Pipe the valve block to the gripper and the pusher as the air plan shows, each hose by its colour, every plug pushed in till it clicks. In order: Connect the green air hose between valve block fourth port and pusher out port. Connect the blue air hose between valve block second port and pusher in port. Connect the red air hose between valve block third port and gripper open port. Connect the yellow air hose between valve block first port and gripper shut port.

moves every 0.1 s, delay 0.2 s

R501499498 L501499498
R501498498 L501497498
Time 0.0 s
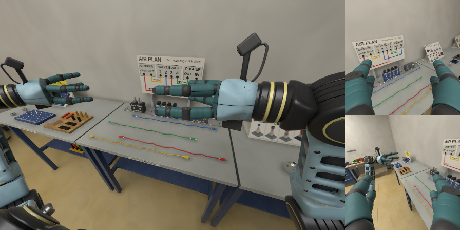C535 R504528306417516554556519581112t519434631i519566631m481566631r481434631e582587267 L423537343575507566566509425112t519566631i519434631m481434631r481566631e396600274 E520535

R501493498e500494500 L501493498e500494500
R501486498e500487500 L501486498e500487500
R501478499e500479500 L500478499e500479500
R501472498e499473501 L500471498e499473501
R501467498e499469502 L501467498e498469502
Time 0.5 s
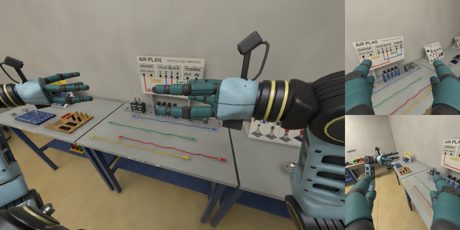C535 R504527306417516553556519581112t519434631i519566631m481566631r481434631e582585268 L423536343575507566566509425112t519566631i519434631m481434631r481566631e396599274 E520535

R501468498e499469502 L501468498e498470501
R501470499e500471501 L501470499e499471501
R501473499e500473500 L501472499e500473500
R501473498e500473500 L501472498e500473500
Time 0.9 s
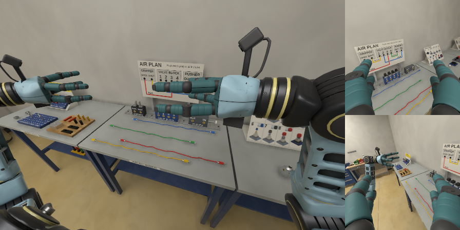C535 R504526306417517553556519581112t519434631i519566631m481566631r481434631e582584268 L423535343575507566566509425112t519566631i519434631m481434631r481566631e395598274 E520535

R501473498e500473500 L501472498e500473500
R501472498e500473500 L501472498e500473500
R500472498e499473500 L501472498e500473500
R500473498e499474500 L501473498e501473500
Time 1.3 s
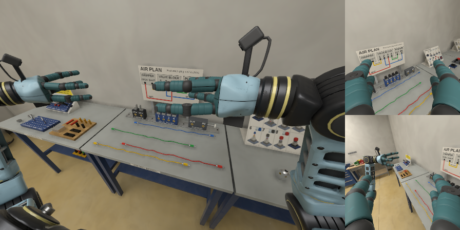C535 R504526306417517553556519581112t519434631i519566631m481566631r481434631e582584268 L423535343575507566566509425112t519566631i519434631m481434631r481566631e395598274 E520535

R500473498e500474499 L501473498e501473500
R501471498e500472500 L500471498e500472500
R501471498e500472500 L501471498e500472500
R501473498e500474499 L501472498e500473500
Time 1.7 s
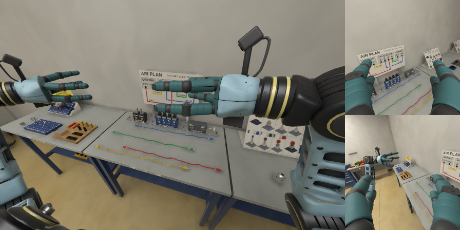C535 R504526306417516553556519581112t519434631i519566631m481566631r481434631e582584268 L423535343575507566566509425112t519566631i519434631m481434631r481566631e395598274 E520535

R501478498e501478497 L501477498e502477498
R501485498e501485497 L501484498e503483498
hold
hold
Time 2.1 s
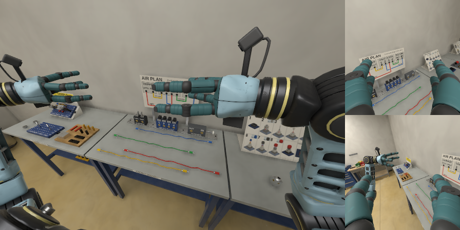C535 R504527306417516554556519581112t519434631i519566631m481566631r481434631e582585268 L423536343575507566566509425112t519566631i519434631m481434631r481566631e396599274 E520535

hold
hold
B501501500
B505505501
B511510501
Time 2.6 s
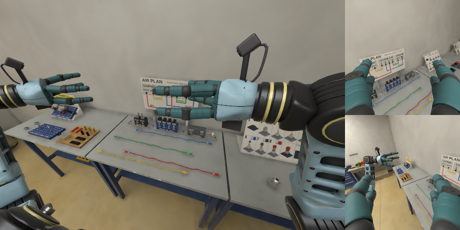C535 R504528306417517554556519581112t519434631i519566631m481566631r481434631e582587267 L423537343575507566566509425112t519566631i519434631m481434631r481566631e396600274 E520535

L499500501 B517517502
B524523503
B530529504
B535534504
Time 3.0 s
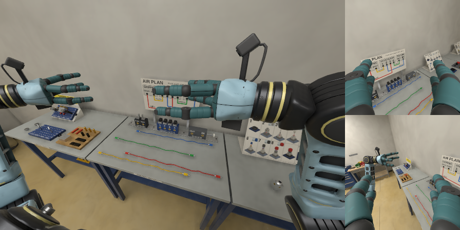C535 R504528307417516554556519581112t519434631i519566631m481566631r481434631e581587271 L423536343575507566566509425112t519566631i519434631m481434631r481566631e394600277 E520535

B540539505
B544543506
B547546506
B549548506
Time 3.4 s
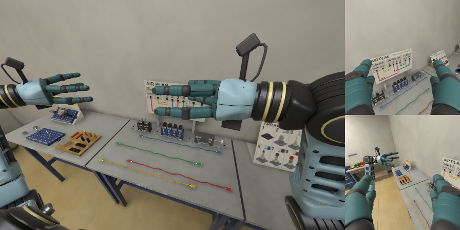C535 R504528307417516554556519581112t519434631i519566631m481566631r481434631e582587268 L423537343575507566566509425112t519566631i519434631m481434631r481566631e396600274 E520535

B551550506
B551550506
L501499498 B551550506
B550549507
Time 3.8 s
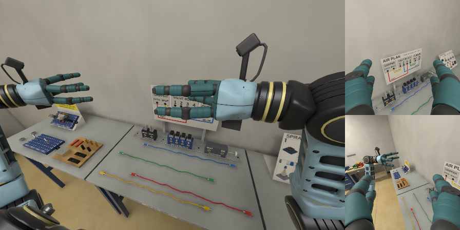C535 R504528306417517554556519581112t519434631i519566631m481566631r481434631e581587271 L423537343575507566566509425112t519566631i519434631m481434631r481566631e394600277 E520535

B548547506
B545544506
B541540505
B537536505
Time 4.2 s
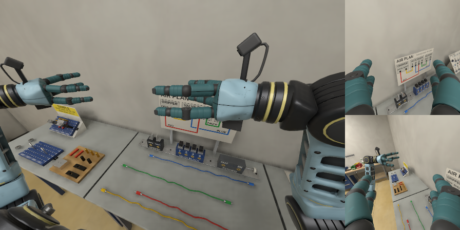C535 R504528306417517553556519581112t519434631i519566631m481566631r481434631e581587270 L423537343575507566566509425112t519566631i519434631m481434631r481566631e395600276 E520535

B532531504
B526525503
B520519502
B514513502
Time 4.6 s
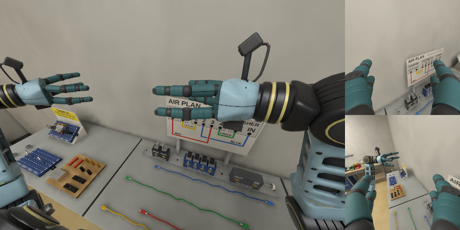C535 R504528306417517553556519581112t519434631i519566631m481566631r481434631e582587268 L423537342575507566566509425112t519566631i519434631m481434631r481566631e396600274 E520535

B507507501
hold
hold
hold
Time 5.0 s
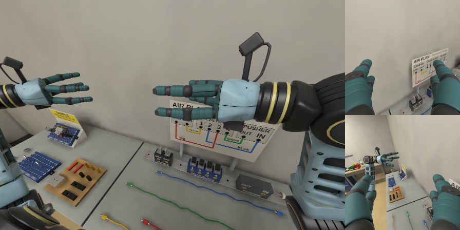C535 R504528305417517553556519581112t519434631i519566631m481566631r481434631e583587266 L423537342575507566566509425112t519566631i519434631m481434631r481566631e396600272 E520535

hold
hold
E497502
E479515
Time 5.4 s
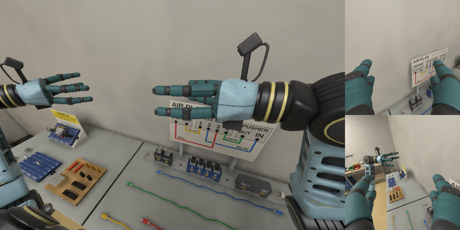C535 R504528306417516554556519581112t519434631i519566631m481566631r481434631e582587268 L423537343575507566566509425112t519566631i519434631m481434631r481566631e396600274 E520535

E452534
E429550
E425553
E444540
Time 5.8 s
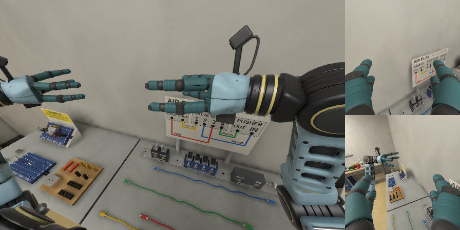C540 R495526307412517544547519586112t519434631i519566631m481566631r481434631e578585277 L411535334567507574573509433112t519566631i519434631m481434631r481566631e392598263 E514539

hold
hold
hold
hold
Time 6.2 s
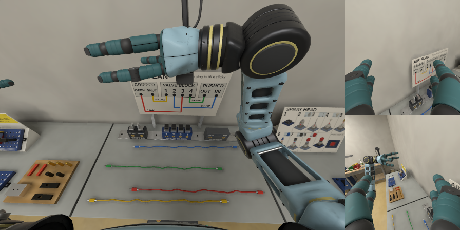C549 R477522305404517523526519595112t519434631i519566631m481566631r481434631e564581295 L388531313548507587587509451112t519566631i519434631m481434631r481566631e386595239 E500548

hold
hold
R508507501501501497500t500503500i500497500m500497500r500503500 L504505501498501502500t500497500i500504500m500504500r500496500
R515515505501502494500t500512500i500488500m500488500r500512500 L506512504496502504500t500488500i500512500m500512500r500488500
R526526509502503489500 L509521508493504506500t500488500i500512500m500512500r500488500
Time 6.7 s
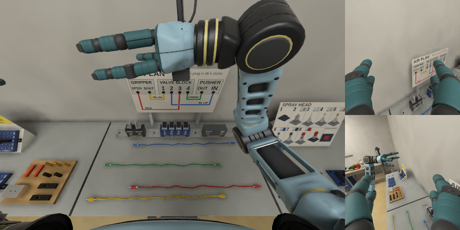C549 R476522305404517522525519595112t519434631i519566631m481566631r481434631e564581295 L388531312548507588587509452112t519566631i519434631m481434631r481566631e386595238 E500549

R535534512502504486500t500511500i500489500m500489500r500511500 L512528510492505508500t500489500i500511500m500511500r500489500
R542542513502505482500t500511499i500490499m500490499r500510499 L514534512490506510500t500489500i500511500m500511500r500489500
R546546514501506480500t500511500i500489500m500489500r500511500 L515538512489507512500t500489500i500511500m500511500r500489500
R548547513501506478500t500511500i500489500m500489500r500511500 L515540512488507512500t500489500i500511500m500511500r500489500
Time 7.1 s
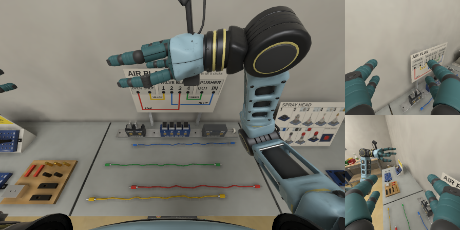C549 R485531309407527526531513594090t519447631i519553632m481553632r481447632e573584293 L391539315551517585584511447090t519553631i519447631m481447631r481553631e386595237 E500549

R549548513501506477500t500512500i500488500m500488500r500512500 L514542511487507512500t500489500i500511500m500511500r500489500
R550547512500505477500t500512500i500489500m500489500r500511500 L514542510487508512500t500489500i500511500m500511500r500489500
R551547511499505477500t500512500i500489500m500489500r500511500 L514542509487508512500t500488500i500511500m500511500r500489500
R550549510498504476500t500512500i500488500m500488500r500512500 L515545509487509513500t500488500i500511500m500511500r500489500
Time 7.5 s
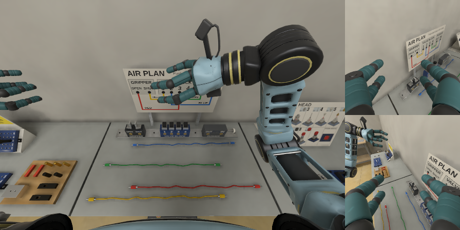C549 R500547314418548533539503592063t519461631i519541631m481541631r481459631e586586286 L395553320554535577578514439064t519539631i519459631m481459631r481541631e385594235 E500549

R547552507497503476500t500512500i500488500m500488500r500512500 L517548508487509514500t500488500i500512500m500512500r500488500
R539557504496500476500t500512500i500488500m500488500r500512500 L518554508486511516500t500487500i500512500m500512500r500488500
R531561500495496477500t500505500i500488500m500488500r500512500 L519559507484512517500t500494500i500513500m500513500r500487500
R525565498494494478500t500505500i500494500m500494500r500506500 L518563505484512518500t500495500i500506500m500506500r500494500e489482498
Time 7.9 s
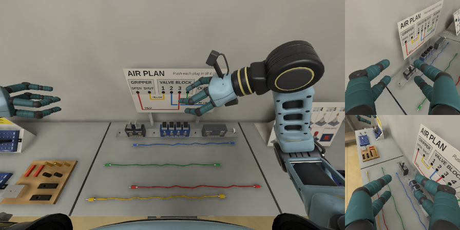C549 R516564317435567535543495590036t519476631i519528632m481528632r481472632e597587278 L400569323554553565569516429037t519525631i519471632m481471632r481529632e384592234 E500549

R523566497494493478500i500494500m500494500r500506500 L517564503484512519500i500506500m500506500r500494500e489482499
R523567496494493479500t500507498i500492497m500492497r500508497 L516564500485513519500t500493498i500508497m500508497r500492497
R524566496494493480500t500501499i500498499m500498499r500502499 L515563497486513519500t500498499i500502499m500502499r500498499
R526566495493493482500t500499500i500499500m500499500r500501500 L514563494487513519500i500501500m500501500r500499500
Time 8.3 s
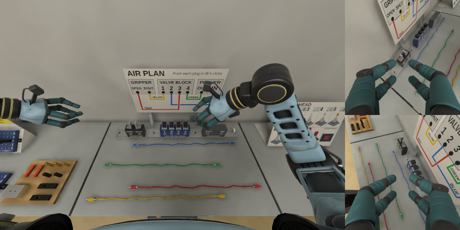C549 R525586317452584526535491593021t519482631i519519631m481519631r481481631e603589271 L405590325549574546555514417021t519518631i519481632m481481632r481519632e381587233 E500549

R527565494493492483500t500498501 L512562491488513518500t500502501
R527565493494492484500t500499501i500501501m500501501r500499501 L511561488489513518500
R528565492494492485500 L509560485490513517500
R528564491495492486500 L507560483491512516500
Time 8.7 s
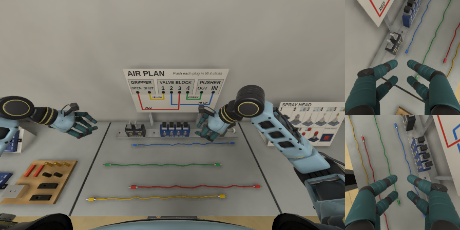C549 R533609316468593516525492597018t519483631i519517631m481517631r481483631e606591265 L410612323537589526538511408018t519517631i519483631m481483631r481517631e378582235 E500549

R528564490495492487500 L506560483492512515500
R527564489496493489500 L505560482493512514500
R527565489496493490500 L505560482494512513500
R527566489497493490500 L504560482495511512500
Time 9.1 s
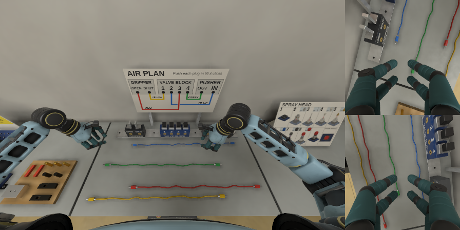C549 R543631313482598507514495599018t519483631i519517631m481517631r481483631e609592258 L411633318523597512523507403018t519517631i519483631m481483631r481517631e378582237 E500549

R526565489497493491500 L504560482496511512500
R524560489498494492500 L504557483496510510500
R521553490498495494500 L504551485496509509500
R516542491499496495500 L503540488497507507500
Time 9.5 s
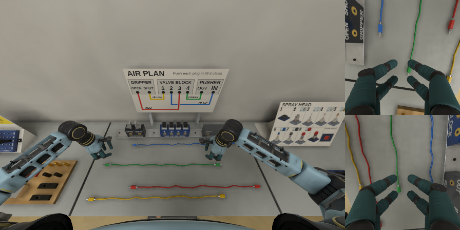C549 R551653310492600502506499600018t519483631i519517631m481517631r481483631e610594254 L412653312510599504510503401018t519517631i519483631m481483631r481517631e381588238 E500549

R512531493499497497500 L502529491498505506500
R507518496500498498500 L501517494
L501508496500502502500
hold
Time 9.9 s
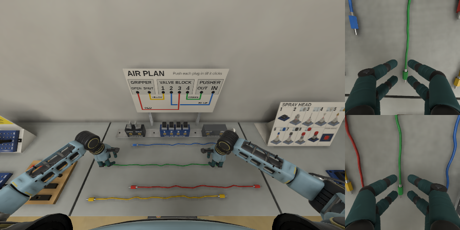C549 R557666307497600500501500600018t519483631i519517631m481517631r481483631e609596252 L413666308502600500501500400018t519517631i519483631m481483631r481517631e384593239 E500549

hold
R500500499
hold
hold
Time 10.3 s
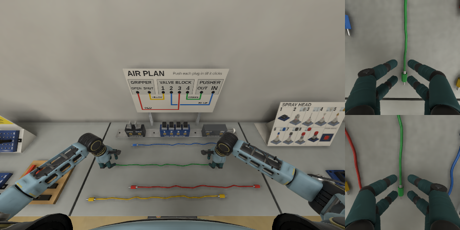C549 R557668307498600500501500600018t519483631i519517631m481517631r481483631e609596252 L413668308501600500500500400018t519517631i519483631m481483631r481517631e384593239 E500549

hold
R501499498
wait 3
R499510496500499500500 L500509496
R498520494 L499519493500501499500
R498525494 L499525493
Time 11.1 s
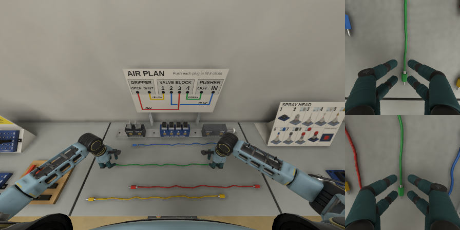C549 R557668307498600500501500600018t519483631i519517631m481517631r481483631e609596252 L413668308501600500500500400018t519517631i519483631m481483631r481517631e384593239 E500549

R500524497 L499524496
R500519499 L500519498
R500514499 L500513499
R501508499 L501507499
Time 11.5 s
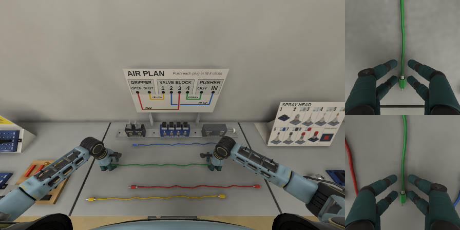C549 R557676306498600500500500600018t519483631i519517631m481517631r481483631e607599251 L412675306502600500500500400018t519517631i519483631m481483631r481517631e386596239 E500549

L501503499
hold
hold
R501501499t500505500i500495500m500495500r500505500 Lt500494500i500505500m500505500r500495500
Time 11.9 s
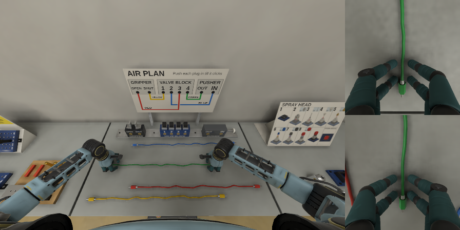C549 R557678306498600500500500600018t519483631i519517631m481517631r481483631e606599251 L413678306502600500499500400018t519517631i519483631m481483631r481517631e387596239 E500549

R501500499 L501499499
Rt500505500i500495500m500495500 Lt500494500i500505500m500505500
R500500499t500506500i500495500m500495500r500505500 Lt500494500i500505500m500505500r500495500
Rt500505500i500495500m500495500r500505500 Lt500494500i500505500m500505500r500495500
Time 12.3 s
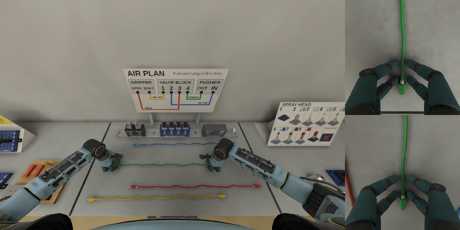C549 R557678306498600500500500600011t519487631i519514631m481514631r481486631e606599251 L413678306502600500499500400010t519512631i519486631m481486631r481514631e387596239 E500549

Rt500505500i500495500m500495500r500505500 Lt500494500i500505500m500505500r500495500
Rt500506500i500495500m500495500r500505500 Lt500494500i500506500m500505500r500495500
Rt500506500i500494500m500500499r500500499 L500500499t500493499i500507499m500501499r500499499
Rt500507499i500493499m500500499r500500499 Lt500493499i500508499m500501499r500500499
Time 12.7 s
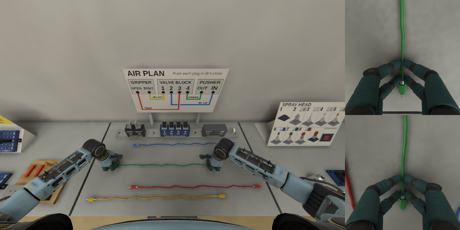C549 R557678306498600500500500600002t519491632i519510632m481511631r481490631e606599251 L413678306502600500499500400002t519507632i519489632m481490632r481510632e387596239 E500549

Rt500504498i500496498m500497499r500503499 Lt500494497i500507497m500506498r500495498
Rt500507496i500490495m500491497r500508497 Lt500491495i500512494m500511496r500489496
Rt500510495i500485493m500487496r500513496 Lt500488494i500517492m500516494r500484494
Rt500512494i500483492m500485494r500515494 Lt500487494i500518492m500516493r500484493
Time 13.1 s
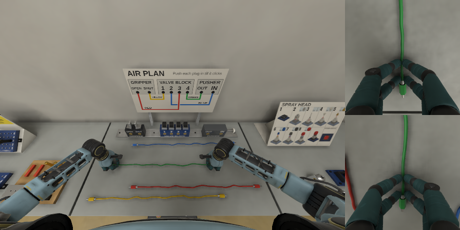C549 R557678306498600500500500600001t519493633i519510633m481511631r481491631e606599251 L412678306502600500499500400000t519506633i519490633m481490631r481510631e387596239 E500549

hold
R500497499 L501497499
R500493499 L501492499
R499484499 L502483500t500489495i500516493m500514494r500486494
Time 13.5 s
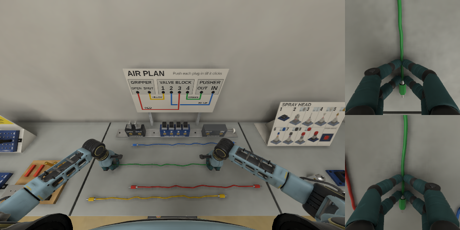C549 R557678306498600500500500600001t519493632i519510632m481510631r481492631e606599251 L413678306502600500499500400000t519506633i519490632m481490632r481509632e387596239 E500549

R498478499t500509496i500487495m500489496r500510496 L502477499t500491496i500512495m500510496r500490496
R499481499t500507497i500491496m500492497r500507497 L502481499t500492497i500510496m500509497r500491497
R499488499t500508497i500490496 L501489498t500492496i500511495m500509496
Rt500507497 L501496499i500510496m500509497
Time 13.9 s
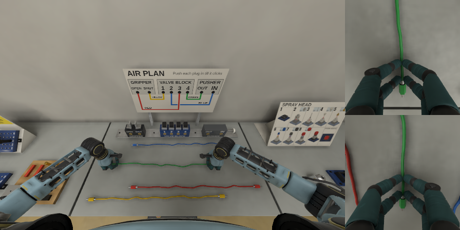C549 R556673305498600500500500600001t519493632i519510632m481510632r481492631e608597251 L413672306502600500499500400000t519506633i519490632m481490632r481509632e385594238 E500549

Ri500490496
Lt500492497
hold
R502496497501498500500 L501495497501502500500
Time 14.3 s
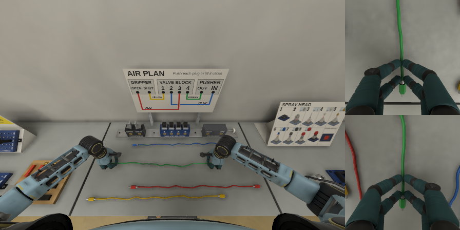C549 R556671306498600500500500600001t519493632i519510632m481510632r481491631e608597251 L413671306502600500499500400000t519506632i519490632m481490632r481509632e385593238 E500549

R503488493503494501500 L503487493502505500500
R507478487506489501500 L507478487505510499500
R510470480511483502500 L512470481508516498500
R513469476515478502500t500508497 L517469476511522498500t500492496i500511495m500509496
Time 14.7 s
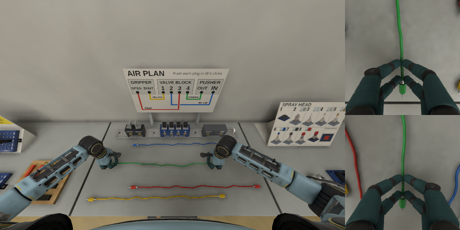C549 R557669305498600502496498600001t519493632i519510632m481510632r481491631e611594249 L414669305502600501496501400000t519506633i519490633m481490632r481509632e383590236 E500549

R514474474517473501500t500509496i500488495m500490496r500509496 L522473475512527498500t500491496i500513495m500511495r500489495
R513481479518470500500i500487494m500489495r500511495 L528480480513530497500t500490495i500514494m500512494r500488494
R512487489517468499500t500510496i500486494m500488495r500512495 L533487490513533496500t500489495i500515493m500513494r500487494
R511491500516467498500t500511495i500484493m500487494r500513494 L539491501513534496500i500517492m500515493r500485493
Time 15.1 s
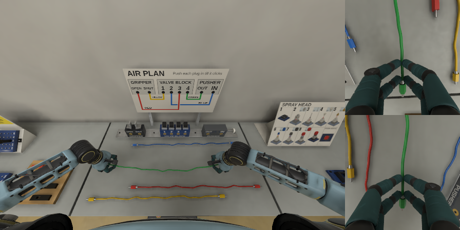C549 R561659298494598518472481594001t519493632i519510632m481510632r481491631e621579242 L419659299506599513472514405000t519506633i519490632m481490632r481509632e375575233 E500549

R512494509515467496500t500512494i500483492m500485493r500514493 L544494510512534496500t500488494i500518492m500516493r500484493
R513496516515467495500 L551496517512533495500
R514497522515469494500 L557497522512532494500
R513497525514470494500 L561498525512530494500
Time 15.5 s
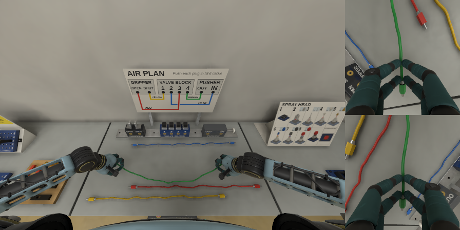C549 R564656299487594532439467572000t519493632i519510632m481510631r481492631e625569239 L432656299517596522440528425000t519506632i519490632m481491632r481509632e376579233 E500549

R511498526511472494500t500509496i500488495m500490496r500509496 L564498526511529494500
R507499525508474495500 L565498526509527494500
R504499523505475496500 L566498524507526494500
R501499521503476496500i500487495r500511496 L567499522505524495500
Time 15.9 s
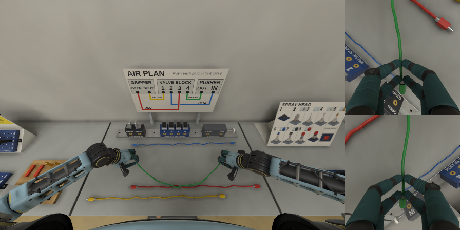C549 R568656307481590540417464542000t519493632i519510632m481510631r481491631e625567240 L452656308531591526421540454000t519506632i519490632m481491632r481509632e386595239 E500549

R498499519501478497500t500510496i500485494m500488495r500512495 L567499519504523496500
R495500517499479498500t500511495i500484493m500487494r500513494 L568500517503522497500
R492500516497480499500t500509496i500488495m500490496r500509496 L568500516501520498500
R490501516496481500500 L568501516500518499500
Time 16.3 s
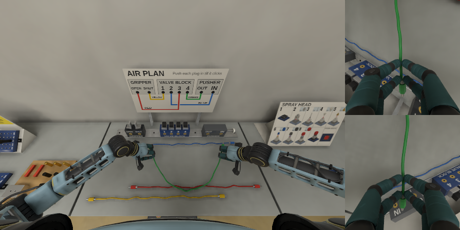C549 R568656314474589536407466517000t519493632i519510632m481510631r481492631e624570242 L475656315542588521414546480000t519506632i519490632m481490632r481509632e399606251 E500549

R489502516494483500500t500507497i500491496m500493497r500507497 L568502516499517499500
R489505518492485501500 L567505517498515500500
R488509520490488501500 L566509519497512501500
R489515523489491501500i500490496 L558515522495508503500
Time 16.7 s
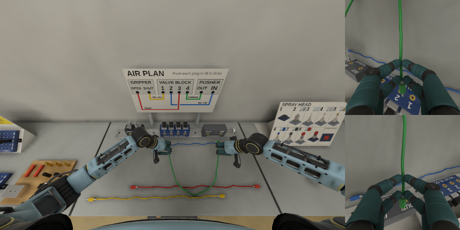C549 R565657319468591525406467499001t519493632i519510632m481510632r481492631e621577247 L497657320547588511412547498000t519506632i519490632m481490632r481509632e417610265 E500549

R490520525488495501500 L547520524495504504500
R492522523488498501500t500508496i500489495m500491496r500508496 L532522522495501504500
R494520518490500500500t500509496i500488495m500490496r500510496 L518520517496499504500
R496514511493500500500t500510496i500486494m500488495r500511495 L508515511
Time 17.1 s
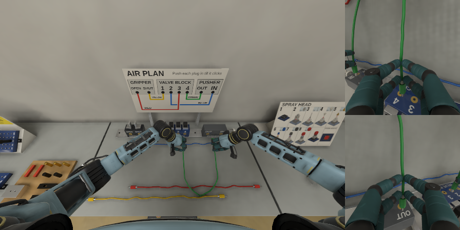C549 R562662327464593510407465495001t519493632i519510632m481510632r481492631e612587257 L516662327545590501411544505000t519506632i519490632m481490632r481509632e437607275 E500549

R498507505
Rt500509496i500488495m500490496r500509496 L499503501
Lt500489495i500516493m500514494r500487494
Rt500507497i500490496m500493497r500507497 Lt500492496i500512495m500510496r500491496
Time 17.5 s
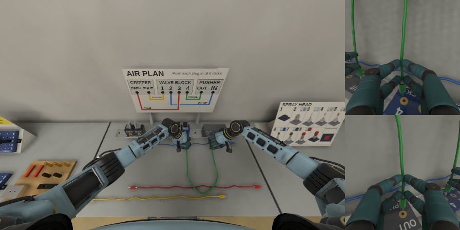C549 R561667331464593502407464497000t519493632i519510632m481510631r481492631e607591262 L520667331542591499409542503000t519506632i519490632m481490632r481508632e443605277 E500549

Lt500493497i500510496m500509497r500492497
hold
hold
Rm500492497
R498499499 L498500499
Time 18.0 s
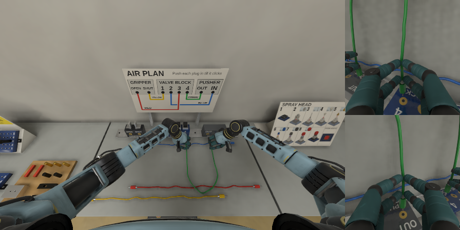C549 R561667331464593502407464497001t519493632i519510632m481510632r481492631e607591262 L520667331542591499409542503000t519506632i519490632m481491632r481509632e443605278 E500549

Lm500508496
hold
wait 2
R499499501 L498498501501500500500
R498499504 L498498503502500500500
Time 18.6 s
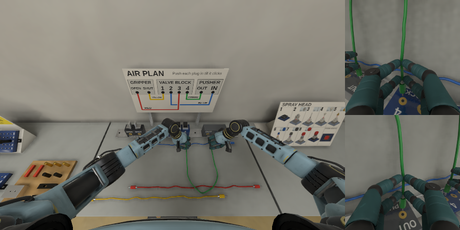C549 R561667331464593502407464497001t519493632i519510632m481510632r481492631e607591262 L519667331542591499409542502000t519506632i519490632m481490632r481509632e443605278 E500549

R498499506 L498498505
R498498508 L498499506
R499499508 L499499507
R499499508 L499498507
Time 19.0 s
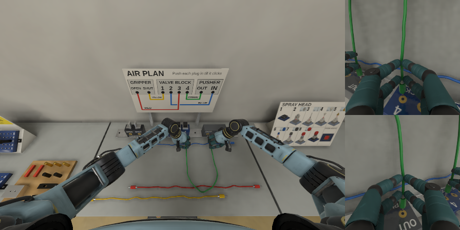C549 R561667333464593502407464497001t519493632i519510632m481510632r481492631e606591264 L519667333542591500409542503000t519506632i519490632m481490632r481509632e443605278 E500549

R499499507 L499499506
R499499507 L499499506
R499499507 L499500507501500500500
R499499508 L499499509
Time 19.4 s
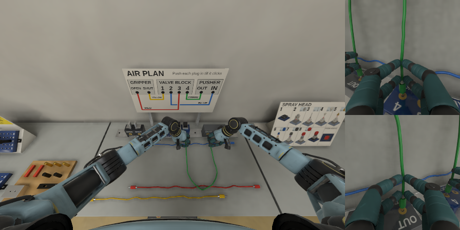C549 R561667335464593502407464497001t519493632i519510632m481510632r481492631e604592265 L519667335542591500409542503000t519506632i519490632m481490632r481509632e445604279 E500549

R499499511 L499499511t500492497i500511496m500509496r500491496
R499499513t500508496i500488495m500490496r500509496 L499499513t500491496i500513495m500511495r500490495
R499499513 L499500513t500490496i500514494m500512495r500489495
R499499512 L498500512t500490495i500515493m500514494r500487494
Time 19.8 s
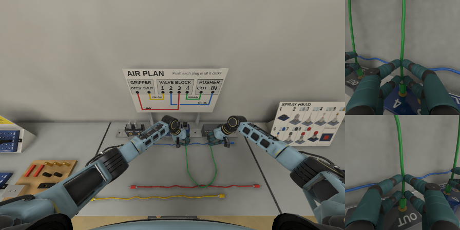C549 R561667339464593502407464497001t519493632i519510632m481510632r481492631e602592269 L519667339542591501409542504000t519506632i519490633m481490632r481509632e447602282 E500549

R499500511501501499500 L499500511t500489494i500516492m500515493r500486493
R499500508 Lt500488494i500518492m500516493r500485493
R499500502 L499500503
R499499498 L499500499
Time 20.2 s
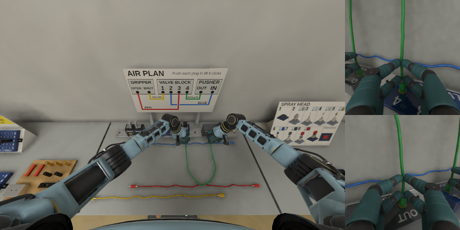C549 R561667342464593501407464497000t519493632i519510632m481510632r481492631e600592272 L519667341542591500409542504000t519506632i519490632m481491632r481509632e449600284 E500549

R499500496 L499500496
R499500494 L498500494
hold
R499499495
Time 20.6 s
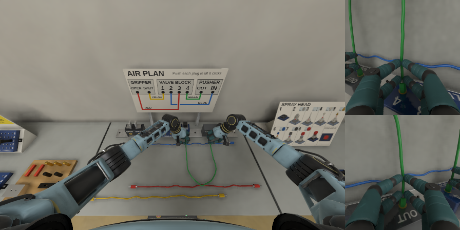C549 R561667340465593502407465498000t519493632i519510632m481510631r481492631e602592269 L519667339542591501409542504000t519506632i519490632m481491632r481509632e447602282 E500549

Lt500489495i500516493m500514494r500486494
L499499497t500492496i500512495m500510496r500490496
Lt500493497i500510496m500508497r500492497
hold
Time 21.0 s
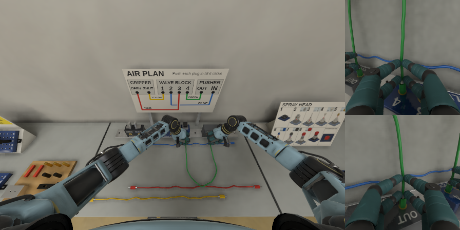C549 R561667338464593503407465498000t519493632i519510632m481510631r481492631e603592267 L519667338542591501409542504000t519506632i519490632m481491632r481509632e446602280 E500549

Rt500505497i500492496m500494497r500505497 Lt500494497i500509496m500507497r500493497
R500498498t500491500i500506499m500507500r500491500 L499498498t500501498i500503497m500501498r500499498
Rt500477500i500522499m500523500r500476500 Lt500509499i500496499m500495499r500506499
Rt500473500i500528500m500528500r500471501 L498498498t500511499i500493499m500492499r500508499
R502493497501501500500t500477499i500524500r500477500 L495493497500499499500t500510500i500492500m500492500r500509500
R505485494503503500500 L490485495501497499500t500505500i500495500m500495500r500505500
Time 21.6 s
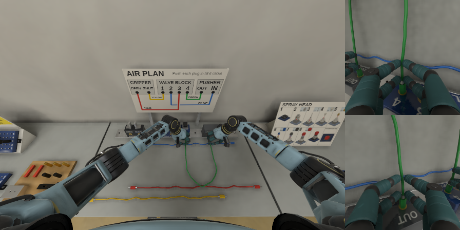C549 R561667338464593502407465498023t519480632i519519632m481520632r481480631e603592267 L519667338542591501409542504005t519510631i519489631m481489631r481511631e446603280 E500549

R511476489506508499500e525483481 L480476490501491499500
R516468483509516497500 L467469484502484498500
R519468479511523497500r500499500 L457469480502477498500
R518473477512528498500 L451474478501472498500
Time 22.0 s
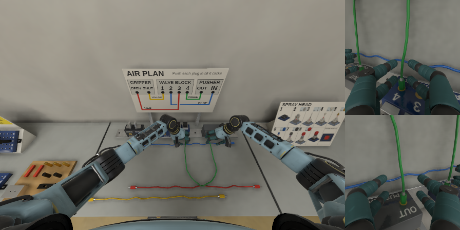C549 R563662336466594508406465501058t519463631i519537631m481537631r481463631e610587261 L515662336542590505409542499018t519518631i519483631m481483631r481517631e437606277 E500549

R517483479511531499500 L450483480499469498500
R516490482510533500500 L450490483498467498500
R515495486507533501500 L450496487496466499500
R515498489505534503500 L450498491495466500500
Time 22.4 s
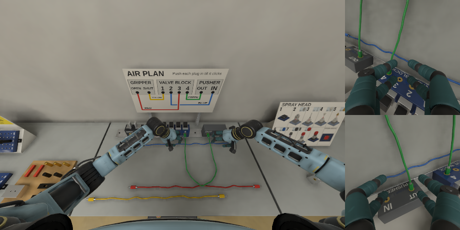C549 R570654331475592530410467527059t519462631i519538631m481538631r481463631e620578250 L500654331541589519415545471019t519518631i519483631m481482631r481517631e421610267 E500549

R515500493501534504500 L449500496493466501500
R517501497498534504500 L448501500492466502500
R518502502494534504500 L448503505490466503500
R519503507491533504500 L448504509488466505500
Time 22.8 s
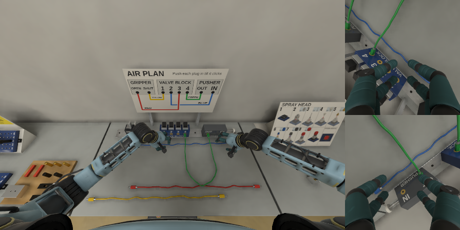C549 R576653328487590542427463557059t519462631i519538631m481538631r481463631e622575245 L484653329532591528433542439019t519518631i519483631m481482631r481517631e413611258 E500549

R519504511488532505500 L448505513486467505500
R520506514486531505500 L449506515485468506500
R519509515484530505500 L451510516485469506500
R518513514482530504500 L453514516484470506500
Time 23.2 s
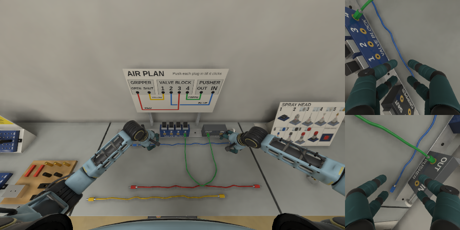C549 R583655330497594535456467584059t519462631i519538631m481538631r481463631e619580248 L467655332518595524459530414019t519518631i519483631m481482631r481517631e411611258 E500549

R515518512481527504500 L459520515484472506500
R512524510481523503500 L466524512485477505500
R508526507483517503500 L476526508488483504500
R504524504487511502500 L486524504491489503500
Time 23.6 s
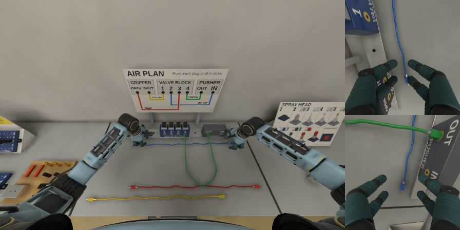C549 R589659334500598518484482597059t519462631i519538631m481538631r481463631e615585254 L453659336507599512486513402019t519518631i519483631m481482631r481517631e413610262 E500549

R502517501492506501500 L493518501494493502500
hold
hold
hold
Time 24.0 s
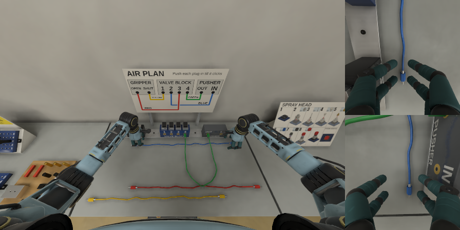C549 R591667336498600501501499600059t519462631i519538631m481538631r481463631e606591262 L447668338502600500503500400019t519518631i519483631m481482631r481517631e418609266 E500549

hold
R499500499
hold
hold
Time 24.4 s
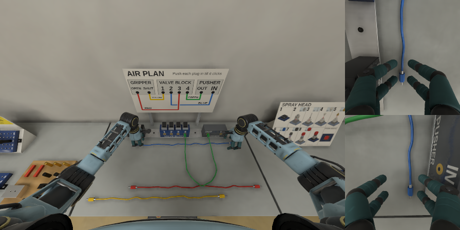C549 R591668336499600500501500600059t519462631i519538631m481538631r481463631e606591263 L447668338502600499503499400019t519518631i519483631m481482631r481517631e418609267 E500549

R499509499499498500500 L499510499501501500500
R498518499499497500500 L499519499501502500500
R497524499499497500500 L499524499
R498523499500498500500 L499522499
R499518499 L499517499
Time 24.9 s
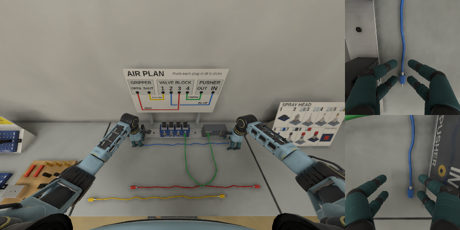C549 R591672336498600499499501600059t519462631i519538631m481538631r481463631e604593264 L447672338502600500502500400019t519518631i519483631m481482631r481517631e419609267 E500549

R500512498 L499512499
R499506498 L500507499
hold
hold
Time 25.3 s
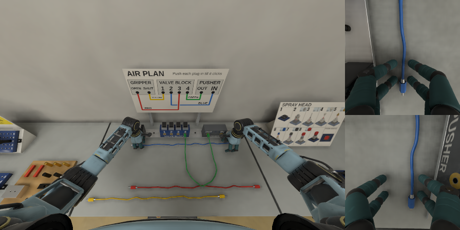C549 R591678336498600499498501600059t519462631i519538631m481538631r481463631e602595265 L447678338502600500501500400019t519518631i519483631m481482631r481517631e420610267 E500549

hold
Rt500506500i500494500m500494500r500506500
Rt500512500i500488500m500488500r500512500
R500500499t500512500m500488500r500512500
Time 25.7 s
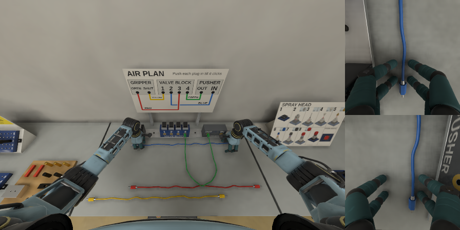C549 R590678336498600500498500600058t519463631i519537631m481538631r481463631e602595265 L447678339501600500501500400019t519518631i519483631m481483631r481517631e421610267 E500549

R500500499t500512500i500488500m500488500r500512500
Rt500512500i500487500m500488500r500513500
Rt500505500i500492500m500488500r500508500
Rt500505500i500494500m500494500r500506500
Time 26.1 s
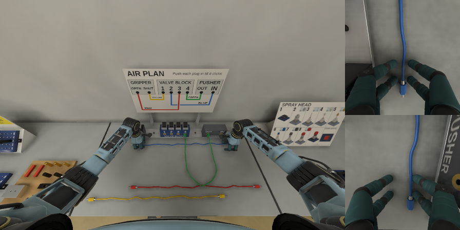C549 R591678336499600500498500600029t519478631i519524632m481525631r481477631e602595265 L447678339501600500501500400019t519518631i519483631m481483631r481517631e421610267 E500549

Ri500496500m500494500r500504500
Rt500504499i500494498m500496498r500505498
Rt500507498i500489496m500490497r500510497 Lr500501501
Rt500501500i500499500m500498500r500501500
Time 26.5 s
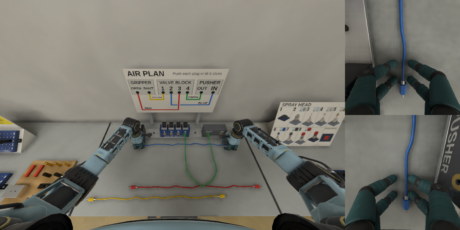C549 R591678336499600500498500600017t519483631i519517631m481518631r481483631e602595265 L447678339501600500501500400019t519518631i519483631m481483631r481517631e421610267 E500549

Rt500499501
hold
Rm500503501r500497501
Rr500497501
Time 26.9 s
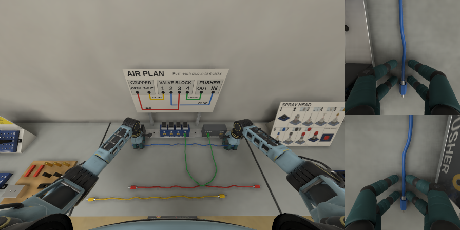C549 R591678336498600500498500600014t519484631i519515631m481514631r481486631e602595265 L447678339501600500501500400019t519518631i519483631m481483631r481517631e421610267 E500549

Ri500501500m500503501
Rr500497501
Rt500505500i500495500m500496501r500504501 Lt500495500i500505500m500505500r500495500
Rm500496500r500504500
Rt500505500m500495500r500505500 Lt500495500i500505500r500495500
Rt500506500i500495500m500494500r500506500 Lt500495500i500505500m500505500r500494500
Rt500505500i500495500m500495500r500506500 Lt500495500i500505500m500505500r500495500
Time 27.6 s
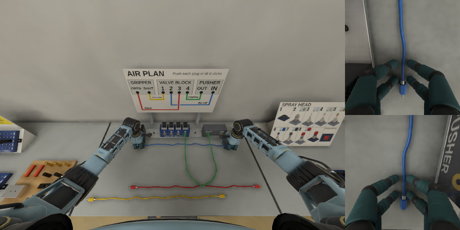C549 R591678336499600500498500600008t519488631i519512631m481513631r481487631e602595265 L447678339501600500501500400011t519513631i519486631m481486631r481514631e421610268 E500549

Rt500506500i500495500m500495500r500505500 Lt500495500i500505500m500505500r500495500
Rt500506500i500494500m500499500r500501500 Lt500495500i500505500m500505500r500495500
Rt500507499i500493499 L499501499t500494500i500506500m500501500r500499500
Rt500504498i500496498m500497499r500504499 Lt500493499i500507499
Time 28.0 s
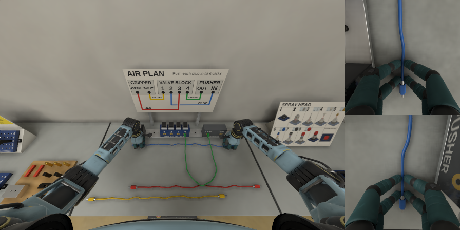C549 R591678336499600500498500600001t519492632i519510632m481510632r481490632e602595266 L447678339501600500501500400002t519509632i519490632m481490631r481510631e421610268 E500549

Rt500508496i500490495m500491496r500510496 Lt500492499i500508499m500500499
Rt500511495i500485493m500486494r500515494 Lt500494497i500508496m500507497r500492497
Rt500513494i500482492m500483493r500517493 Lt500490495i500514494m500513495r500487495
Lt500487493i500519491m500517493r500483493
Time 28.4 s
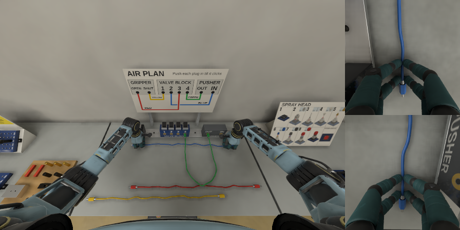C549 R591678336498600500498500600001t519493633i519510632m481510632r481490632e602595266 L447678339502600500501500400001t519508633i519491633m481490632r481510632e421610268 E500549

Li500518491
R499499499 L500500499
R499496499 L500496498
R498489499 L501489496
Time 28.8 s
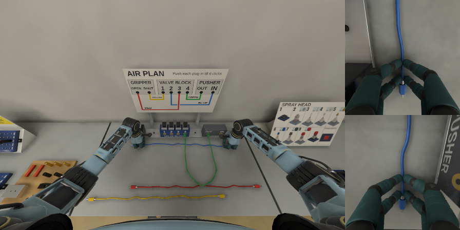C549 R591678336499600500498500600000t519493632i519509632m481510632r481491632e602595266 L447678339502600500501500400000t519508632i519491633m481491632r481510632e421610267 E500549

R498480499t500511495i500484493m500485493r500514493 L501480493t500489495i500516493m500514494r500485494
R497477499t500509496i500488495m500489495r500510495 L501478492t500491496i500512495m500510496r500489496
Rt500508497i500490496m500491496r500509496 L500484493t500490496i500513494m500512495r500488495
R499492499t500509496i500488495m500489495r500511495 Lt500489495i500515493m500513494r500487494
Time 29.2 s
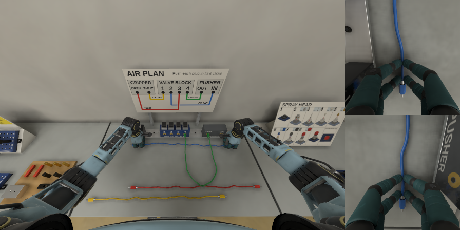C549 R590674335499600500498500600000t519493632i519509632m481510632r481491632e604593263 L447674337502600500501500400000t519508632i519491633m481491632r481509632e418610265 E500549

Rt500508497i500489496m500491496r500509496 Lt500490496i500513494m500512495r500488495
Lt500492497i500511496m500509497r500491497
hold
L500499499r500491496
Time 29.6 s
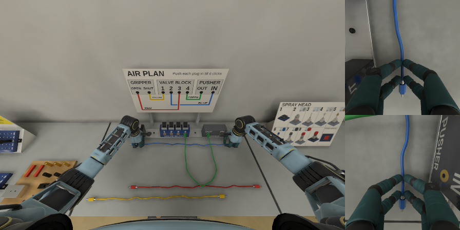C549 R590671336498600500498500600001t519493633i519510632m481510632r481491632e604593264 L447671336502600500501500400000t519507632i519491633m481490632r481509632e418610265 E500549

R499499498
R499499498
R499499498 L501499499
hold
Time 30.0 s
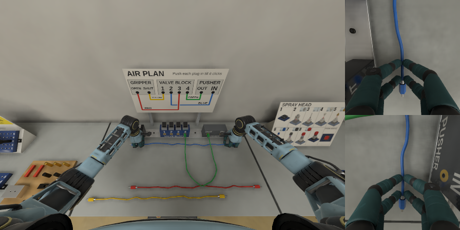C549 R590671336498600500498500600001t519493633i519510633m481510632r481491632e604593264 L447671336502600500501500400001t519508633i519491633m481491632r481510632e418610265 E500549

hold
hold
hold
R499494492501497500500 L499494492501503499500
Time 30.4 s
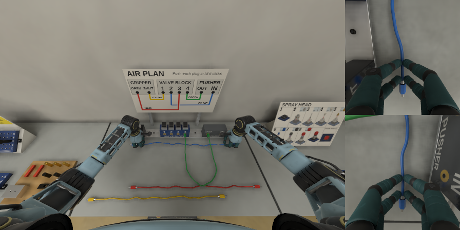C549 R590671335498600499498500600001t519493633i519510633m481510632r481491632e604593264 L448671336502600500501500400001t519508633i519491633m481491632r481510632e418610265 E500549

R499488484503494500500 L499488484503506498500
R500480472506489501500e529481472 L499481472505511497500
R500475460508485501500m500490496r500510496 L499476461507515497500t500491496i500512495m500510496r500489496
R499473449510481500500t500509496i500487495m500489496r500511496 L499475449508519496500t500490496i500514494m500512495r500488495
R497474441511478499500t500510496i500486494m500487495r500513495 L501476442509523496500t500489495i500515493m500513494r500486494
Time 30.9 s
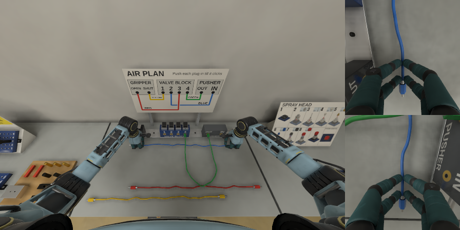C549 R590667330498600504490496599001t519493633i519510633m481510632r481491632e613588255 L448667331504600504494504400001t519507633i519491633m481491632r481510632e412611257 E500549

R496478440512475498500t500511495i500485493m500486494r500514494 L502480440511525496500i500516492m500514493r500485493
R496483443513472498500t500512494i500483492m500485493r500515493 L506484444512528495500t500488494i500518491m500516492r500484492
R496488456513470497500t500513494i500482492m500483492r500517492 L511488457513530495500r500483492
R498491471513468496500 L516491473513532495500
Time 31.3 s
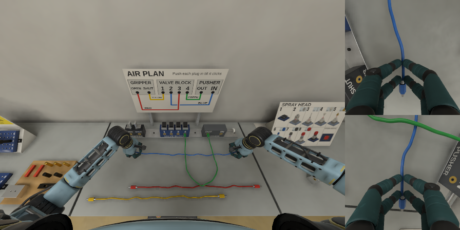C549 R589660313498599517466483593000t519493633i519509633m481510632r481491632e624570242 L448660314510598514469517406000t519507633i519491633m481491632r481509632e398607241 E500549

R500493490512467495500 L522494492513532495500
R502495506512467494500 L527496506514533495500
R503496518512467494500 L533497518514533495500
R503497524510467494500 L537497525513533495500
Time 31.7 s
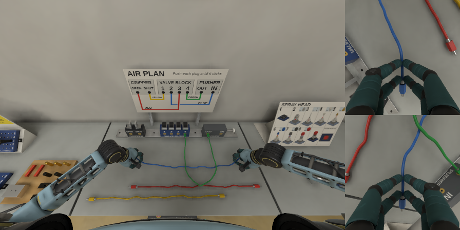C549 R589657305495595530435474571000t519493633i519509633m481510632r481491632e627557239 L454657306522595523440532426000t519507632i519491633m481491632r481509632e392602236 E500549

R501498527507467496500 L542498528511533496500
R498499527503466497500r500516492 L546499528509534496500
R494500526499466499500 L552500527506534497500
R490501525495467501500 L557501526504534498500
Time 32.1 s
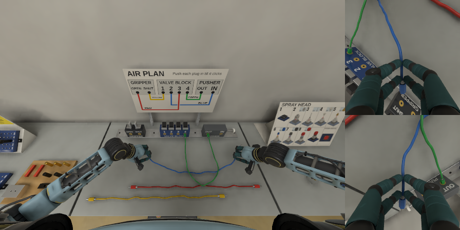C549 R590656313487592536412472539000t519493633i519509633m481509632r481491632e626561239 L467656314536590525420543458000t519507632i519491633m481491632r481509632e397605245 E500549

R487506526490469504500 L558505527500531499500
R485512528487473507500 L557511528497527501500
R486520528485479508500 L546519528495520502500
R488524527486486507500 L533524527495513503500
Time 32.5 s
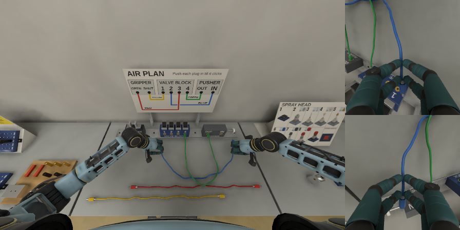C549 R587657322474594523404472507000t519493633i519509633m481509632r481491632e622575245 L485657322545589512412546491000t519507632i519491633m481491632r481509632e411609262 E500549

R492523522489492504500 L518523522496507503500
R494518515492496502500 L508519516497503502500
R497511508 L502511508498501501500
L500505503
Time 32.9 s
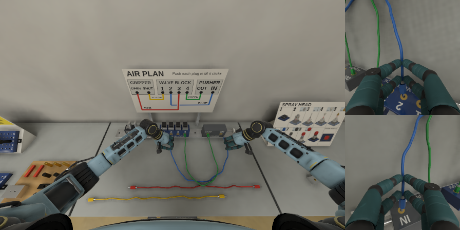C549 R583665329464593503407464496000t519493633i519509633m481509632r481491632e611588257 L496665330543590500410543502000t519507632i519491633m481491632r481509632e424608271 E500549

Rt500511495i500484493m500486494r500514494
Rt500508496i500488495m500490496r500510496 Lt499490496i500514494m500512495r500488495
Ri500490495m500491496r500509496 Lt499493497i500511496m500508497r500491496
hold
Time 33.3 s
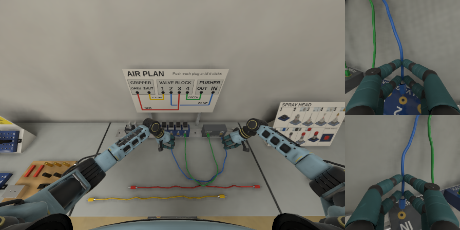C549 R583667331464593500407464497000t519493633i519510633m481510632r481491632e610589259 L497667332543590498410543502000t519507632i519491633m481491632r481509632e426607273 E500549

hold
Rt500507497i500489496
R499499499 L498500499
hold
R499499500
hold
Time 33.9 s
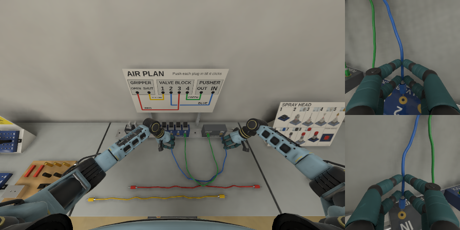C549 R583667331464593501407464497001t519493632i519510633m481510632r481491632e610589259 L496667332543590498410543502000t519507632i519491633m481491632r481510632e426607273 E500549

hold
hold
R500499503 L499498502501500500500
R500499506 L499497505
R499499508 L499498507
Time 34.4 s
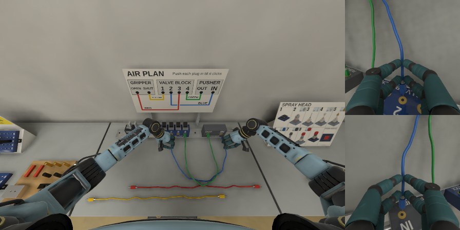C549 R583667331464593501407464497001t519493632i519510633m481510632r481491632e610589259 L496667332543590498410543502000t519507632i519491633m481491632r481510632e426607273 E500549

R499499508 L499499507501500500500
R499499508 L499499507
R499499507 L498499507
R499499507 L498499508
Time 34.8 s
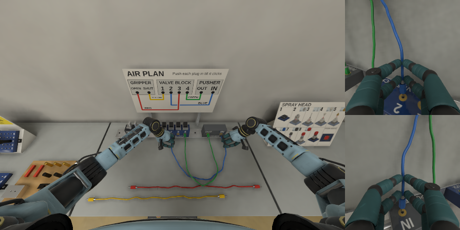C549 R583667334464593500407464497001t519493632i519510633m481510632r481491632e608590262 L496667335543591499410543503000t519507632i519491633m481491632r481510632e427607274 E500549

R498499508 L499500509
R499499511t500508497m500490496 L499500511t500492497i500511495m500509496r500490496
R499499513t500509496i500487494m500489495r500511495 L499500513t500491496i500513494m500511495r500489495
R499500513t500510496i500486494m500487495r500512495 L499499513t500490496i500514494m500512495r500487495
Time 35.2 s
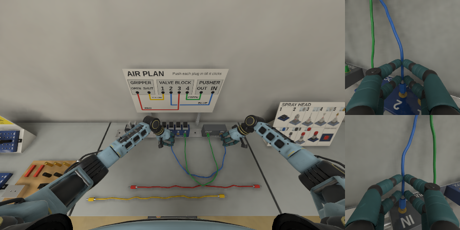C549 R583667337464593501407464496001t519493632i519510633m481510632r481491632e606591266 L496667338542591500409542503000t519507632i519491633m481491632r481510632e429606277 E500549

R499499512t500511495i500484493m500486494r500513494 L499499512t500489495i500515493m500513494r500486494
R499500511i500483492m500485493r500515493 L499500510i500517492m500514494r500485493
R499500508t500512494i500482491m500483492r500516492 Lt500488494i500518491m500516493r500483492
R499499503 L499500503
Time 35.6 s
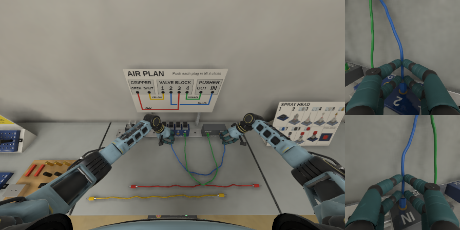C549 R583667341464593500407464496000t519493632i519510633m481510632r481491632e603591270 L496667341542591499409542503000t519507632i519491633m481491632r481510632e431604280 E500549

R499499498 L499500499
R499500496i500482492 L499500496
R499500494 L499500494
hold
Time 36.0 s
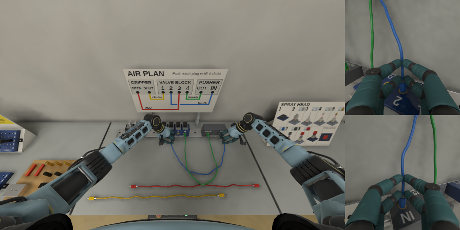C549 R583667340464593500407464496000t519493632i519509632m481510632r481491632e604591268 L496667341542591499409542503000t519507632i519491633m481492632r481510632e430605279 E500549

hold
Rt500511495i500484493m500485494r500514494 Lt500489495i500516493m500513494r500485493
Rt500508497i500488495m500489496r500510496 Lt500492496i500512495m500509496r500489495
Ri500490496m500491497r500508497 Lt500493497i500510496m500508497r500491496
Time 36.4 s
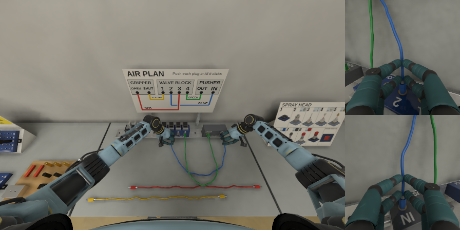C549 R583667338464593501407464497000t519493632i519509632m481510632r481491632e606591264 L496667338542591500409542503000t519507632i519491633m481492632r481510632e429605276 E500549

Ri500489495m500490496r500509496 Li500511495m500509496r500490495
Rt500506497i500490496m500492496r500508497 Lt500494497i500509496m500507497r500491496
R499498498t500499498i500497497m500498498r500501498 L498499498t500500498i500502497m500501498r500498497
Rt500492499i500505498m500505499r500494499 L498498498t500508499i500494498m500494499r500505499
R500497498t500490499i500508499m500507499r500491499 Lt500510499i500492499m500491500r500507499
R502492496501501499500t500490500i500508500m500508500r500491500 L496493496501499500500t500510500i500491500m500491500r500508500
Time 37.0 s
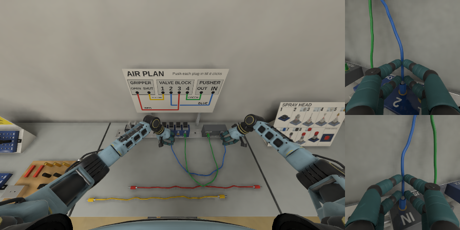C549 R583667338464593501407464497003t519491631i519510631m481511632r481490631e606591264 L496667338542591500409542503002t519509631i519491631m481490631r481510631e429606276 E500549

R505484492503504499500t500495500i500505500m500505500r500495500 L491485493502497499500t500505500i500495500m500495500r500505500
R510476484506509497500 L484476485503491498500
R514468473510517495500e541467456 L477469473505484498500
R514467464512524493500 L473469463505477497500
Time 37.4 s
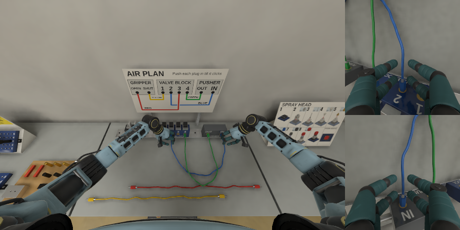C549 R585663336466594505406466499019t519482631i519517631m481517631r481483631e610588260 L494663336543590503410543500019t519518631i519483631m481483631r481517631e424606273 E500549

R511473457512529493500 L472475457504472496500
R507482455511531495500 L474483455502470495500
R505490456510532497500 L476491456501469495500e472506444
R504495456508532499500 L478496456499468496500
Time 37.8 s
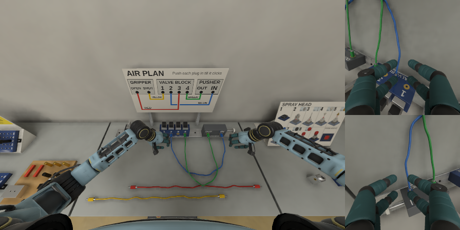C549 R590654325480594526407473524019t519482631i519517631m481518631r481483631e623571244 L485654325542588520414546477019t519518631i519483631m481483631r481518631e409609259 E500549

R504498455506533500500 L477498456496467496500
R504499454503534501500 L476499454493467497500
R506500454499535503500 L475501453491467498500
R508501455496535503500 L474502454488467499500
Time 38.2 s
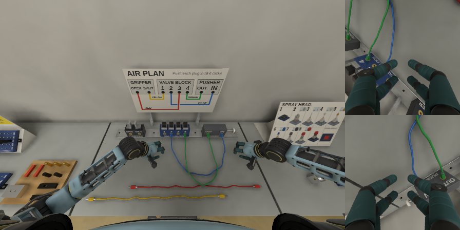C549 R593653311494592539421472555019t519482631i519517631m481518631r481483631e626555238 L478653311537587532431549447019t519518631i519483631m481483631r481518631e402610241 E500549

R510502456493534504500 L474504455486468501500
R511504457490533504500 L473505456484468503500
R512506458488533505500 L474507457482469504500
R512509459486532506500 L474510458481470506500
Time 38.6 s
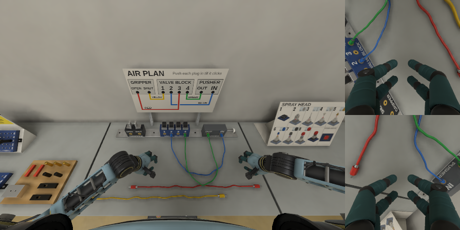C549 R596654296504594533449473582019t519482631i519517631m481518631r481483631e626547237 L469654297525592530455539419019t519518631i519483631m481483631r481518631e400609228 E500549

R511514461484531507500 L475514460480471507500
R510519466483528507500 L478520465480473508500
R508525472483523508500 L482526472481476508500
R506527481486518508500 L487528480484482508500
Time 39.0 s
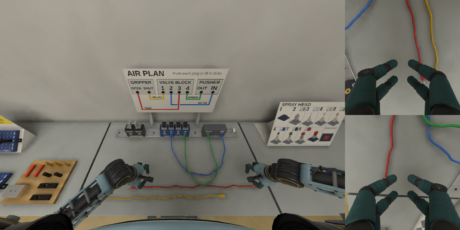C549 R600658283506599515483486598019t519482631i519517631m481518631r481483631e626545236 L461658283511598516483518403019t519518631i519483631m481483631r481518631e402608220 E500549

R503525489489511507500 L492526488488488506500
R501518494493506505500 L496519494492494504500
R500510498496503502500 L498511497
L499504498498499501500
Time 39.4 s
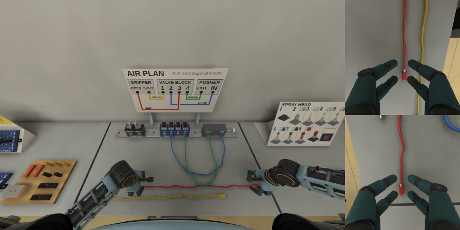C549 R601667278499600501500499600019t519482631i519517631m481518631r481483631e626552237 L457667278503600502499502400019t519518631i519483631m481483631r481518631e406611219 E500549

hold
R499499499 L499500499
hold
hold
hold
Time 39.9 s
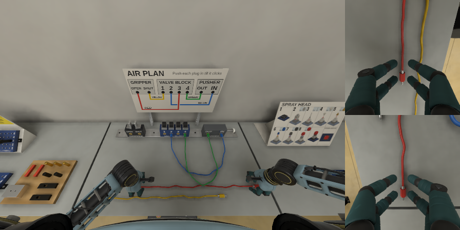C549 R601668278498600499501501600019t519482631i519517631m481518631r481483631e626553237 L457668278502600500500500400019t519518631i519483631m481483631r481518631e407612219 E500549

R500509499501499500500 L499510500
R501518499501498500500 L499519500
R501524499 L500524500
R500523500 L500522499
R499518500 L500518499
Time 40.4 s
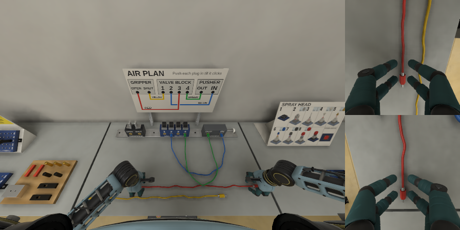C549 R602672278498600500500500600019t519482631i519517631m481518631r481483631e626557237 L457673278501600500500500400019t519518631i519483631m481483631r481518631e408612219 E500549

R499513499 L499513499
L499507499
hold
L499501499
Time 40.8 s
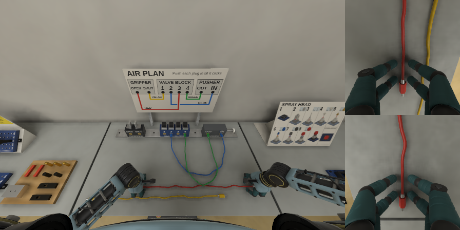C549 R602678278498600500499500600019t519482631i519517631m481518631r481483631e626562237 L457678278501600500500500400019t519518631i519483631m481483631r481518631e408613219 E500549

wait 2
Rt500505500i500495500m500495500r500505500 Lt500495500i500505500m500505500r500495500
hold
Rt500505500m500495500 Lt500495500
R499500500t500506500i500495500m500495500r500505500 Lt500495500i500505500m500505500r500495500
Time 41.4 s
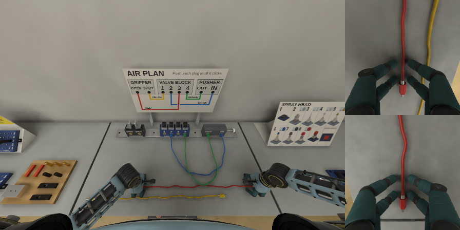C549 R602678278498600500500500600013t519485631i519515631m481515631r481485631e626562237 L457678278501600500500500400013t519515631i519486631m481485631r481515631e408613219 E500549

Rt500505500i500495500m500495500r500505500 Lt500495500i500505500m500505500r500495500
Rt500506500i500495500m500495500r500505500 Lt500495500i500505500
Rt500506500i500495500m500495500r500505500 Lt500495500i500505500m500505500r500495500
Rt500506500i500495500m500499500r500500499 Lt500494500i500505500m500499500r500501500
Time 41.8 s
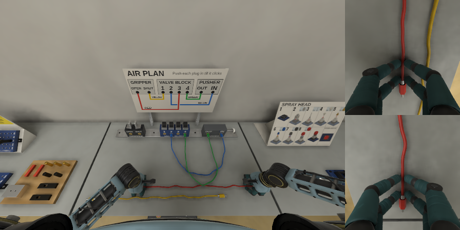C549 R602678278498600500500500600002t519491631i519510631m481511631r481490631e626562237 L457678278501600500500500400003t519509631i519490631m481490631r481511631e408613219 E500549

Rt500507499i500494499r500500499 Lt500493500i500506500
Rt500506499i500492499 Lt500492499i500507499r500501500
Rt500506497i500493497m500494498r500506498 Lt500494497i500507497m500506498r500494498
Rt500509495i500487494m500488495r500511496 Lt500491495i500513494m500512496r500488496
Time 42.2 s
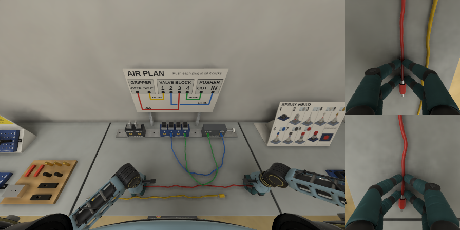C549 R602678278498600500500500600001t519493633i519510633m481511632r481490631e626562238 L457678278502600500500500400001t519507633i519490633m481489631r481511631e408613220 E500549

Rt500513493i500482491m500484493r500516494 Lt500488493i500518491m500516494r500484494
Rt500513494 Lt500487494m500515494r500485494
Ri500483492
R499497500 L500498500
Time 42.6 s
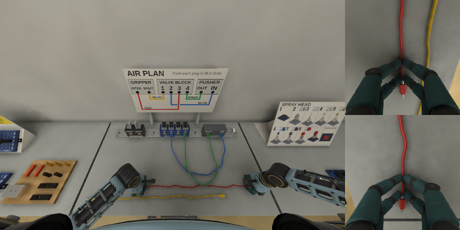C549 R602678278498600500500500600000t519493632i519509632m481510632r481491631e626562237 L457678278502600500500500400000t519508632i519491632m481491631r481509631e408613219 E500549

R499493500 L500493500
R498484500t500511495i500485493m500486494r500512495 L501485500
R496478499t500509496i500489495m500490496r500508497 L501478499t500490496i500513495m500510496r500490496
R497480498t500508497i500490496m500491497r500507497 L501481499t500492497i500510496m500507497r500492497
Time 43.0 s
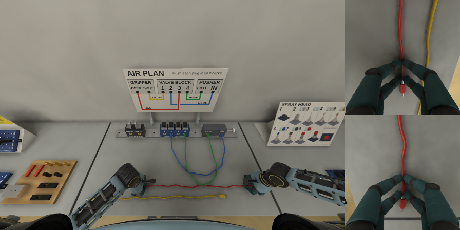C549 R602676278498600500500500600000t519493632i519509632m481510632r481492631e626560237 L458676278501600500500500400000t519507632i519491632m481491631r481509631e408612219 E500549

Li500511496m500508497
Li500511496
R499499500
hold
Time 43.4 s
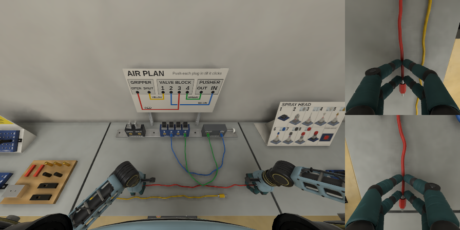C549 R601671278498600500500500600001t519493633i519510632m481510632r481491631e626556237 L458671278501600500500500400001t519508633i519491633m481491631r481509632e408612220 E500549

hold
hold
R499498490500498500500 L499499490501503499500
R499496480501494500500 L499496481501506499500
R499488469501487501500 L500489471503512498500
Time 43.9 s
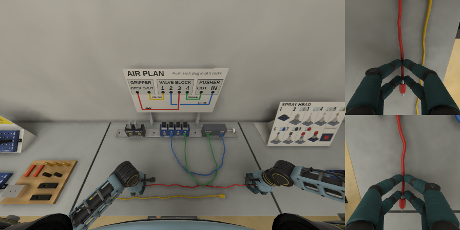C549 R601671278498600500499500600001t519493633i519510632m481510632r481491631e626556237 L458671278502600500500500400001t519508633i519491633m481491632r481509632e408612219 E500549

R497480466502481501500 L499482468504519497500
R492477477503474500500 L496478480506526495500
R485478495504469498500t500509496i500488495m500490496r500509497 L492479496508531494500t500491496i500512495m500509496r500491496
R475481512506466496500i500487495m500489495r500510496 L487482512511533493500t500490496i500513494m500510496r500489496
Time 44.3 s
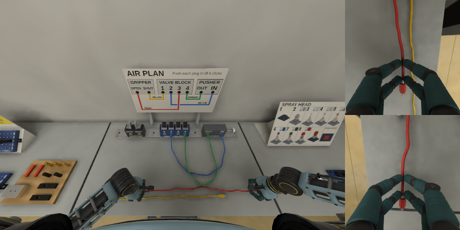C549 R601667269498600502484498599001t519493633i519510632m481510632r481491631e626545237 L458667270504600503485504401001t519508633i519491633m481491631r481509632e399605214 E500549

R467484524508466495500t500510495i500486494m500487494r500511495 L483485524514533494500
R459487532511467494500t500511495i500485493m500486494r500513495 L478487532516532495500
R453488537514468494500t500512494i500483492m500485493r500514494 L475489537518531496500
R448489540516471495500m500484492r500514493 L473490540518529498500
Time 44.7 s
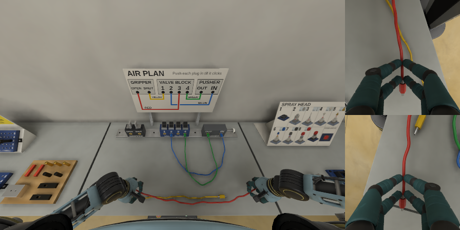C549 R593661273500600508449493586000t519493632i519510632m481510632r481491631e626546237 L455661274514598513451518415000t519507633i519491633m481491632r481509632e387594219 E500549

R446490542516473496500 L472491541518527500500
R444492541515475498500 L473492541516524502500
R444493541513475500500 L474493541514523503500
R443494540510476502500m500484493 L476494540511522504500r500490496
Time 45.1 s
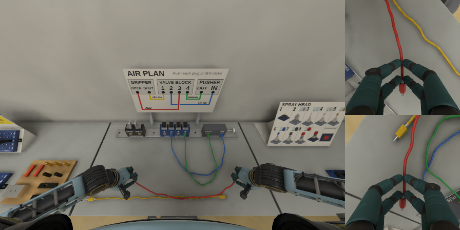C549 R576658286500597525423485562000t519493632i519510632m481510632r481492631e626561238 L446658287523594526427534441000t519507633i519491633m481491632r481509632e378581227 E500549

R442496538507477503500e481555517 L477495539509522504500t500492497i500511496m500508497r500492497
R441497537504478503500 L479496537506521504500
R439498536501478502500 L481498536503521503500
R438498534498479501500t500512494 L483499535501520503500
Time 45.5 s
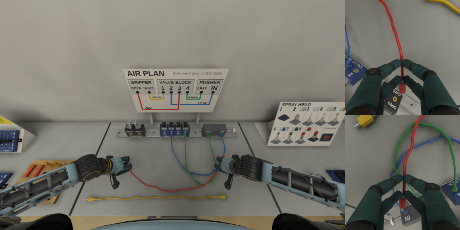C549 R560656298492594533411478540000t519493632i519510632m481510632r481491631e623576240 L439656299526592531415537463000t519507633i519491633m481491632r481509632e375576232 E500549

R437499533496480500500 L484500533499519502500
R437501533493481499500 L486501533497518501500
R438503533492483498500 L487503533495517500500
R440507535490484497500 L489508535494515499500t500491496i500513495m500510496r500490496
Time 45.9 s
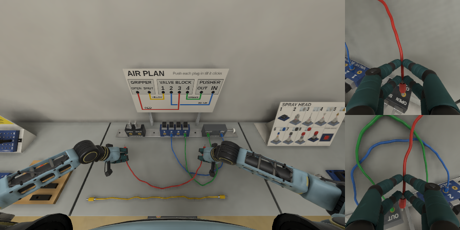C549 R537656312483594528404478515000t519494632i519510632m481510632r481492631e607596255 L433656312530592525407534486000t519507633i519490633m481491632r481509632e377581239 E500549

R443511537489486496500 L490513537492514499500i500514494r500489495
R453516536489489495500 L492518536492511499500
R464520533489492495500 L495522533491508499500
R479520526491496496500 L498521525493505499500
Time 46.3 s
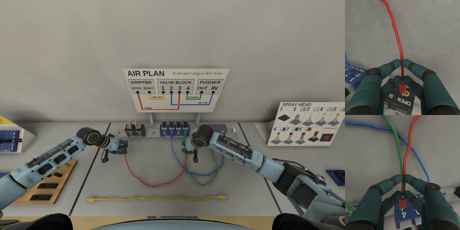C549 R518659324483598513402483500000t519494632i519510632m481510632r481492631e586602273 L429659324534593512406535500000t519507633i519490633m481491632r481509632e385591249 E500549

R489517517494498497500 L500518518494502499500
R497511509497500498500 L501511509
hold
L501501499500500501500
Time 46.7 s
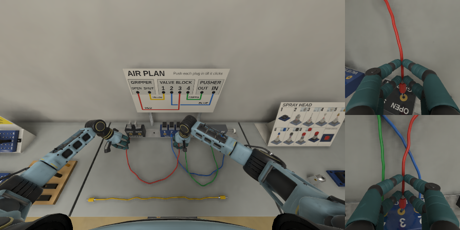C549 R510666331487599501401487496000t519494632i519510632m481510632r481492631e573601279 L428666332537593501407537502000t519507633i519490633m481491632r481509632e394596258 E500549

Rt500509496i500487494m500488495r500510496 Li500513495r500491496
Rt500507497i500490496m500492496r500507497 L501499499t500492497i500511496m500508497r500492497
Li500512495
hold
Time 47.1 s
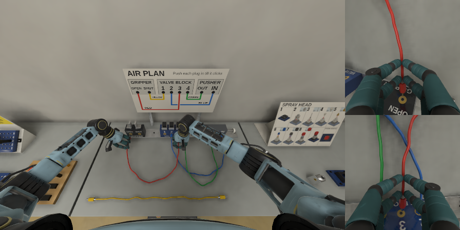C549 R510666332488599501401488496000t519494632i519510632m481510632r481492631e572601280 L428667333537593501407537502000t519507633i519490633m481491632r481509632e394597259 E500549

R502500499
R503500499 L502499499
R503500499
hold
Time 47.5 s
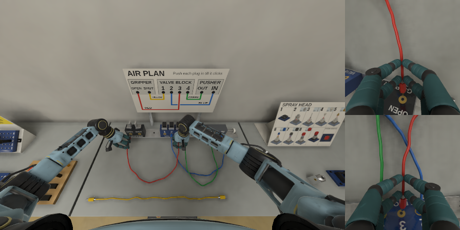C549 R510667332488599501401488496000t519494632i519510632m481510632r481492631e572601280 L428667333536593501407536502000t519506633i519490633m481491632r481509632e394596259 E500549

hold
hold
R502500500 L500497501
R502500502 L500496502
R502500503 L500496504
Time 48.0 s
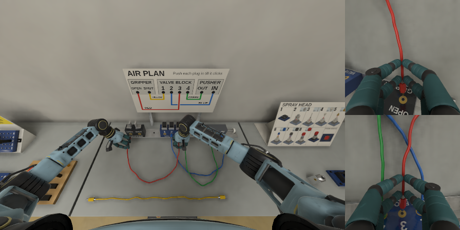C549 R510667333488599501401488496000t519494632i519510632m481510632r481492631e573601280 L428667333536593501407536502000t519506633i519490633m481491632r481509632e394597259 E500549

R501500504 L501497504
R501500505 L501498505
R500499505 L501499506
R501499506 L501499506
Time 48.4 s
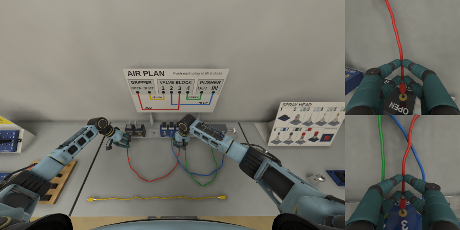C549 R511667334488599501401488496000t519494632i519510632m481510632r481492631e572601280 L428666334536593501407536502000t519506633i519490633m481491632r481509632e395596260 E500549

R500499506 L501499507
R501499508 L501499507
R501499509 L500500509
R501499511 L501500511t500492496m500509496r500491496
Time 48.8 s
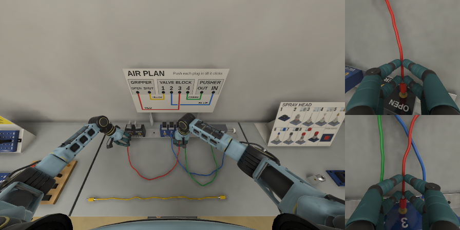C549 R511667337488599501401488496000t519494632i519510632m481510632r481492631e570600281 L428666337536593501407536502000t519506633i519490633m481491632r481509632e396597263 E500549

R501500513t500508497i500489495m500490496r500508497 L501499513t500491496i500514494m500511496r500489496
R501500512t500509496i500487494m500488495r500509496 L501499513m500511495r500489495
R501499512t500510496i500486494m500487495r500511496 L501499512
R501500511t500509496i500487494m500488495r500510496 L502500511
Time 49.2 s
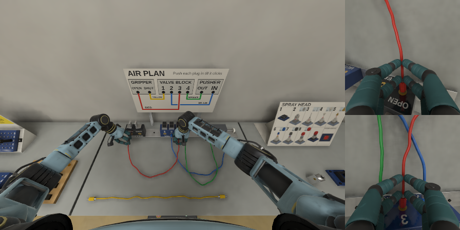C549 R511667340488599501401488496000t519494632i519510632m481510632r481492631e568599285 L428667341536593500407536502000t519506633i519490633m481492632r481509632e399597268 E500549

R501501508 L501500508
R501500502m500489495r500509496 L501500503
R501500498 L502500499
R502501496 L502500496
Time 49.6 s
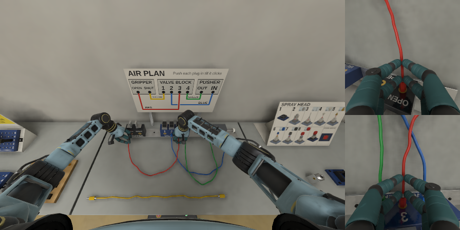C549 R511667342488599501401488496000t519494632i519510632m481510632r481492631e567599286 L428667342536593500407536502000t519506633i519490633m481492632r481509632e400597270 E500549

R502501494i500487495 L501500494
R502500494
Ri500486494m500488495r500510496
Rt500510495i500485493m500486494r500511495 L502499496
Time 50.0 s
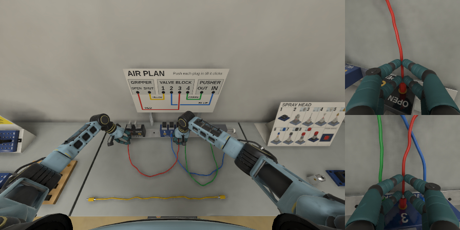C549 R511667339488599501401488496000t519494632i519510632m481510632r481492631e569600282 L428667339536593501407536502000t519506633i519490633m481492632r481509632e398597265 E500549

Rt500511495i500484493m500485494r500512495
Ri500483492m500484493r500514494 Li500513494m500509496r500490496
Li500514494m500510496r500489496
Rt500510495i500485493m500486494r500512495 Lt500492496i500512494m500508496r500491496
R501499498t500501497i500494496m500494496r500503497 L501498498t500500498i500504497m500501498r500498498
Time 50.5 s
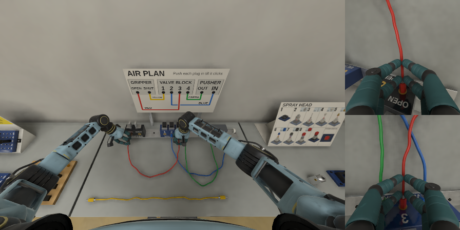C549 R511667338488599502401488496000t519494632i519510632m481510632r481492631e570600281 L428667338536593501407536502000t519506633i519490633m481492632r481509632e397597263 E500549

Rt500492498i500504498m500504498r500494499 Lt500508498i500496498m500493499r500506499
R501498498t500489499i500508499m500507499r500490500 L501497498t500511499i500492499m500491500r500508500
R502493495500501500500t500489500i500509500m500508500r500490501 L498493496501499500500t500510499i500491499m500491500r500509500
R504484492500503500500t500494501i500506501m500506501r500493501 L495485492502497501500i500494500r500506500
R509475483499508500500i500502500m500502500r500497500 L490476483504492502500t500502500m500498500r500502500
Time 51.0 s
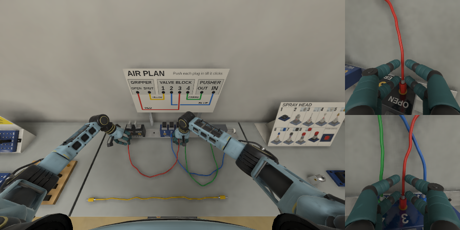C549 R511666338488599501401488497015t519484631i519515631m481515631r481485631e570600282 L428666338536593501407536502015t519516631i519485631m481485631r481515631e397597264 E500549

R516467472498515499500 L485468471507484504500
R522467461498523499500 L484468458508477505500
R527473453497528499500 L486474449508471505500
R530483449497531498500 L490482446508469503500
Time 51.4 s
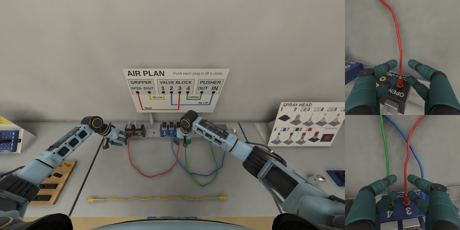C549 R515657331489599502401488511019t519482631i519517631m481517631r481482631e578600278 L423657331531594513406532490019t519518631i519483631m481483631r481517631e386591251 E500549

R531492448497532498500 L493490446507467502500
R531497449496533498500 L495495446505467501500
R532501448496533498500 L496498446503467500500
R532502447496533498500 L498499444500468499500
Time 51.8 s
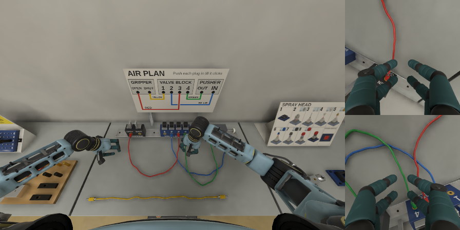C549 R524653315491600504411490545019t519482631i519517631m481517631r481482631e591603268 L418653315518593531414530458019t519518631i519483631m481483631r481517631e374570238 E500549

R532503446497533498500e534495460 L497501443497468498500
R532503446497533498500 L494501443494467498500
R531504446497533499500 L490502444492466498500
R531505446497532499500 L487503446489466498500
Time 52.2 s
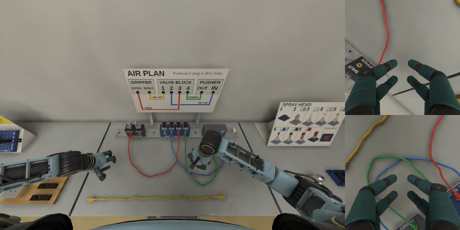C549 R534653298494600503434494575019t519482631i519517631m481517631r481482631e601602254 L416654297507594534435530430019t519518631i519483631m481483631r481517631e372547243 E500549

R530506447497531498500 L486506448487467498500
R529510449497530498500 L486509450486467498500
R528514452497529498500 L486514452485468498500
R525520457497527499500 L488520457484471497500
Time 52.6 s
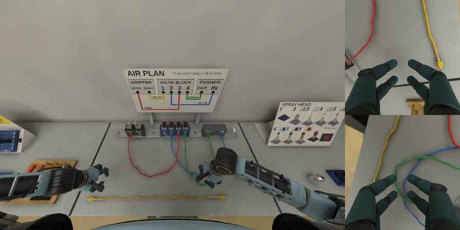C549 R544655281496600502465497594019t519482631i519517631m481517631r481482631e612596241 L412655280498597523467521408019t519518631i519483631m481483631r481517631e373541243 E500549

R521526464497523499500 L490526464485475495500
R515528474498518499500 L492528474487481495500
R509525484499512499500 L495525485490488495500
R504518492 L497519493493493497500
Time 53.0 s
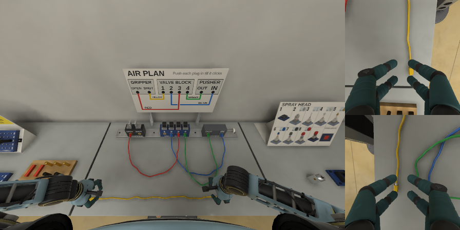C549 R551663268498600500492500600019t519482631i519517631m481517631r481482631e617589232 L408663267499600506497506400019t519518631i519483631m481483631r481517631e372545242 E500549

R501510496
R501505499
hold
hold
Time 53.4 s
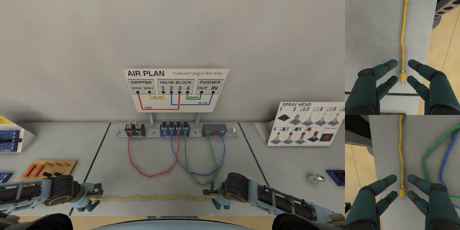C549 R552668266498600500498500600019t519482631i519517631m481517631r481482631e617590230 L408668265501600500503500400019t519518631i519483631m481483631r481517631e372549241 E500549

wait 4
R499499500 L500500499
hold
hold
R500500499
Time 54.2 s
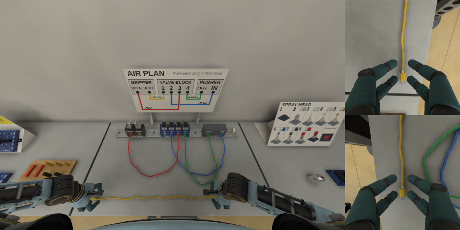C549 R552668267498600500498500600019t519482631i519517631m481517631r481482631e616590231 L407668265501600500503500400019t519518631i519483631m481483631r481517631e372550241 E500549

hold
L501500500
R501502499 L501502500
R501510499 L502509499500501499500
R501518498 L502518499
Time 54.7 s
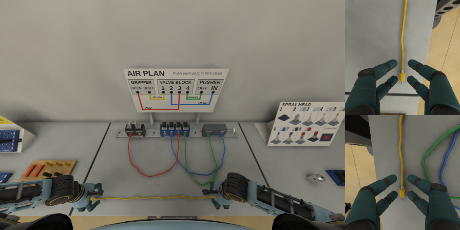C549 R552668266498600500498500600019t519482631i519517631m481517631r481482631e616590230 L407668265501600500503500400019t519518631i519483631m481483631r481517631e372550241 E500549

R501523498 L502523499501501499500
R501522499 L501522499
R501518499 L501517499
R500513499 L501512499
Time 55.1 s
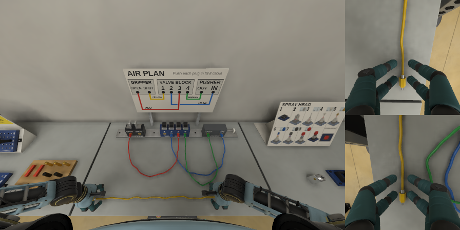C549 R552675266498600500498500600019t519482631i519517631m481517631r481482631e614593230 L408675265502600500502500400019t519518631i519483631m481483631r481517631e372557238 E500549

L501507499
hold
hold
L500501500
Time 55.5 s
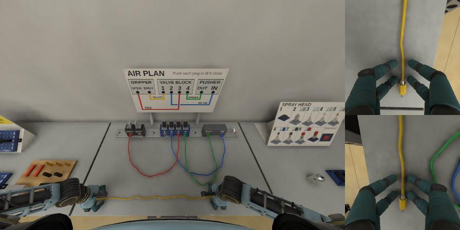C549 R552678266498600500498500600019t519482631i519517631m481517631r481482631e613594229 L408678265502600500502500400019t519518631i519483631m481483631r481517631e372561237 E500549

Lr500501500
Rr500501500
Rt500506500i500495500m500496500r500504500 Lt500495500i500505500m500505500r500495500
Lr500496500
Rt500506500i500495500r500504500 Lt500495500i500506500r500495500
Rt500506500i500495500m500496500r500504500 Lt500495500i500506500m500505500r500495500
Rt500506500i500495500m500496500r500504500 Lt500495500i500506500m500505500
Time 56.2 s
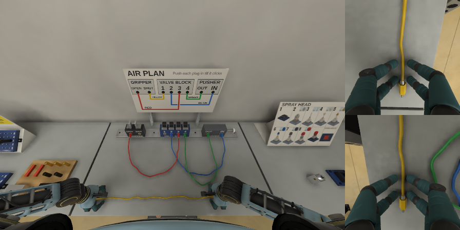C549 R552678266498600500498500600010t519487631i519514631m481514631r481485631e613594229 L408678265502600500502500400012t519514631i519486631m481486631r481514631e372561237 E500549

Rt500506500i500495500m500496500r500504500 Lt500495500i500506500r500496500
Rt500506499i500495500m500496500r500504500 Lt500495500i500506500m500505500r500495500
Rt500507499i500494499m500496500r500504500 Lt500494500i500506500m500505500
Rt500507499i500493499m500495500r500505500 Lt500493499i500507499m500500499r500500499
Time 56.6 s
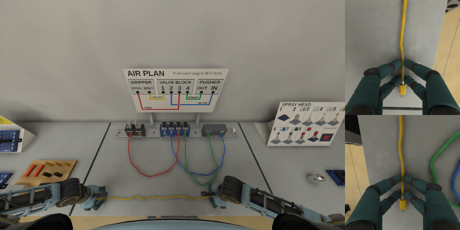C549 R552678266498600500498500600002t519492632i519510632m481511631r481489631e613594229 L408678265502600500502500400002t519509632i519491632m481490631r481511631e372561237 E500549

Rt500505498i500494498m500497499r500503499 Lt500497498i500504498m500502499r500498499
Rt500509496i500488495m500491496r500509496 Lt500493497i500510496m500508497r500492497
Rt500513494i500482492m500485493r500514493 Lt500490495i500515493m500513495r500487495
Ri500482492m500485493r500515493 Lt500487494i500518491m500516493r500484493
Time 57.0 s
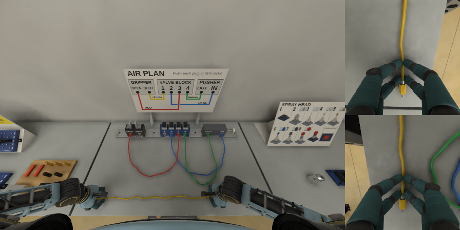C549 R552678266498600500498500600001t519493633i519510633m481510632r481490632e613594230 L408678265502600501502501400001t519509632i519491633m481490631r481511631e372561237 E500549

hold
R500500500t500513494 L500499499
R500496500 L501496499i500518492
R500489500 L501489499
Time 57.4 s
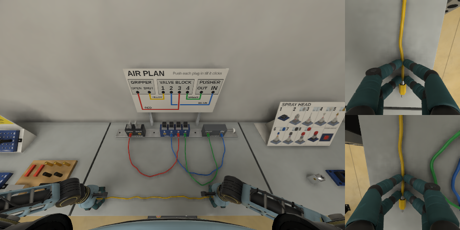C549 R552678266498600500498500600000t519493633i519510632m481510631r481491631e613594230 L408678265502600501502501400000t519508632i519492632m481491631r481510631e372561237 E500549

R499480500t500511495i500486494m500489495r500511495 L502480500t500490496i500514494m500512495r500488495
R499479499t500508496i500489496m500492497r500508497 L503478499t500492497i500510496m500508497r500492497
R499485499
Rt500509496i500488495m500491496r500509496 L502493499
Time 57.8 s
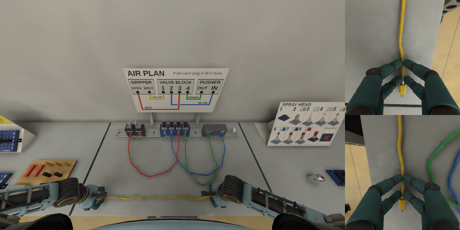C549 R552673266498600500498500600001t519493633i519510632m481510631r481491631e615592230 L408674265502600501502500400000t519509632i519492632m481491631r481510631e372555239 E500549

R500498499i500489496m500492497r500508497
L500499500
hold
L500499499500501500500
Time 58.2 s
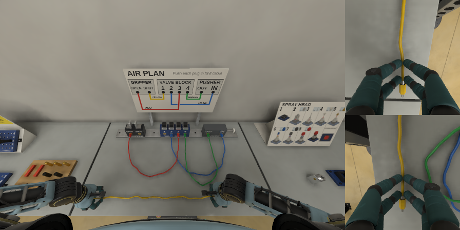C549 R552671266498600500498500600001t519493633i519510633m481510632r481491631e615592230 L409671265502600500502500400001t519509632i519492632m481491632r481510631e372554239 E500549

R500498499500496501500 L500498499501505500500
R500496500501491501500 L501495500502510499500
R499491501503483501500 L501490501503517499500
R497486503505477501500 L502485503504522500500
R494482507507472502500 L504482507506528500500
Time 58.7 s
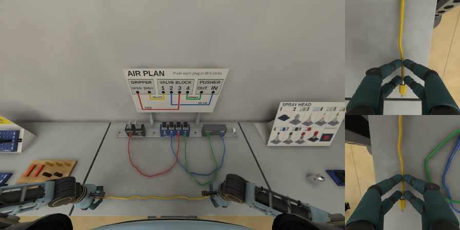C549 R551670266498600500492499600001t519493633i519510633m481510632r481491631e616590230 L409670265503600502495502400001t519509632i519492632m481491632r481510631e372551240 E500549

R491480511508470502500m500491497 L505480512508531501500
R487480518510468502500t500510496i500487495m500490496r500510496 L506480518510533502500i500512495m500510496r500490496
R483482524512468502500t500511495i500486494m500489495r500511495 L507481524512533504500t500491496i500513494m500511495r500489495
R477484531515468503500t500512495i500485493m500487495r500512495 L509483531513533505500t500490496i500515494m500512495r500487495
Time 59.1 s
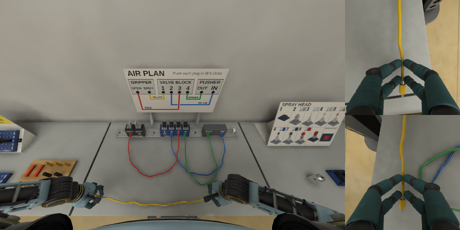C549 R549664269495600507462491592001t519493633i519510633m481510632r481491632e618588233 L410664268504600508464508407001t519509632i519492632m481491632r481510631e373545243 E500549

R473486536516469503500t500513494i500483492m500486494r500514494 L511485537514532505500t500489495i500516493m500514494r500486494
R469488541517470503500i500482492m500485493r500515493 L513488543515532506500t499488495i500517492m500515494r500485494
R464490546517471503500 L515490547515531505500m500516493r500484493e498514500
R460491547515471502500 L518492549514531504500e498521500
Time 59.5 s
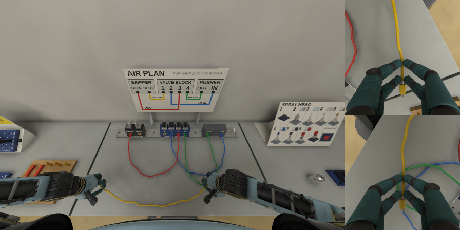C549 R541659280487597520432477570000t519493633i519509632m481509632r481491632e615591237 L413659279504598521432518429000t519509632i519492633m481491632r481510631e373544244 E500549

R456493548513472501500 L521494549511530503500
R453494546509473499500 L523495548508528502500
R450496544506475498500 L523496546504526500500
R447497541502476496500 L526497542500524499500i500517492
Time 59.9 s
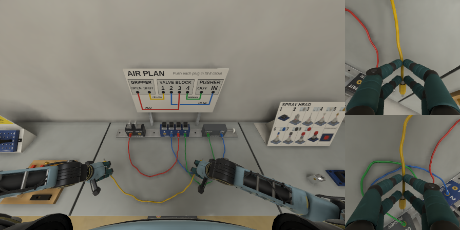C549 R528657296477593529414467539000t519493633i519509632m481509632r481491632e607600246 L419656295509594532411522460000t519508632i519492633m481491632r481510632e372554241 E500549

R445498539499478495500 L531499540497524497500
R444500538496479494500 L537501539494523497500
R445502538494481493500 L539504540492522497500
R447507540492484493500 L538508542490518497500
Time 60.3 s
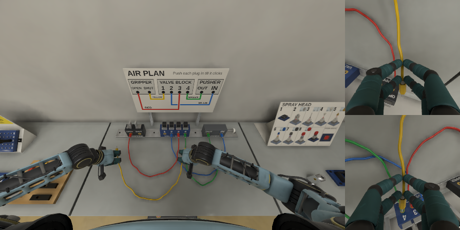C549 R511656310475594524405471514000t519493633i519509632m481509632r481491631e590607263 L427656310518594528404523485000t519508632i519492633m481491632r481510632e378581236 E500549

R451512540490488492500 L535512542488514497500
R459517538489492492500 L528517540488509498500
R470521533490496492500 L522520535488505499500
R482520525492499494500 L514520527490502500500
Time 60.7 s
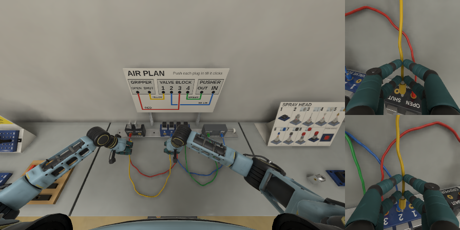C549 R493659323480597511402480499000t519493633i519509632m481509632r481491631e566604278 L439659323526596511403526501000t519508632i519492633m481491632r481510632e391598251 E500549

R492517516494500496500 L508517518492500501500
R498510508497501498500 L504510509
R501505502499501499500
R501501500
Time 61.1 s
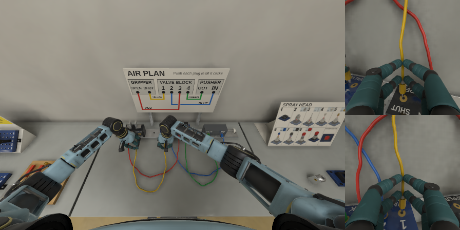C549 R487666331487599500401487498000t519493633i519509632m481509632r481491631e553600282 L444666331526596499404527501000t519508632i519492633m481491632r481510632e402601262 E500549

Rt500511495i500487494m500489495r500511495 Lt500491496i500514494m500512495r500489495
Rt500509497i500490496m500492497r500507497 Lt500493497i500510496m500508497r500492497
hold
R502499502 L500499502
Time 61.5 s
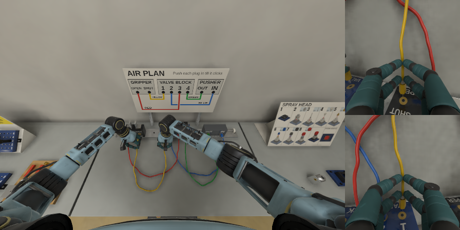C549 R487667332487599500401487499000t519493633i519509632m481509632r481491631e552600283 L444667332526597498403526501000t519508632i519492633m481491632r481510632e402602263 E500549

R502499506 L499499506
R501499509 L499499508501500500500
R501499509 L499499508
R501499507 L500499508
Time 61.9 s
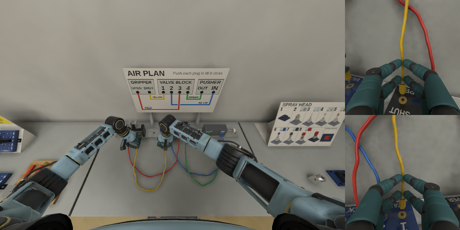C549 R487667333487599500401487499000t519493633i519509633m481509632r481491631e551599283 L443667333526597498403526501000t519508632i519492633m481491632r481510632e402601264 E500549

R501499506 L500499507
R501499507 L501499507
R501499508 L501499508
R501499510t500509496i500489495r500508497 L502499510i500511495m500509496
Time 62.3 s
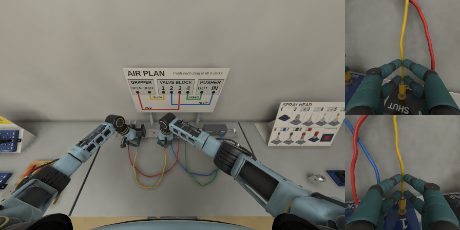C549 R487667336487599500401487499000t519493633i519509633m481510632r481491631e549597284 L443667336526597499403526501000t519508632i519492633m481491632r481510632e404601265 E500549

R501500513t500510495i500487494m500490495r500510496 L501500513t500492496i500513494m500511495r500490496
R502500513t500511495i500486494m500489495r500511495 L501500513t500491496i500514494m500512495r500488495
R502500513 L501499513t499490496i500515493m500513494r500487495
R502500512t500510496i500487495r500510496 L501499512t499489495i500516492m500514493r500486494
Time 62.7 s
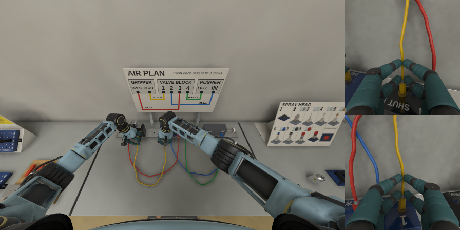C549 R487667340487599499401487499000t519493633i519509633m481510632r481491631e545595287 L443667340526597499403526501000t519508632i519492633m481491632r481510632e406601270 E500549

L501500510i500518491m500516492r500485493
R501500506t500510495i500486494 L501500506
R501501501i500487494 L501500502
R501501498m500490496 L501501498
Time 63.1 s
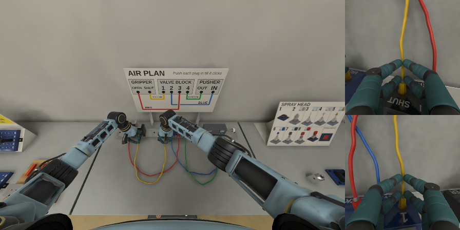C549 R487667342487599499401487499000t519493633i519509633m481510632r481491631e544594289 L443667342526597499403526501000t519508632i519492633m481491632r481509632e407601272 E500549

R501501496 L500501496
R501501495t500511495i500486494m500488495r500511495 L501500495
Rt500512494i500484493m500487494r500512494 L501500496
Rt500513494i500483492m500486494r500514494
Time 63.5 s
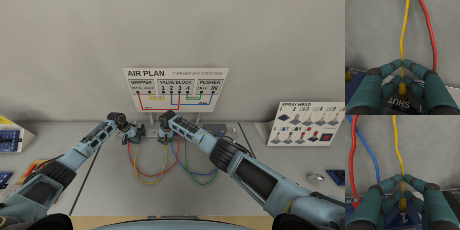C549 R487667340487599500401487499000t519493633i519509632m481510632r481491631e546596286 L443667340526597499403526501000t519508632i519492633m481491632r481509632e405601268 E500549

Ri500482492m500485493r500515493
Lt500491496i500514494m500512495r500489495
Rt500512495i500484493m500487495r500513495 Lt500493497i500510496m500508497r500492497
R501499498t500510495i500487494m500489495r500510495 Lt500494497r500493497
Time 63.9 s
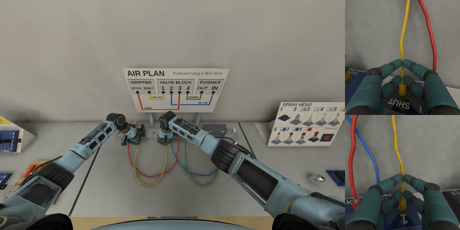C549 R487667339487599500401487499000t519493633i519509633m481509632r481491631e547596285 L443667339526597499403526501000t519508632i519492633m481491632r481509632e405601267 E500549

Rt500501498i500496497m500498498r500501498 L500499499t500502499i500501498m500500499r500501499
R501499499t500483499i500514499m500515500r500485500 Lt500517500i500484499m500484500r500516500
R501498499t500474499i500526499m500526500r500474500 L500498499t500523500i500472499m500473499r500526500
R502496498i500528499m500527500r500473500 L500496498t500524500i500473499m500473499r500525500
R506489493502500500500t500482499i500519499 L498490493501500501500t500516499m500483499
R513483486503500500500t500492499m500509499r500491499 L496483486503499503500
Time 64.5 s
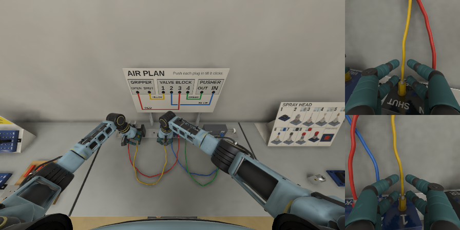C549 R487667338487599500401487499021t519480632i519518632m481519632r481481631e547596285 L443667339526597499403526501023t519521632i519481632m481480632r481520632e405601267 E500549

R525478475506501500500r500497500 L494478475506499505500
R538477465508501499500m500501500e563515485 L493477465508499506500i500498500
R547480458509501499500 L493480458510499507500
R552485454509501499500 L494484456510499508500
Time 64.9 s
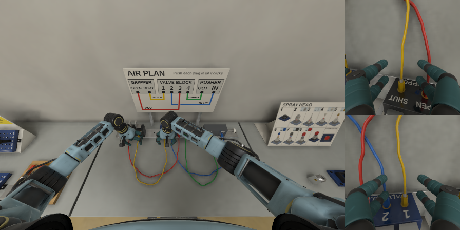C549 R492661334488599505401488499057t519463631i519537631m481537631r481463631e561601281 L441662334522597504403522501057t519536631i519464631m481464631r481536631e398599260 E500549

R553490454509501500500 L495489456510499508500
R554493455509501499500 L496493456510499507500
R554496456509501499500 L497495456510499507500
R555498456509501499500 L497497456510499507500
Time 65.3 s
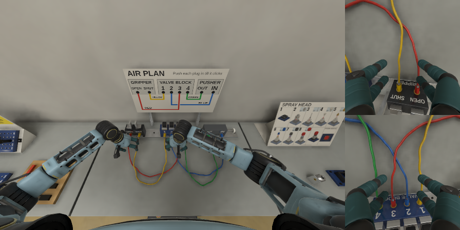C549 R508656321488598517401488499057t519463631i519537631m481537631r481463631e584603272 L438657321513598516401513502057t519537631i519463631m481463631r481537631e387594248 E500549

R555499455509501499500 L497498456510498508500
R554500456509501499500 L497499457510498507500
R550501460508501499500 L498499461509499507500
R543501465507501499500 L498500466507499506500
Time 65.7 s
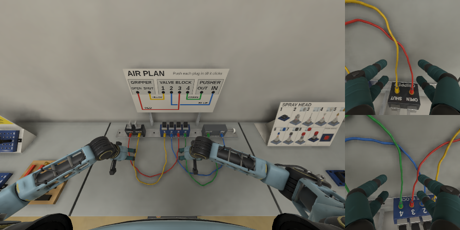C549 R526655307489596528401489499057t519463631i519537631m481537631r481463631e604598258 L437656307505596528400504501057t519537631i519463631m481463631r481537631e380586238 E500549

R533501473505501500500 L499501473505499505500
R524501480504500500500 L499501481504499503500
R514501488 L499500489
hold
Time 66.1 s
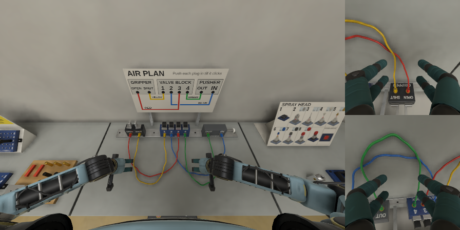C549 R539656296490593535401490499057t519463631i519537631m481537631r481463631e615589248 L436656297498593536400498500057t519537631i519463631m481463631r481537631e377581234 E500549

L500500497
hold
hold
hold
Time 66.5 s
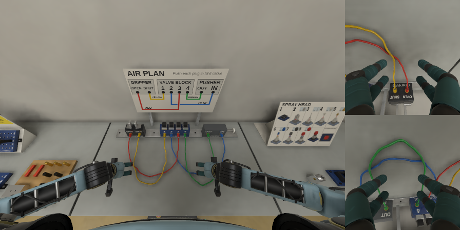C549 R542656294490593537401490498057t519463631i519537631m481537631r481463631e616588246 L436656295497593538400497499057t519537631i519463631m481463631r481537631e377580234 E500549

hold
hold
hold
hold
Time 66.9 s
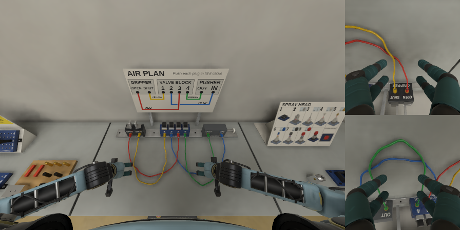C549 R542656294490593536401490498057t519463631i519537631m481537631r481463631e616588246 L436656295497593537400497499057t519537631i519463631m481463631r481537631e377580234 E500549

hold
hold
hold
hold
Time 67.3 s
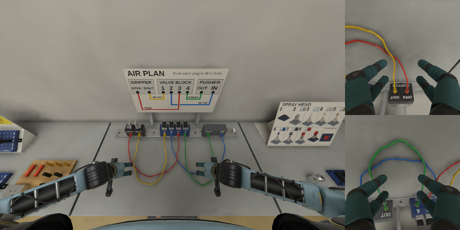C549 R542656294490593536401490498057t519463631i519537631m481537631r481463631e616588246 L436656295497593537400497499057t519537631i519463631m481463631r481537631e377580234 E500549

done
